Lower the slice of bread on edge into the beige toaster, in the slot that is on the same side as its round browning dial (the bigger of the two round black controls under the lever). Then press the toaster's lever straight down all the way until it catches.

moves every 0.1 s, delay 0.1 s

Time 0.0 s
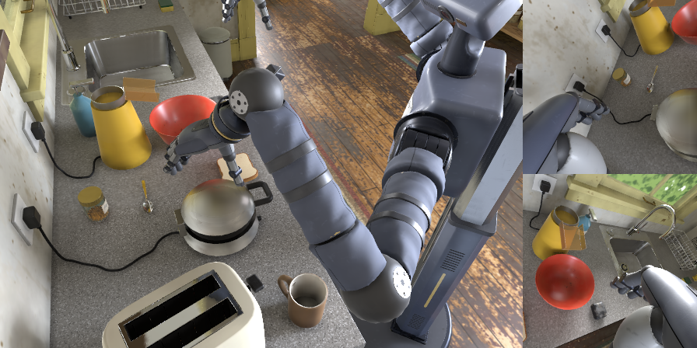C545 R488605485500600500410500543096t515488623i521606624m504606625r487607622l472604602e568583526 L473624372500600500590500457096t515512623i521394624m504394625r487393622l472396602e535626316

hold
R500498500 L500498500
R500495500e500495500 L500494500e500495500
R501490500e500489501 L500489500e500490500
R501485501e500484501 L501485500e500485500
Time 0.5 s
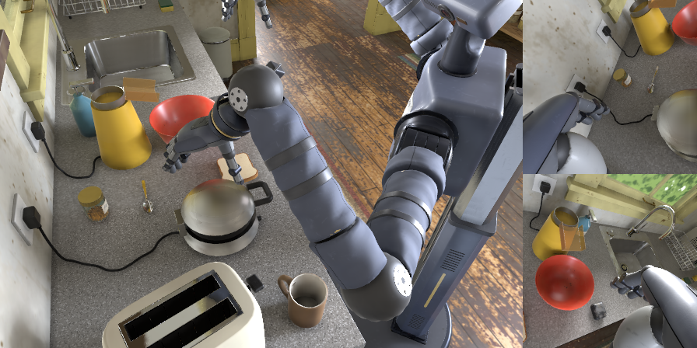C545 R488602485500600500410500543096t515488623i521606624m504606625r487607622l472604602e568581526 L472621372500600500590500457096t515512623i521394624m504394625r487393622l472396602e535624316

R501480501e500481500 L501481501e500481500
R500475500e500478498 L501476501e500476500
R500473500e500477497 L500474500e501474500
R500477500e500479499 L500477500e501477500
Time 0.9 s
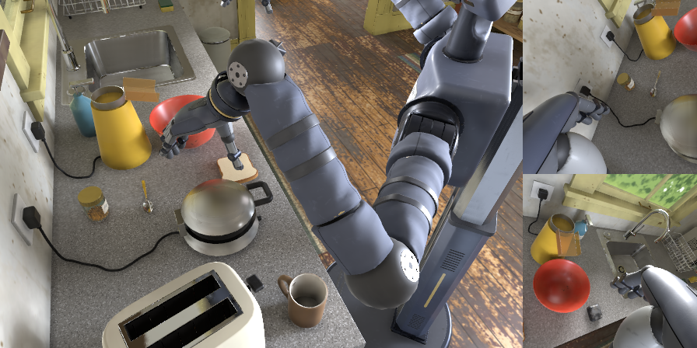C545 R488593485500600500410500543096t515488623i521606624m504606625r487607622l472604602e568574525 L473612373500600500590500457096t515512623i521394624m504394625r487393622l472396602e535617316

R500480500e500480500 L500479500e500480500
R500481500e500480500 L500480500e500480500
R500480500e500480500 L500480500e500480500
R501480500e500480500 L500480500e500481500
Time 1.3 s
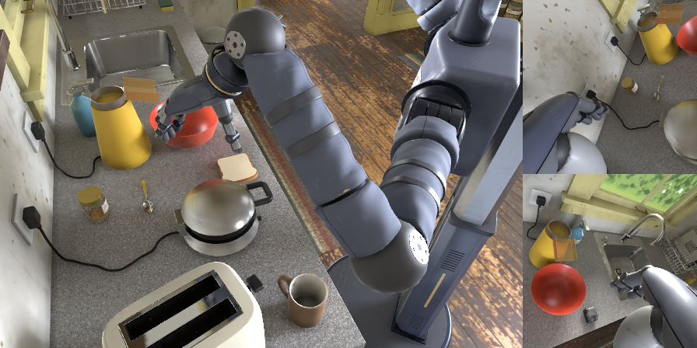C545 R488584485500600500410500543096t515488623i521606624m504606625r487607622l472604602e568565525 L473603372500600500590500457096t515512623i521394624m504394625r487393622l472396602e535607316

R501481500e500481501 L501481500e500482500
R500480500e500480500 L501480500e500481500
R500479500e500479500 L500479500e500479500
R500479500e500479500 L500479500e500478500
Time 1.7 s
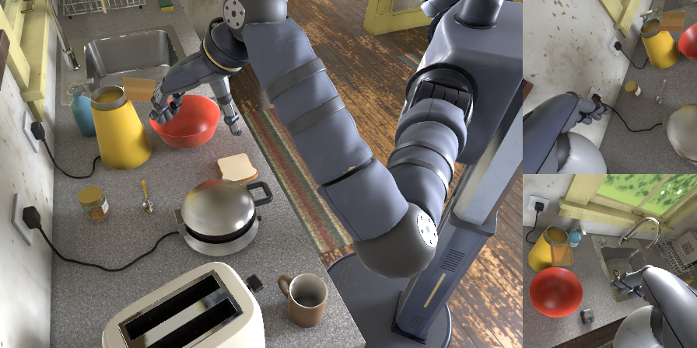C545 R488575485500600500410500543096t515488623i521606624m504606625r487607622l472604602e568556525 L473594372500600500590500457096t515512623i521394624m504394625r487393622l472396602e535598316

R500479501e500479500 L500479501e500479500
R500479501e500479500 L500479501e500479500
R501480500e500479500 L500480500e500480500
R501481500e500480501 L501480500e500481500
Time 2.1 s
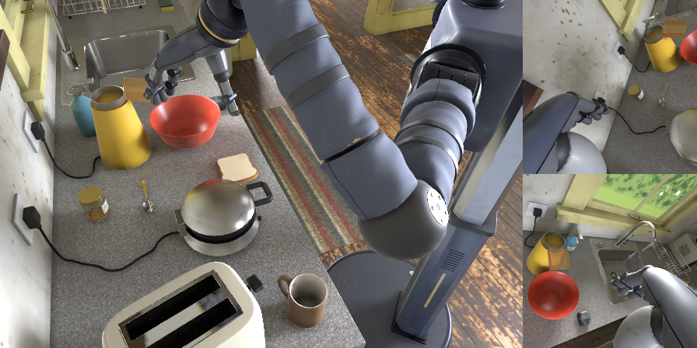C545 R488565485500600500410500543096t515488623i521606624m504606625r487607622l472604602e568544525 L473584372500600500590500457096t515512623i521394624m504394625r487393622l472396602e535586316

R500479500e500480500 L501479500e500480500
R500479500e500480500 L500480500e500480500
R500480500e500480500 L500480500e500480500
R500481500e500480501 L500480500e500480500
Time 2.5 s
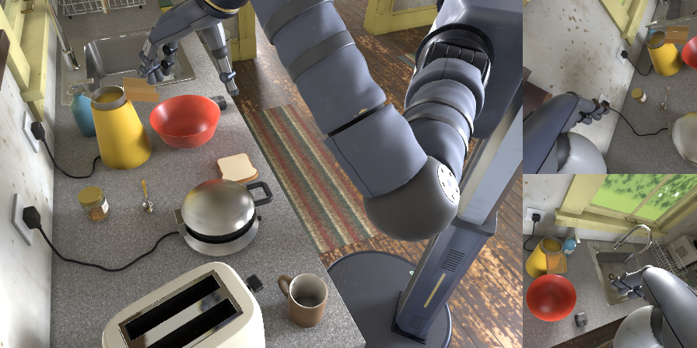C545 R488557485500600500410500543096t515488623i521606624m504606625r487607622l472604602e568538525 L473576372500600500590500457096t515512623i521394624m504394625r487393622l472396602e535580316

R500483500e500480502 L500483500e499483500
R501488501e500484503 L500488501e499488500
R501493501e500491502 L500493501
L500497500
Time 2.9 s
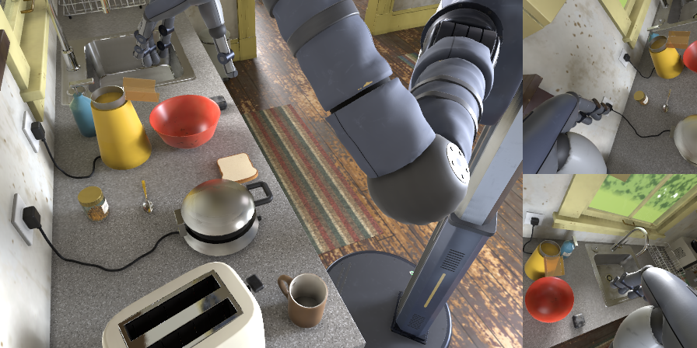C545 R488551485500600500410500543096t515488623i521606624m504606625r487607622l472604602e568529526 L473569373500600500590500457096t515512623i521394624m504394625r487393622l472396602e535572316

hold
hold
hold
hold
hold
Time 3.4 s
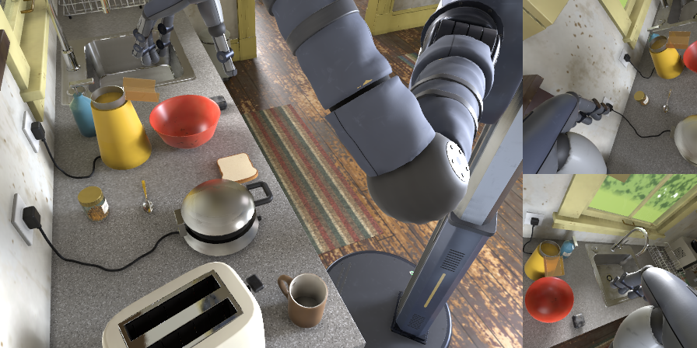C545 R488550485500600500410500543096t515488623i521606624m504606625r487607622l472604602e568529526 L473569372500600500590500457096t515512623i521394624m504394625r487393622l472396602e535572316

L499502500500499500500
L496508499501498499500
L493516497502496498500
L490523496502494497500
L487530497502493496500
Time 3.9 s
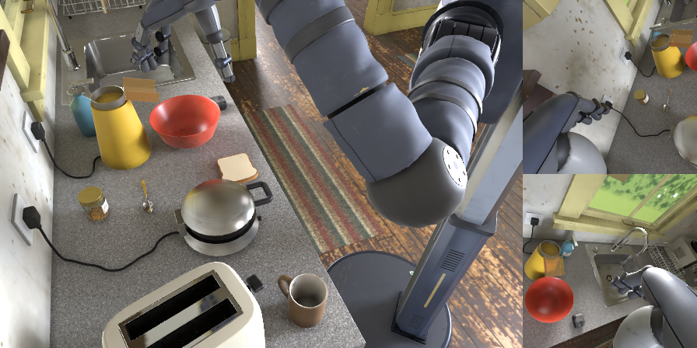C545 R488550485500600500410500543096t515488623i521606624m504606625r487607622l472604602e568529526 L470574372502600502592499461096t515512623i521394624m504394625r487393622l472396602e534576316

L485537498502492495500e496523501
R500500500 L485544500503491495500e496528503
L484550503503490495500e495533505
L485560506502489493500e491538510
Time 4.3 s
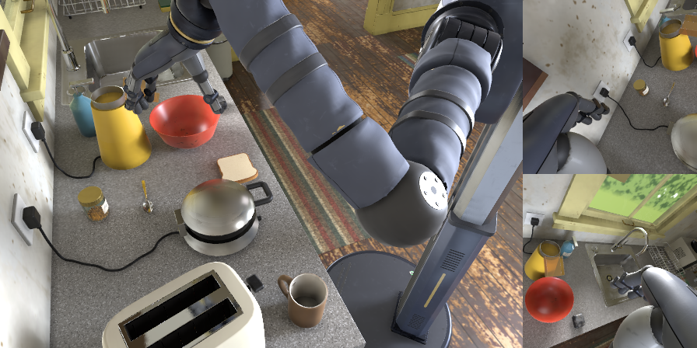C545 R488550485500600500410500543096t515488623i521606624m504606625r487607622l472604602e568528526 L464592371509599507596493473096t515512623i521394624m504394625r487393622l472396602e533588317

L486565512501489492500e489540514
L489570519500488492500e489544519
L492573527498488492500e487549526
L496573537497489492500e486548532
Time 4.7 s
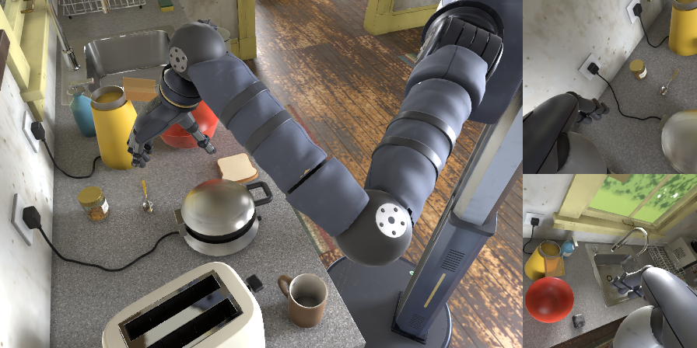C545 R488550485500600500410500543096t515488623i521606624m504606625r487607622l472604602e568529526 L459622378520597511598481491096t515512623i521394624m504394625r487393622l472396602e528608326

L500568546496489493500e485545537
L504561553494491495500e486542542
L507551560494493498500e486538547
L510541565494494502500e488533549
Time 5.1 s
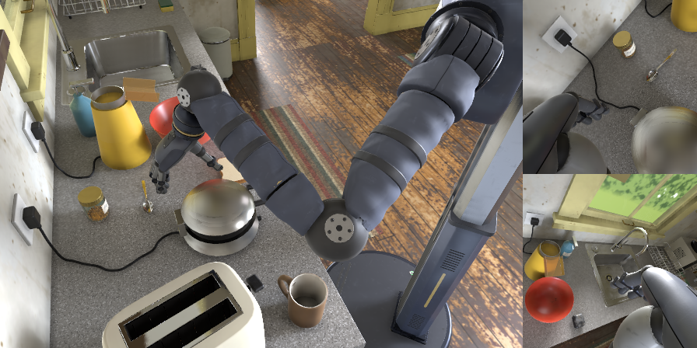C545 R488550485500600500410500543096t515488623i521606624m504606625r487607622l472604602e568529526 L459648395528596508596471505096t515512623i521394624m504394625r487393622l472396602e523622339

L513531566494496504500
L515521566495498506500
L516512564496499508500
L516505560498499510500
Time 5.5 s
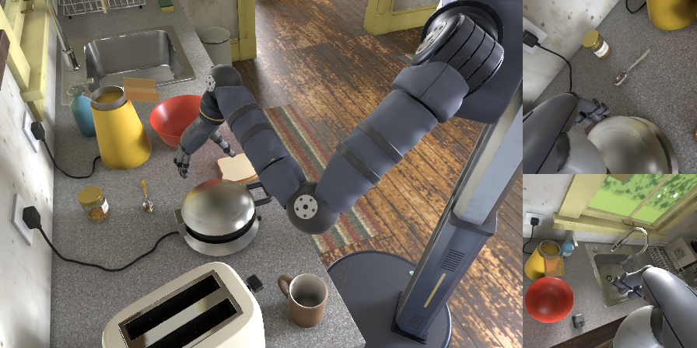C545 R488550485500600500410500543096t515488623i521606624m504606625r487607622l472604602e568529526 L466663428522598501597479514096t515512623i521394624m504394625r487393622l472396602e517636367

L515500555499500510500e495507540
L515496548499500509500e495503534
L514494539500500509500e497503529
L512494530501501507500e499503522
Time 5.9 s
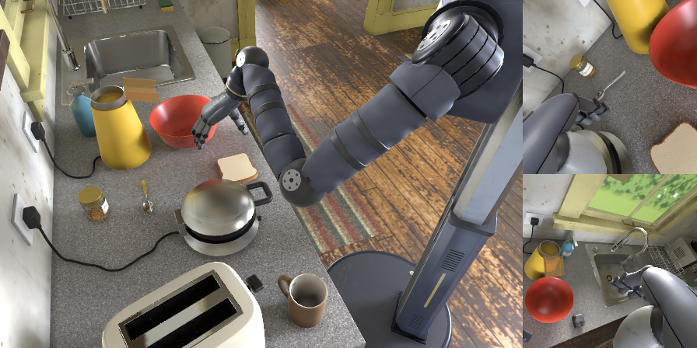C545 R488550485500600500410500543096t515488623i521606624m504606625r487607622l472604602e568529526 L472662451507600499599493515096t515512623i521394624m504394625r487393622l472396602e516639383

L508495521501501505500e500501516
L504497512501500503500
L502499505
hold
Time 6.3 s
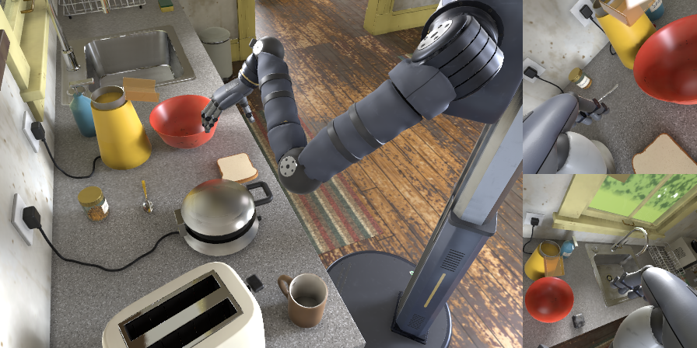C545 R488550485500600500410500543096t515488623i521606624m504606625r487607622l472604602e568529526 L475661459500600500599500514096t515512623i521394624m504394625r487393622l472396602e516639388

hold
L500504499t500497501i500503501m500503500r500503500l500502501
L501510499t500489501i500511501m500512500r500512500l500509504
L501520499t500488501i500511501m500512500r500512500
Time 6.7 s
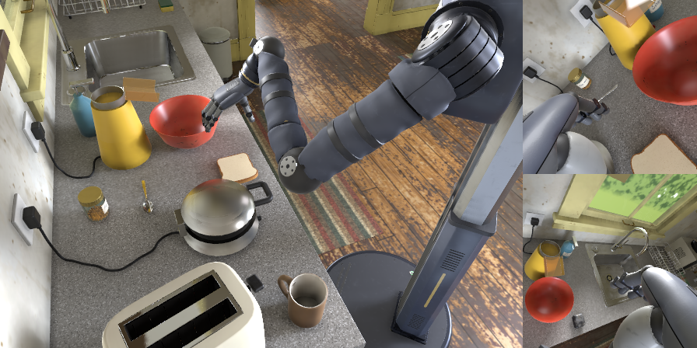C545 R488550485500600500410500543096t515488623i521606624m504606625r487607622l472604602e568529526 L475661459500600500599500514096t515511623i521395624m504394625r487394622l472396603e516639387

L500528500t500488500i500511500m500512500r500512500
L500535500t500489500i500511500m500512500r500512500l501507503
L500539500500501500500t500488500i500511500m500512500r500512500l501515503
L500537499t500487500i500511500m500512500r500512500l500519502e508506495
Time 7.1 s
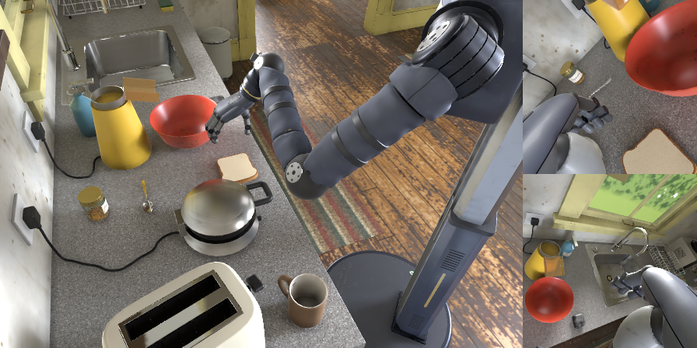C545 R488550485500600500410500543096t515488623i521606624m504606625r487607622l472604602e568529526 L475673459500600500599500514070t515496624i521411626m504411625r488411622l472406607e520643386

L500531499t500489500i500511500m500512500r500512500e506504496
L501521499t500491500i500506500m500505500r500505500l500505500
L501512500t500498500i500506500m500505500r500505500l500502500
L500506500t500497500
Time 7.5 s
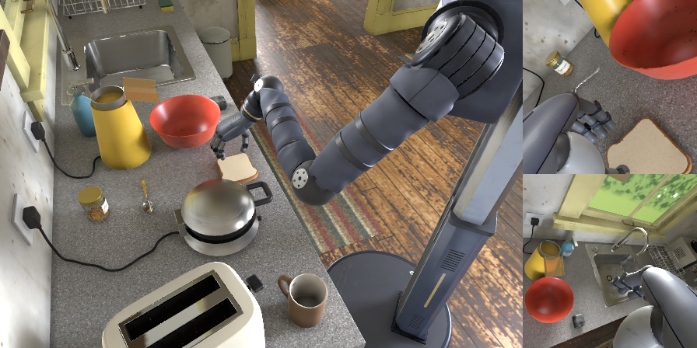C545 R488550485500600500410500543096t515488623i521606624m504606625r487607622l472604602e568528526 L475687459500600500599500514041t515481625i521425626m504425625r488425622l472424609e523645384

Lt500495499i500505499r500502500
Lt500498500i500501500
hold
L501501500
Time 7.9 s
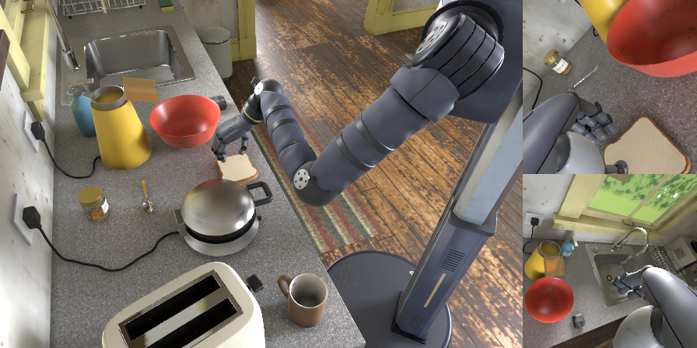C545 R488550485500600500410500543096t515488623i521606624m504606625r487607622l472604602e568528526 L475688459500600500599500514035t515478624i521428626m504428625r488427622l472425609e524645384

L501505500
L501510500
L501519501
L500525501
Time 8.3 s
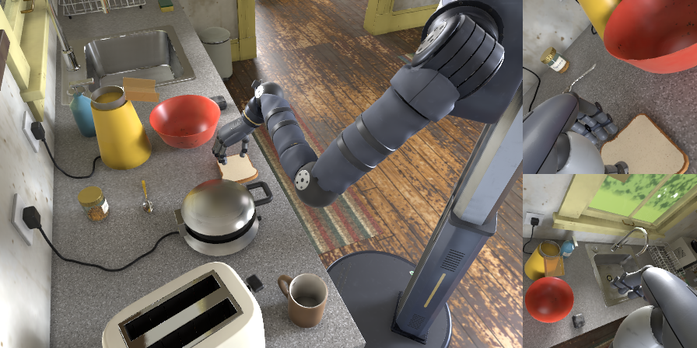C545 R488550485500600500410500543096t515488623i521606624m504606625r487607622l472604602e568528526 L475693459500600500599500514036t515479625i521428626m504428625r488427622l472425609e525647385

L500523500
L501517500
L504510501500501501500
L507504503500503501500
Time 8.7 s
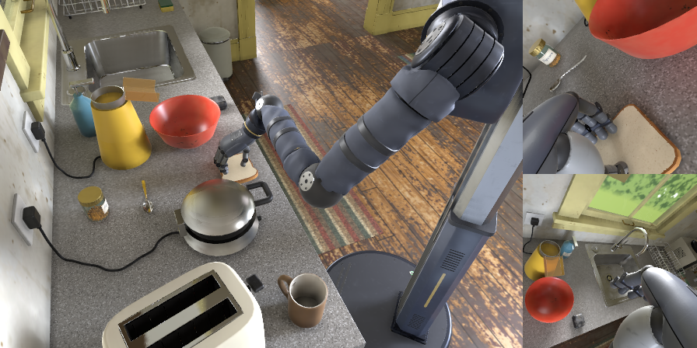C545 R488550485500600500410500543096t515488623i521606624m504606625r487607622l472604602e568528526 L476701459500600500599500513036t515479625i521428626m504428625r488427622l472425609e527648385

L514501506500505500500
L521501508500507500500e502502496
L525500510500509500500
L526500510500509500500
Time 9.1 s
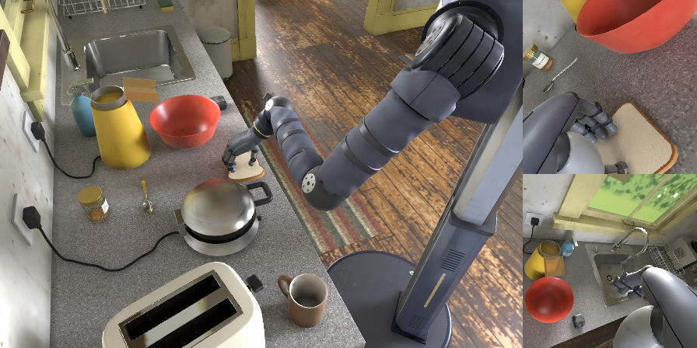C545 R488550485500600500410500543096t515488623i521606624m504606625r487607622l472604602e568529526 L484701462500600500600500503036t515478625i521428626m504428625r488427622l472425609e528649384

L527500510500509499500
L525500510500509500500
L520500508500507501500
L516498505500505502500
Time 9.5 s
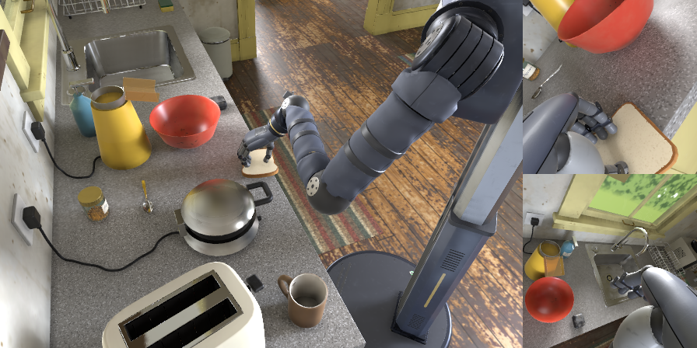C545 R488550485500600500410500543096t515488623i521606624m504606625r487607622l472604602e568529526 L495701466499600500600501490036t515478625i521428626m504428625r488427622l472425609e531651383

L511494502501503506500
L509491499502502510500
L511492497502502514500
L514495497503503516500e508503490
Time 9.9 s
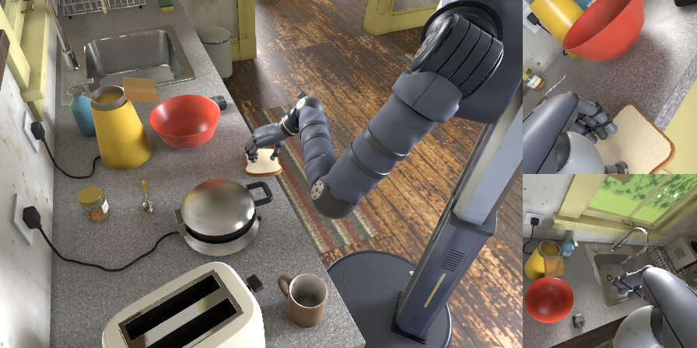C545 R488550485500600500410500543096t515488623i521606624m504606625r487607622l472604602e568529526 L499698466485599502598516486036t515478625i521428626m504428625r488427622l472425609e534652380

L516499498504504517500e508502489
L517501499504506517500
L517502499503506516500
L517503499503506516500
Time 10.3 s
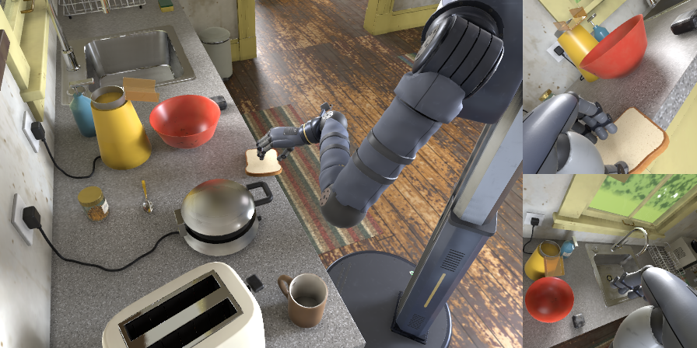C545 R488550485500600500410500543096t515488623i521606624m504606625r487607622l472604602e568529526 L505698466461591510589541480036t515478625i521428626m504428625r488427622l472425609e538653376

L516504499504506517500
L516504499504506517500
L514504498504505517500
L512505499505505517500t500501500i500499500m500499500l500499500
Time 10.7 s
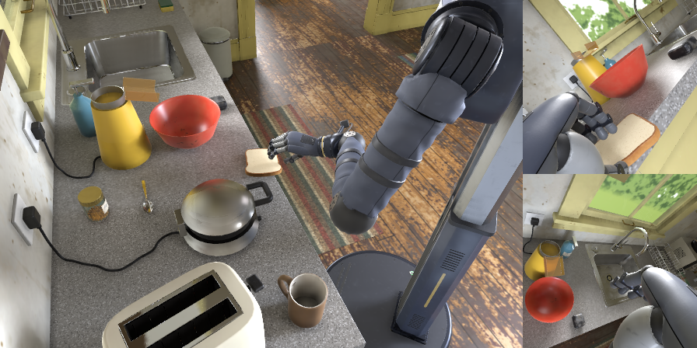C545 R488550485500600500410500543096t515488623i521606624m504606625r487607622l472604602e568529526 L511699465440577520574563477036t515478625i521428626m504428625r488427622l472425609e543655374

L508507499506504516500e504503505
L505509499506503516500t500501500r500499500e503503509
L502509499506503517500
L501509499506503517500t500501500i500499500m500499500r500499500l500499500
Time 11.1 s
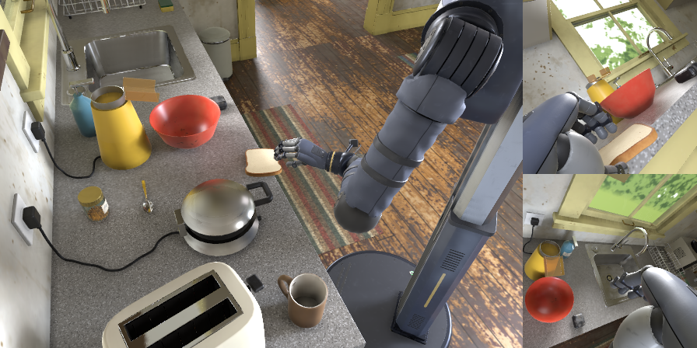C545 R488550485500600500410500543096t515488623i521606624m504606625r487607622l472604602e568529526 L513702465424557530554582480038t515479625i521427626m504427625r488426622l472425609e545657377

L502510499507503516500
L501510499507503516500t500501500r500499500
L501510499506503516500
L500509500505502515500
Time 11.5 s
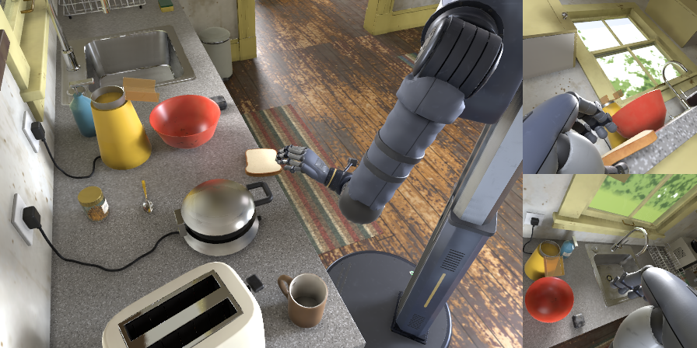C545 R488550485500600500410500543096t515488623i521606624m504606625r487607622l472604602e568529526 L513705465414533539530594487039t515480625i521426626m504426625r488426622l472424609e549659386

L500507500504502511500
L500504500503501507500
L500502499
hold
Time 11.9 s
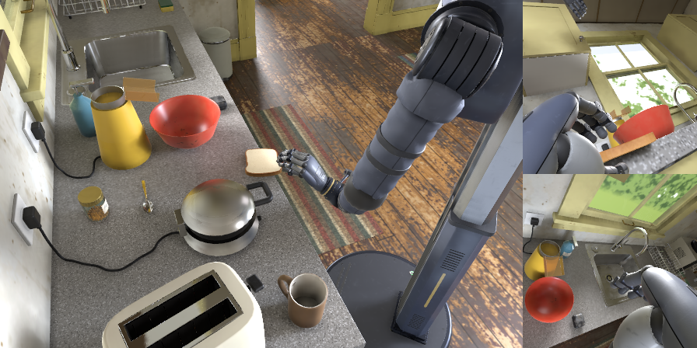C545 R488550485500600500410500543096t515488623i521606624m504606625r487607622l472604602e568529526 L513706465411520542519598492039t515480625i521426626m504426625r488425622l472424609e553660393

hold
hold
L496500502
L492500504
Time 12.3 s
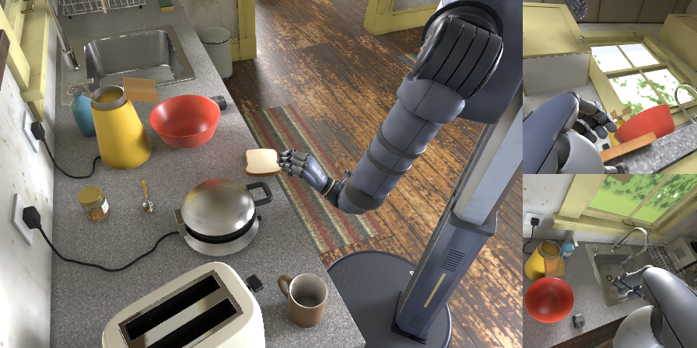C545 R488550485500600500410500543096t515488623i521606624m504606625r487607622l472604602e568529526 L513707465411521541519598491039t515480625i521426626m504426625r488425622l472424609e553660393

L487500505
L483500506
L485500506
L490500504
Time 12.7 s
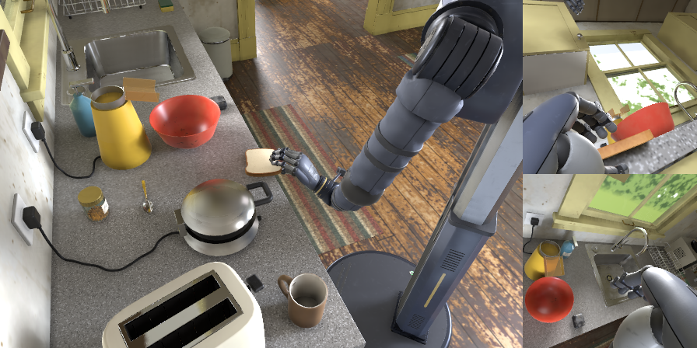C545 R488550485500600500410500543096t515488623i521606624m504606625r487607622l472604602e568529526 L506707468411521541519598491039t515480625i521426626m504426625r488425622l472424609e551659397

L495500502
hold
hold
Lt500495500i500505500m500505500r500504500l501505500
Lt500487500i500513500m500512500r500512500l501513500
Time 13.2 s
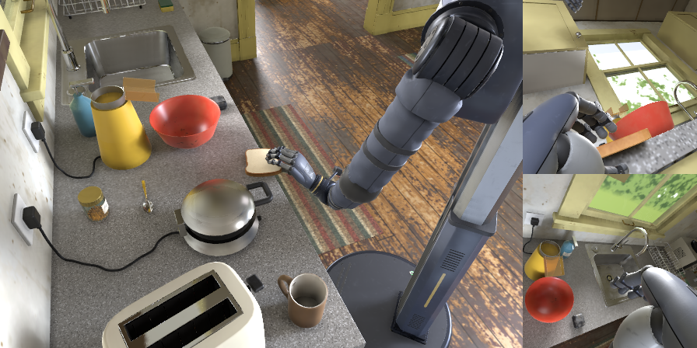C545 R488550485500600500410500543096t515488623i521606624m504606625r487607622l472604602e568529526 L505707469411521541519598491039t515480625i521426626m504426625r488425622l472424609e551659398

Li500513500m500512500r500512500l500513500
Lt500488500i500510500m500512500r500513500l500511500
Lt500496500i500506500m500506500r500506500l500505500
Lt500496500m500504500r500504500l500503500
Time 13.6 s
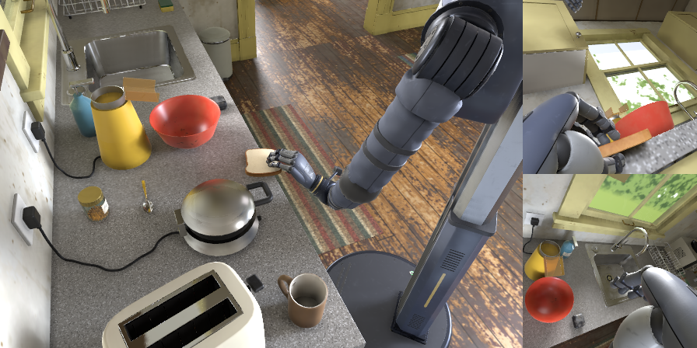C545 R488550485500600500410500543096t515488623i521606624m504606625r487607622l472604602e568529526 L505707469411521541519598491013t515467625i521440626m504439626r487439622l472438609e551659398

Lt500497499i500505499m500502499r500508499l500507500
Lt500496499m500503499r500508499l500507500
Li500504499r500507499l501506500
hold
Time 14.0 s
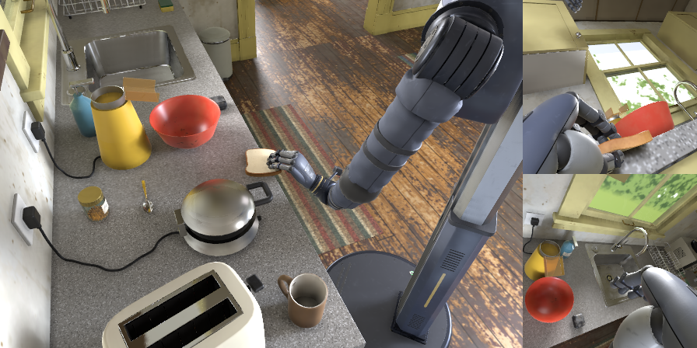C545 R488550485500600500410500543096t515488623i521606624m504606625r487607622l472604602e568529526 L505706469411521541519598491006t515464624i521444626m504443626r487446622l472446609e551659398

L500500500
L500499500499500498500
L499496500498500496500r501503499
L498492499497500492500
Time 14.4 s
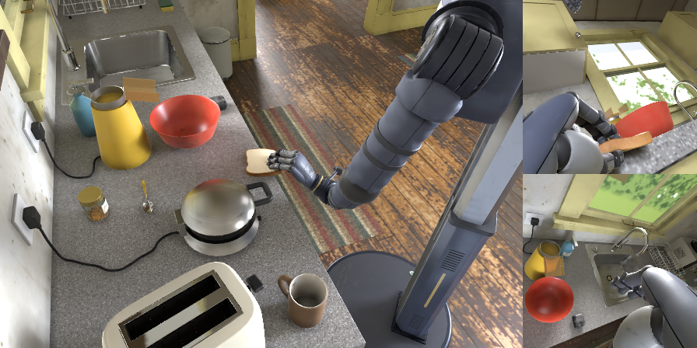C545 R488550485500600500410500543096t515488623i521606624m504606625r487607622l472604602e568529526 L505706469412523541521597490005t515464624i521445626m504443625r487448622l473447609e549658394

L497488499495500489500t500499500l500501500
L496483500494500486500
L495480500493500484500r500501500e480490468
L494479500493500484500m500501500
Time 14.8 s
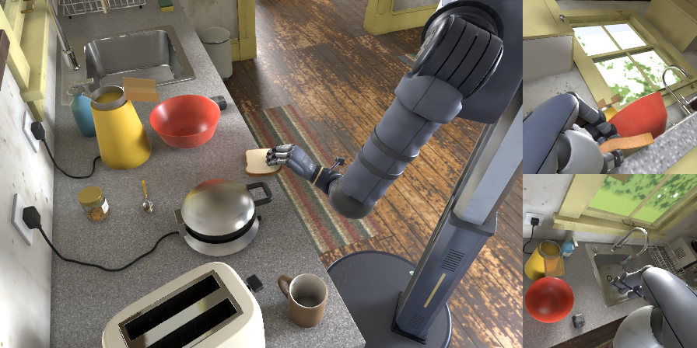C545 R488550485500600500410500543096t515488623i521606624m504606625r487607622l472604602e568529526 L504701468418542538539591482005t515464625i521445626m504444625r488450621l473448609e541655380

L492478500493500484500r500501500
L488476500493501484500
L485474500493501484500l500501500
L483473500493500484500t500498500
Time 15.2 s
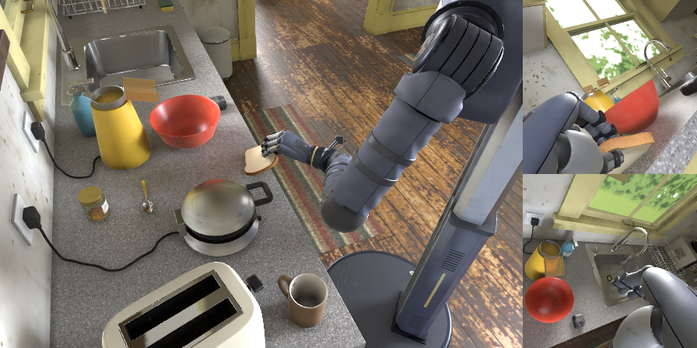C545 R488550485500600500410500543096t515488623i521606624m504606625r487607622l472604602e568529526 L500692468431565532559576472005t515464625i521445625m504444625r488451621l473448609e534650370

L482473499493500484500e480485491
L484476499494500486500m500501500e479485495
L487480500495500488500t500497499i500502500r500501500
L491485500496500491500
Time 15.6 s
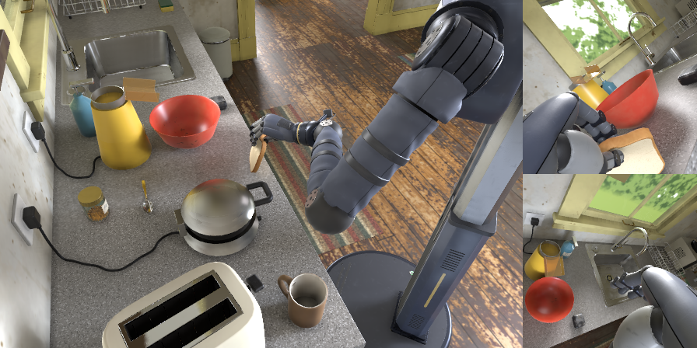C545 R488550485500600500410500543096t515488623i521606624m504606625r487607622l472604602e568529526 L493681468448582525574557465004t515464625i521445626m504445626r488451621l473449609e526644367

L494491500497500494500l500501500
L498496500
hold
hold
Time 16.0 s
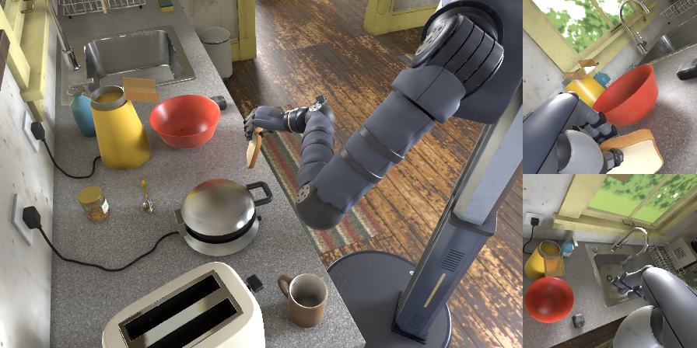C545 R488550485500600500410500543096t515488623i521606624m504606625r487607622l472604602e568529526 L491678468455587521578550463003t515463625i521446626m504445626r488452621l473450609e524642367

L500500500
hold
hold
hold
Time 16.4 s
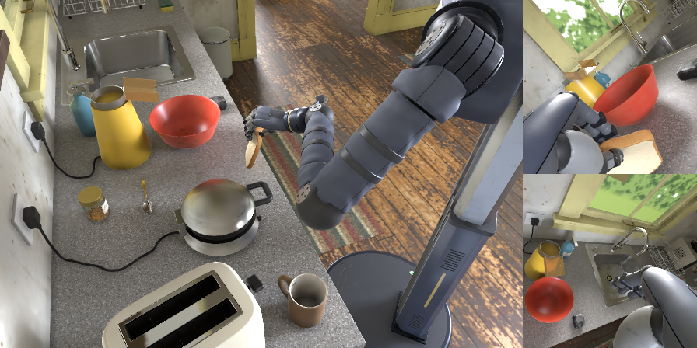C545 R488550485500600500410500543096t515488623i521606624m504606625r487607622l472604602e568529526 L491678468455586521578550463003t515463625i521446626m504445626r488452621l473450609e524642367

hold
hold
hold
hold
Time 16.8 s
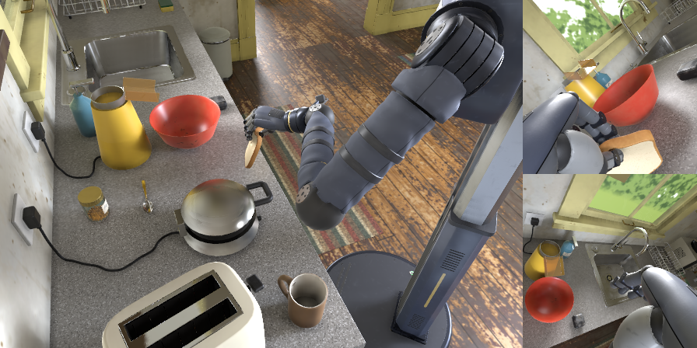C545 R488550485500600500410500543096t515488623i521606624m504606625r487607622l472604602e568529526 L491678468455586521578550463003t515463625i521446626m504445626r488452621l473450609e524642367

hold
hold
hold
hold
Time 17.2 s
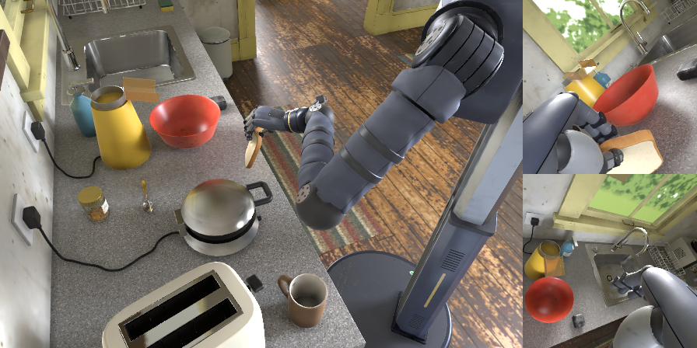C545 R488550485500600500410500543096t515488623i521606624m504606625r487607622l472604602e568529526 L491678468455586521578550463003t515463625i521446626m504445626r488452621l473450609e524642367

hold
L499495496
L497490490499501499500
L493482482498502498500
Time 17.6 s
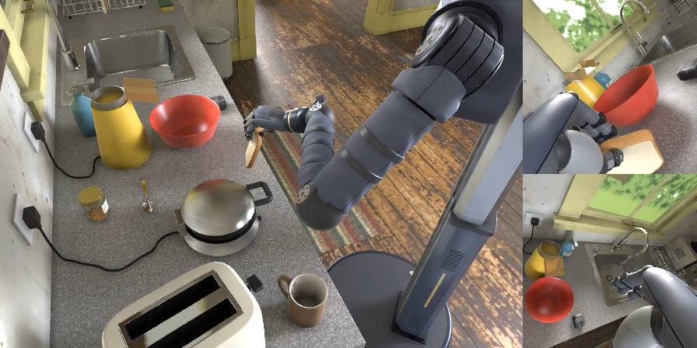C545 R488550485500600500410500543096t515488623i521606624m504606625r487607622l472604602e568529526 L491677466455587521578550463003t515463625i521446626m504445626r488452621l473450609e523641365

L491474474498503498500
L489467467498504498500m500501500e488468464
L487463464498504497500e488461461
L487463463497504497500e492457460
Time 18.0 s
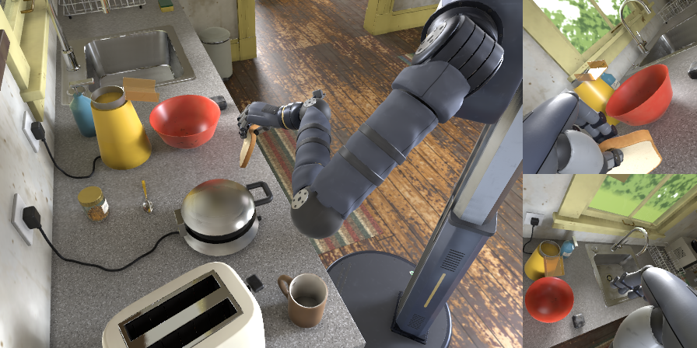C545 R488550485500600500410500543096t515488623i521606624m504606625r487607622l472604602e568529526 L486665454459589521578546458003t515463625i521446626m504445626r488452621l473450609e518628350

L487462463497504497500
L487462464498504497500
L488463464498504497500
L488464462497504497500i500502499
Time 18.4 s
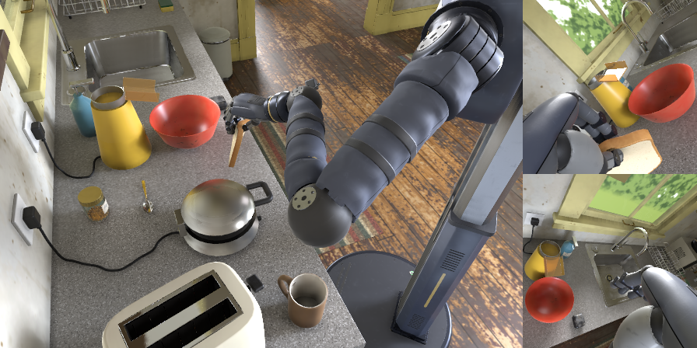C545 R488550485500600500410500543096t515488623i521606624m504606625r487607622l472604602e568529526 L481648438464591520577541451003t515463625i521446626m504445626r488452621l473450609e519607333

L488466461497505496500
L488473458497505496500
L489480455497506496500
L490488451496506495500
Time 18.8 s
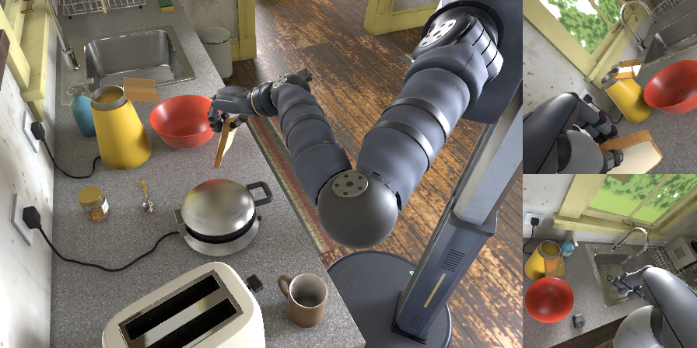C545 R488550485500600500410500543096t515488623i521606624m504606625r487607622l472604602e568529526 L476635420470594518575534443002t515463625i521446626m504445626r488452621l473450609e530585318

L491494449496506495500
L491497451496506495500
L492498454496506496500
L493498459497506496500
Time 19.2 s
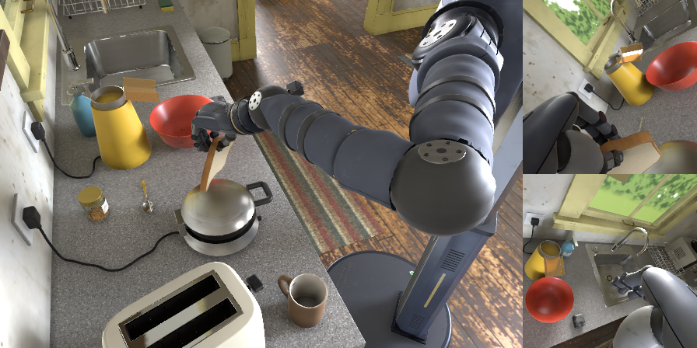C545 R488550485500600500410500543096t515488623i521606624m504606625r487607622l472604602e568529526 L471633398478597514571525435002t515463625i521446625m504445626r488452621l473450609e544568312

L493498463497505496500e514479499
L493498465497505497500e513496497
L493498460497506496500e514504495
L493498452496507495500e512508495
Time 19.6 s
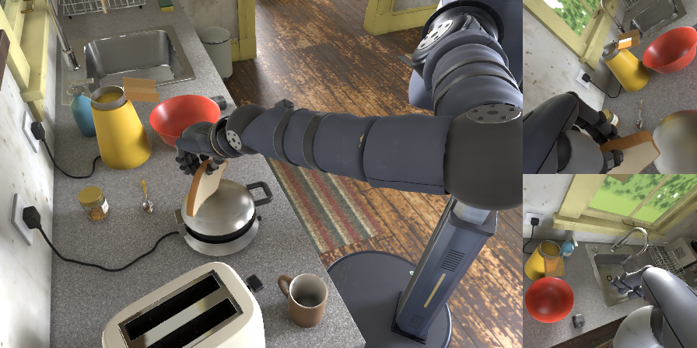C545 R488550486500600500410500543096t515488623i521606624m504606625r487607622l472604602e568529526 L468632381484598511567519428002t515463625i521446625m504445626r488452621l473450609e551563311

L492498449496507495500
L492498449496507495500
L492498449496508495500
L491497449495508495500
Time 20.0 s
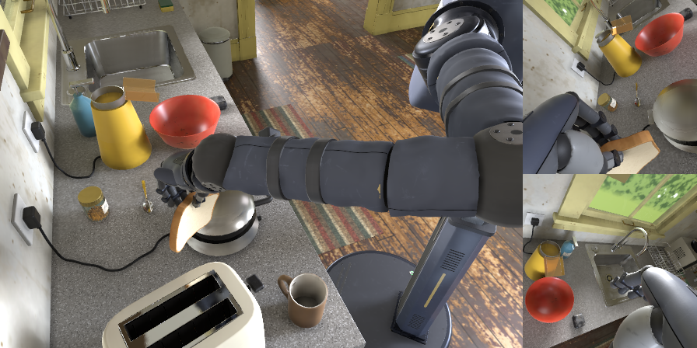C545 R488550485500600500410500543096t515488623i521606624m504606625r487607622l472604602e568528526 L465631361491599507562511422002t515463625i521446625m504445626r488452621l473450609e553566310

L491498450495507495500
L492499453496505496500
L494500460497504498500
L495501469498502499500
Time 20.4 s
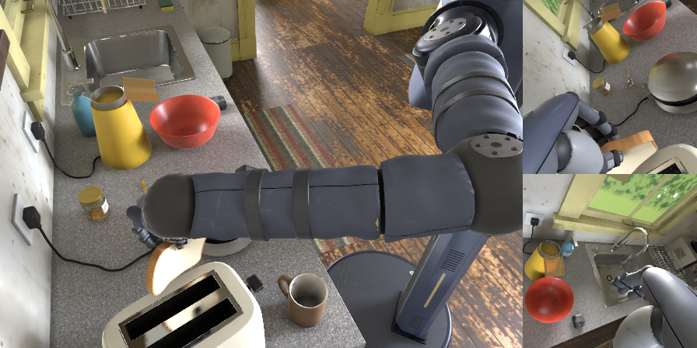C545 R488550485500600500410500543096t515488623i521606624m504606625r487607622l472604602e568528526 L461630338499600502553502416002t515463625i521446625m504445626r488452621l473450609e549570310

L497501479499501499500
L498501488
L499500494
hold
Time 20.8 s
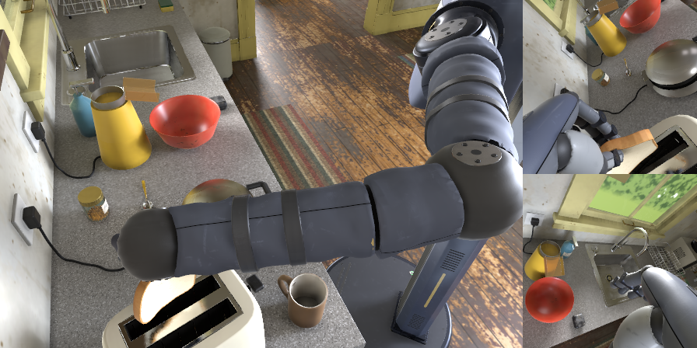C545 R488550485500600500410500543096t515488623i521606624m504606625r487607622l472604602e568528526 L459631328500600501551501414002t515463625i521446625m504445626r488452621l473450609e546572311

hold
hold
hold
hold
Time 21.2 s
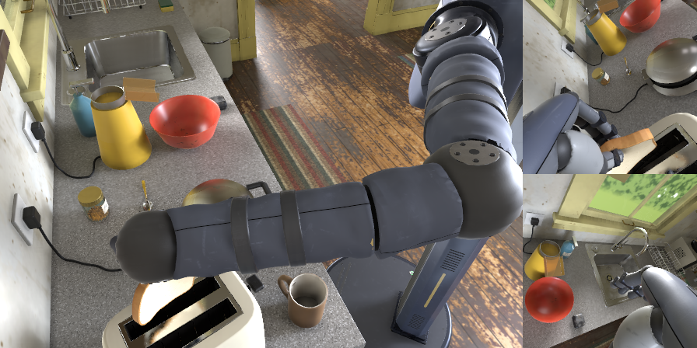C545 R488550485500600500410500543096t515488623i521606624m504606625r487607622l472604602e568528526 L459631328500600500551500414002t515463625i521446625m504445626r488452621l473450609e546572311

hold
hold
hold
L500501500500502499500
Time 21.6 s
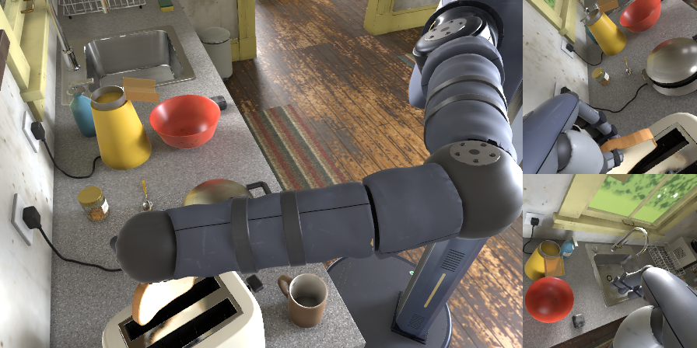C545 R488550485500600500410500543096t515488623i521606624m504606625r487607622l472604602e568528526 L459631328500600500551500414002t515463625i521446625m504445626r488452621l473450609e546572311

L500502500501504498500
L500503501503508497500
L500504501504511496500
L500507501504511495500
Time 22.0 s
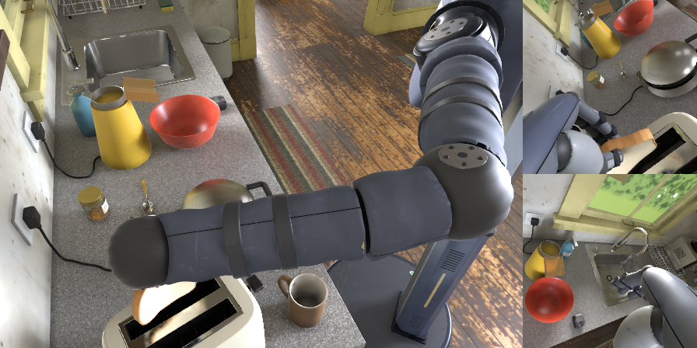C545 R488550485500600500410500543096t515488623i521606624m504606625r487607622l472604602e568528526 L459632328504600503543501410002t515463625i521446625m504445626r488452621l473450609e541575313

L500510500503509496500
L500513500502505497500
L500515501500502498500
L500518501498501499500
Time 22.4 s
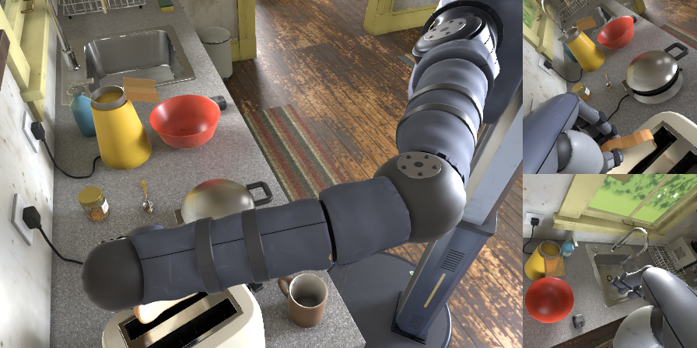C545 R488550485500600500410500543096t515488623i521606624m504606625r487607622l472604602e568528526 L459636328509599506534503406002t515463625i521446625m504445626r488452621l473450609e536579315

L500521502497501499500
L498523503496500498500
L497524504496500497500
L498522504496501497500
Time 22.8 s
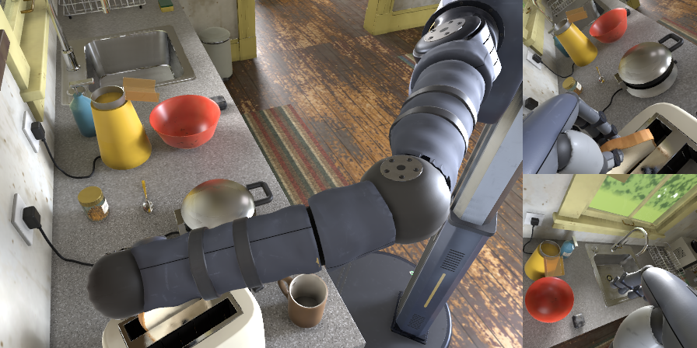C545 R488550485500600500410500543096t515488623i521606624m504606625r487607622l472604602e568528526 L459647329512599502533497405002t515463625i521446625m504445626r488452621l473450609e532582317

L499519503497501498500
L499512502498500499500
L500506501
hold
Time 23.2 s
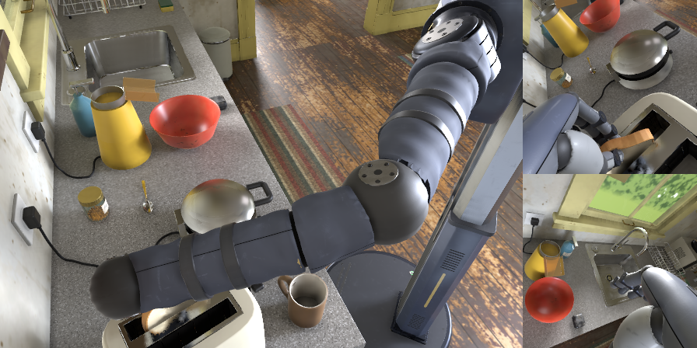C545 R488550485500600500410500543096t515488623i521606624m504606625r487607622l472604602e568528526 L458654330515599498532493405002t515463625i521446625m504445626r488452621l473450609e530585319

L501500500
hold
hold
hold
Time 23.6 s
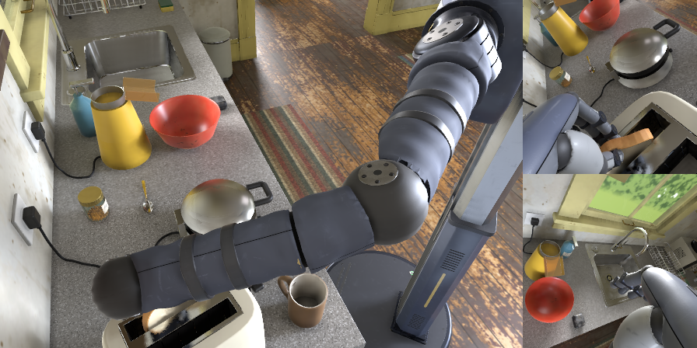C545 R488550485500600500410500543096t515488623i521606624m504606625r487607622l472604602e568528526 L458654330515599498532493405002t515463625i521446625m504445626r488452621l473450609e530585319

Lt500501500i500497500m500497500r499495501l499495501
Lt500508500i500490501m500490500r499486501l498486501
Lt500512500i500486500m500488499r500482500l498481500
Li500488500m500489500r501488500l500487499
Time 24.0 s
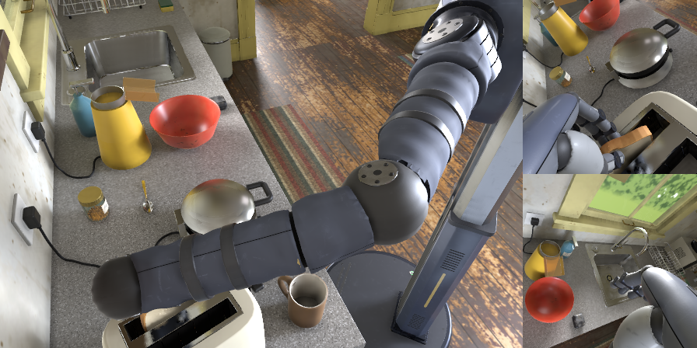C545 R488550485500600500410500543096t515488623i521606624m504606625r487607622l472604602e568528526 L458654330515599498532493405013t515468625i521440626m504439626r487442622l471441610e530585319

L500500500m500494500r501491499
Ll502496499
Lr500497500
hold
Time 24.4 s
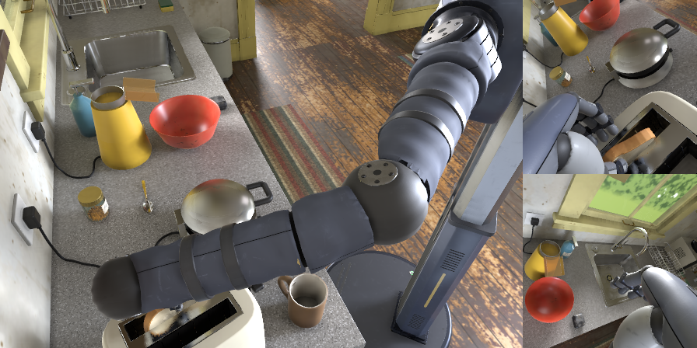C545 R488550485500600500410500543096t515488623i521606624m504606625r487607622l472604602e568528526 L458654330515599498532493405030t515475625i522431626m504431625r488431621l472430609e530585319

Ll500499500
L500499500
L500496500
L500491501
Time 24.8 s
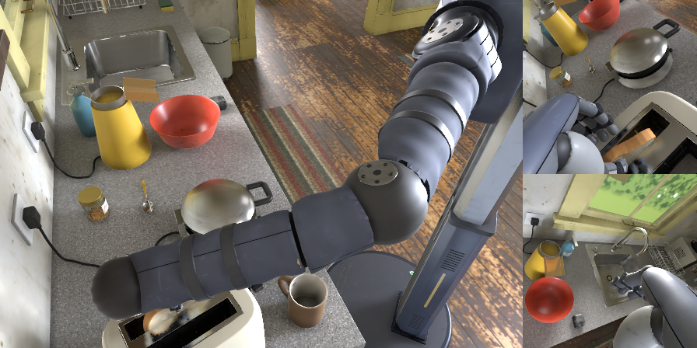C545 R488550485500600500410500543096t515488623i521606624m504606625r487607622l472604602e568528526 L458654330515599498532493405030t515476625i522431626m504431625r488430622l473428609e530585319

L501484501
L503479501500500502500
L508479503499502505500
L515481504499503508500
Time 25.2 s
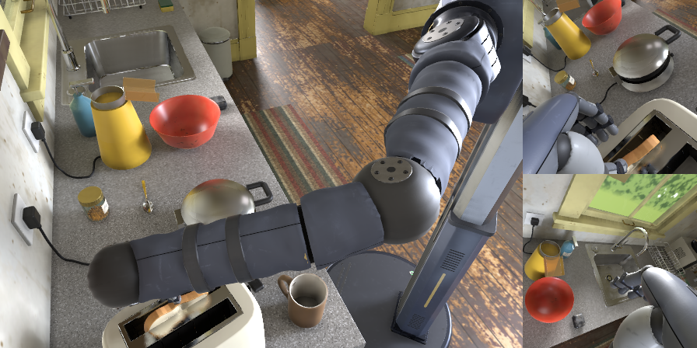C545 R488550485500600500410500543096t515488623i521606624m504606625r487607622l472604602e568528526 L460646330511599497531493405030t515476625i522431626m504431625r488430622l473428609e534580316

L522487506499504512500
L528494508498504515500
L531498510498505516500
L532499510499505517500
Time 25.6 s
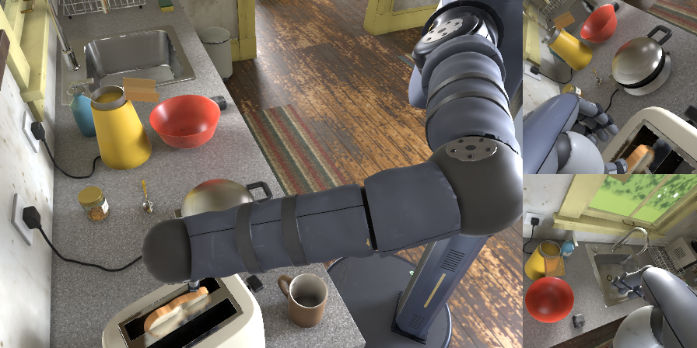C545 R488550485500600500410500543096t515488623i521606624m504606625r487607622l472604602e568528526 L470642333490599494526496403030t515476625i521431626m504431625r488430622l473428609e551567310

L531500510499505517500e546485494
L531500509498506517500
L531502509498506517500
L531505509498505517500
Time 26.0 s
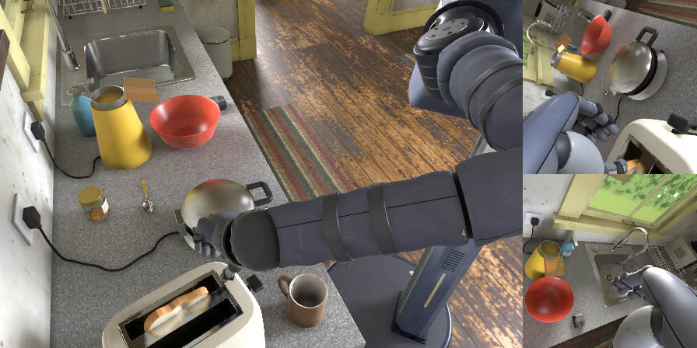C545 R488550485500600500410500543096t515488623i521606624m504606625r487607622l472604602e568529526 L483642337464593493518499402030t515476625i521431626m504431625r488430622l473428609e572562308

L530509509498506517500
L530512508498506516500
L527514507498505515500
L523515507499504513500
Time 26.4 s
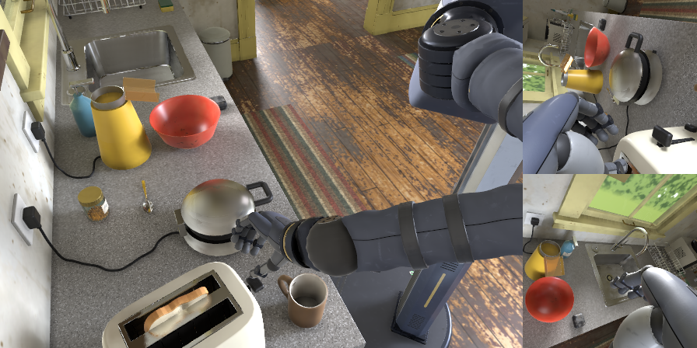C545 R488550485500600500410500543096t515488623i521606624m504606625r487607622l472604602e568529526 L494646340443582494511500401030t515476625i521431626m504431625r488430622l473428609e587566308

L516511506499503509500
L509507504499502505500
L504504501
hold
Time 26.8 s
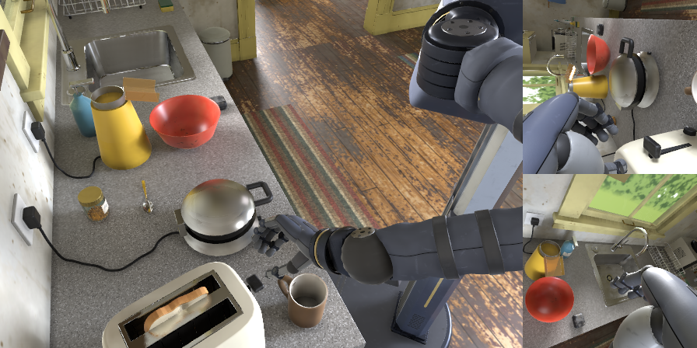C545 R488550485500600500410500543096t515488623i521606624m504606625r487607622l472604602e568529526 L500650342433574495507500400030t515476625i521431626m504431625r488430622l473428609e600576310

hold
hold
hold
Lt515494500i500488501m500495501r500499500
Lt540475492i502462496m500479505r499488502l498496500
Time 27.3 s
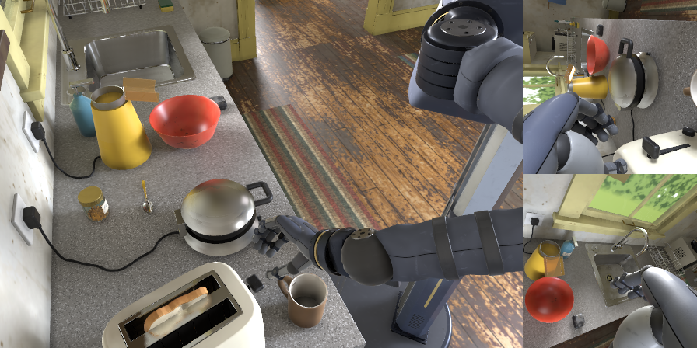C545 R488550485500600500410500543096t515488623i521606624m504606625r487607622l472604602e568529526 L499650342433575495507500400030t516475625i522430626m504431625r488430622l473428609e599576310

Lt549456477i504443484m500451499r498468501l494481498
Lt534443461i504444473m500436485r496441486l490465490
Lt501443456i503469480m501444475r496442475l490460480
Lt487462470i501487489m501472483l494471481
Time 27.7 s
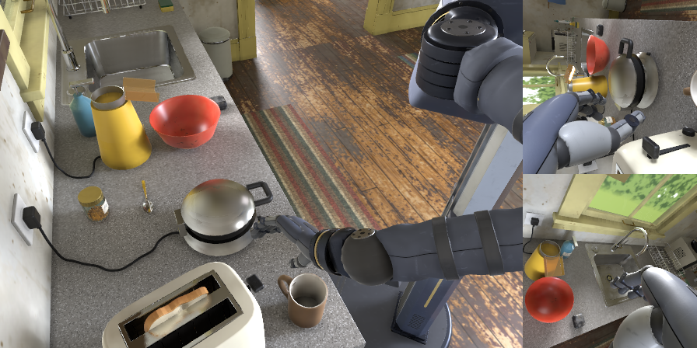C545 R488550485500600500410500543096t515488623i521606624m504606625r487607622l472604602e568529526 L499650342434575495507500400042t569433603i525372612m504381625r485394622l466408606e599576310

Lt491485488i500495495m500490491r499491493l499491493
Lt499501501i497508507m500503502r500502502l500498498
Lt498515510i491538524m499539518r501524515l501508506
Lt489528514i491569527m500586505r504573511l505538514
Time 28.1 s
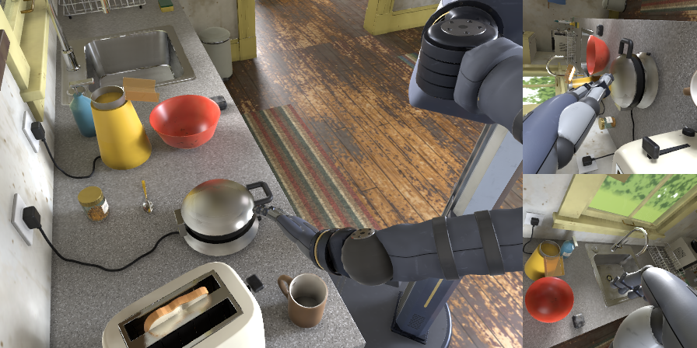C545 R488550485500600500410500543096t515488623i521606624m504606625r487607622l472604602e568529526 L499650342434575495507500400024t560400577i524365606m504356610r483362605l461382591e599576310

Lt477539508i495573514m502591468r507592475l513571496
Lt467543495i500554500m503557450r506566450l514565468
Lt476531495i501526496r503524456l503535459
Lt485517497i500508498l505508473
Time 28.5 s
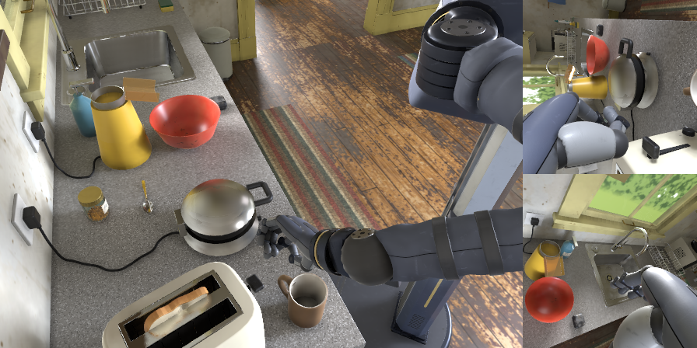C545 R488550485500600500410500543096t515488623i521606624m504606625r487607622l472604602e568529526 L499650342434575495507500400000t531445584i517446626m506455581r490459577l473459577e599576310

Lt496504498i500503499m500501496r500500494l503501491
Lt498502497i500503499l502500496
L497504500t499501498l501500498
L494510500
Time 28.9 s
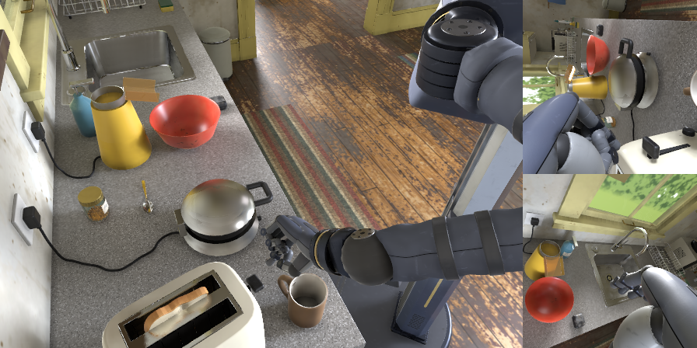C545 R488550485500600500410500543096t515488623i521606624m504606625r487607622l472604602e568529526 L499650342434575495507500400000t522455581i517451625m506457574r490460566l477461561e599576310

L489518499e485512495
Re500501500 L486525499e481516494
L488529499
L493530499e492525499
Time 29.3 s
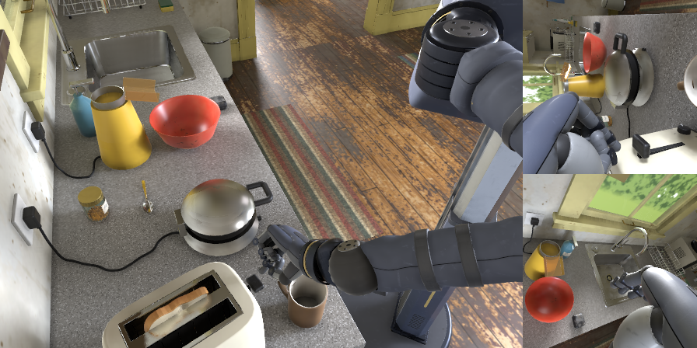C545 R488550485500600500410500543096t515488623i521606624m504606625r487607622l472604602e568529526 L495658342433575495507500400000t521456580i517452624m506457574r490460566l478461559e593581308

L497529500
L500528501
L501527500500500500500
L501526500
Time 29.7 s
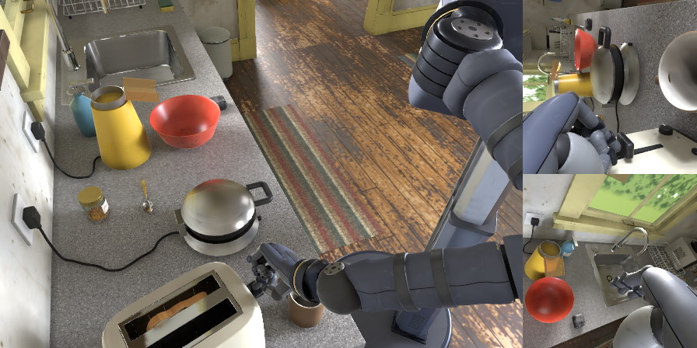C545 R488550485500600500410500543096t515488623i521606624m504606625r487607622l472604602e567529526 L493672342433574495507500400000t521456580i517453624m506457574r490460566l478461559e590594309

L500523500e501523505
L500519500
L501512500
L502503500
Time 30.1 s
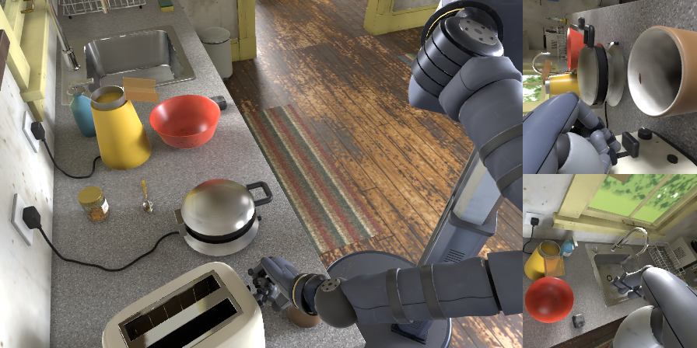C545 R488550485500600500410500543096t515488623i521606624m504606625r487607622l472604602e567529526 L493682342433574495507500400000t521456580i517453624m506457574r490460566l478461559e590602311

L505490500
L510479501
L517470502
L523464502
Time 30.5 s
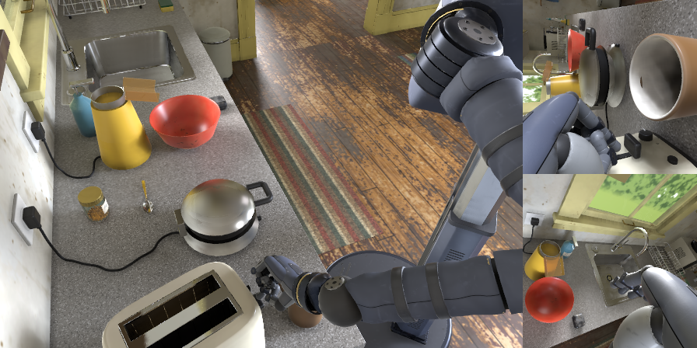C545 R488550485500600500410500543096t515488623i521606624m504606625r487607622l472604602e567529526 L496676342433574495507500400000t521456580i517453624m506457574r490460566l478461559e595595310

L528462502e529465505
L529463503e530465508
L522472503e525477509
L514482502e518489508
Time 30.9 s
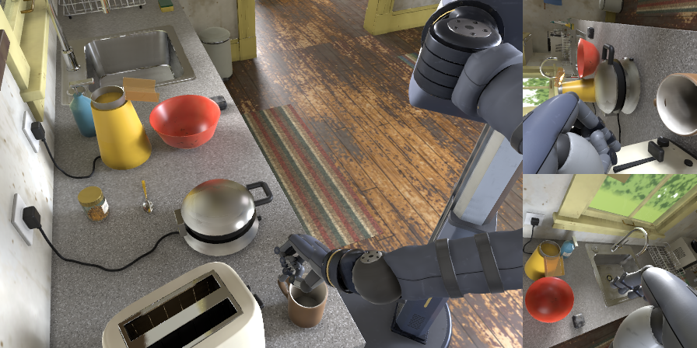C545 R488550485500600500410500543096t515488623i521606624m504606625r487607622l472604602e567529526 L507662343434575495507500400000t521456580i517453624m506457574r490460566l478461559e605584312

L506492501e508495504
hold
hold
hold
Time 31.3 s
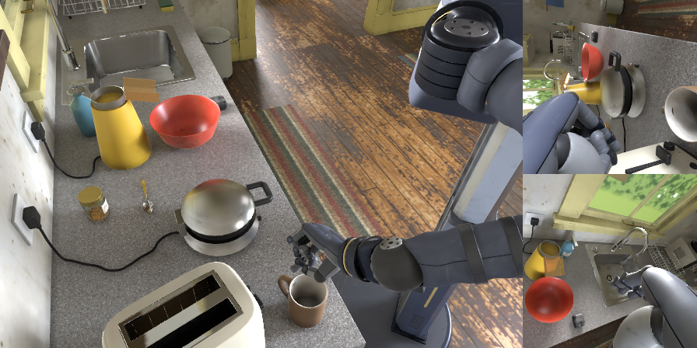C545 R488550485500600500410500543096t515488623i521606624m504606625r487607622l472604602e568529526 L510657343433574495507500400000t521456580i517453624m506457574r490460566l478461559e610581314

L501499500
hold
hold
hold
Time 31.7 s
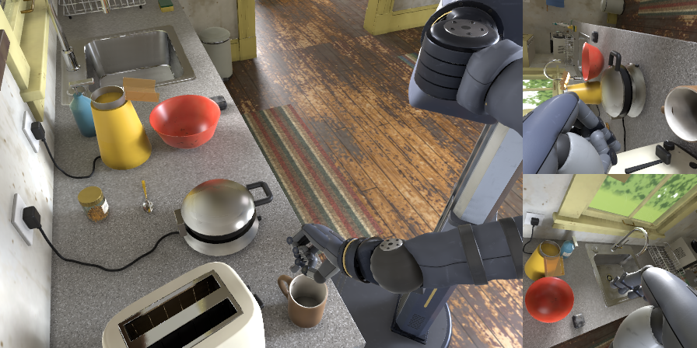C545 R488550485500600500410500543096t515488623i521606624m504606625r487607622l472604602e567529526 L511657343433574495507500400000t521456580i517453624m506457574r490460566l478461559e610581314

hold
hold
hold
hold
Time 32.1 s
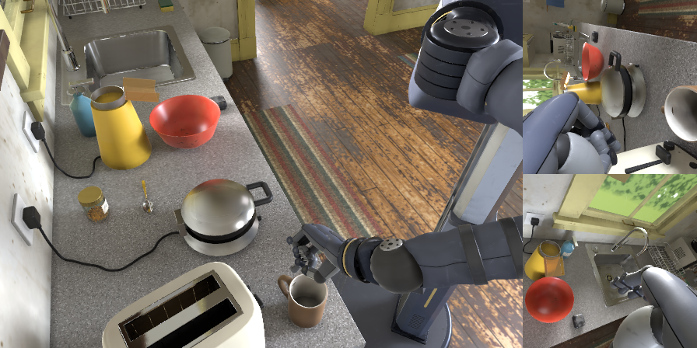C545 R488550485500600500410500543096t515488623i521606624m504606625r487607622l472604602e567529526 L510657343433574495507500400000t521456580i517453624m506457574r490460566l478461559e610581314

hold
hold
hold
hold
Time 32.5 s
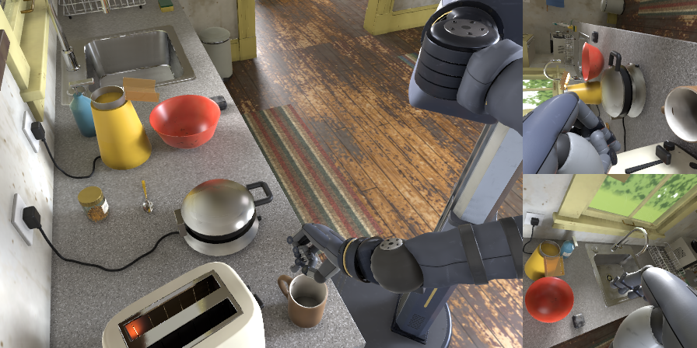C545 R488550485500600500410500543096t515488623i521606624m504606625r487607622l472604602e567529526 L511657343433574495507500400000t521456580i517453624m506457574r490460566l478461559e610581314

done
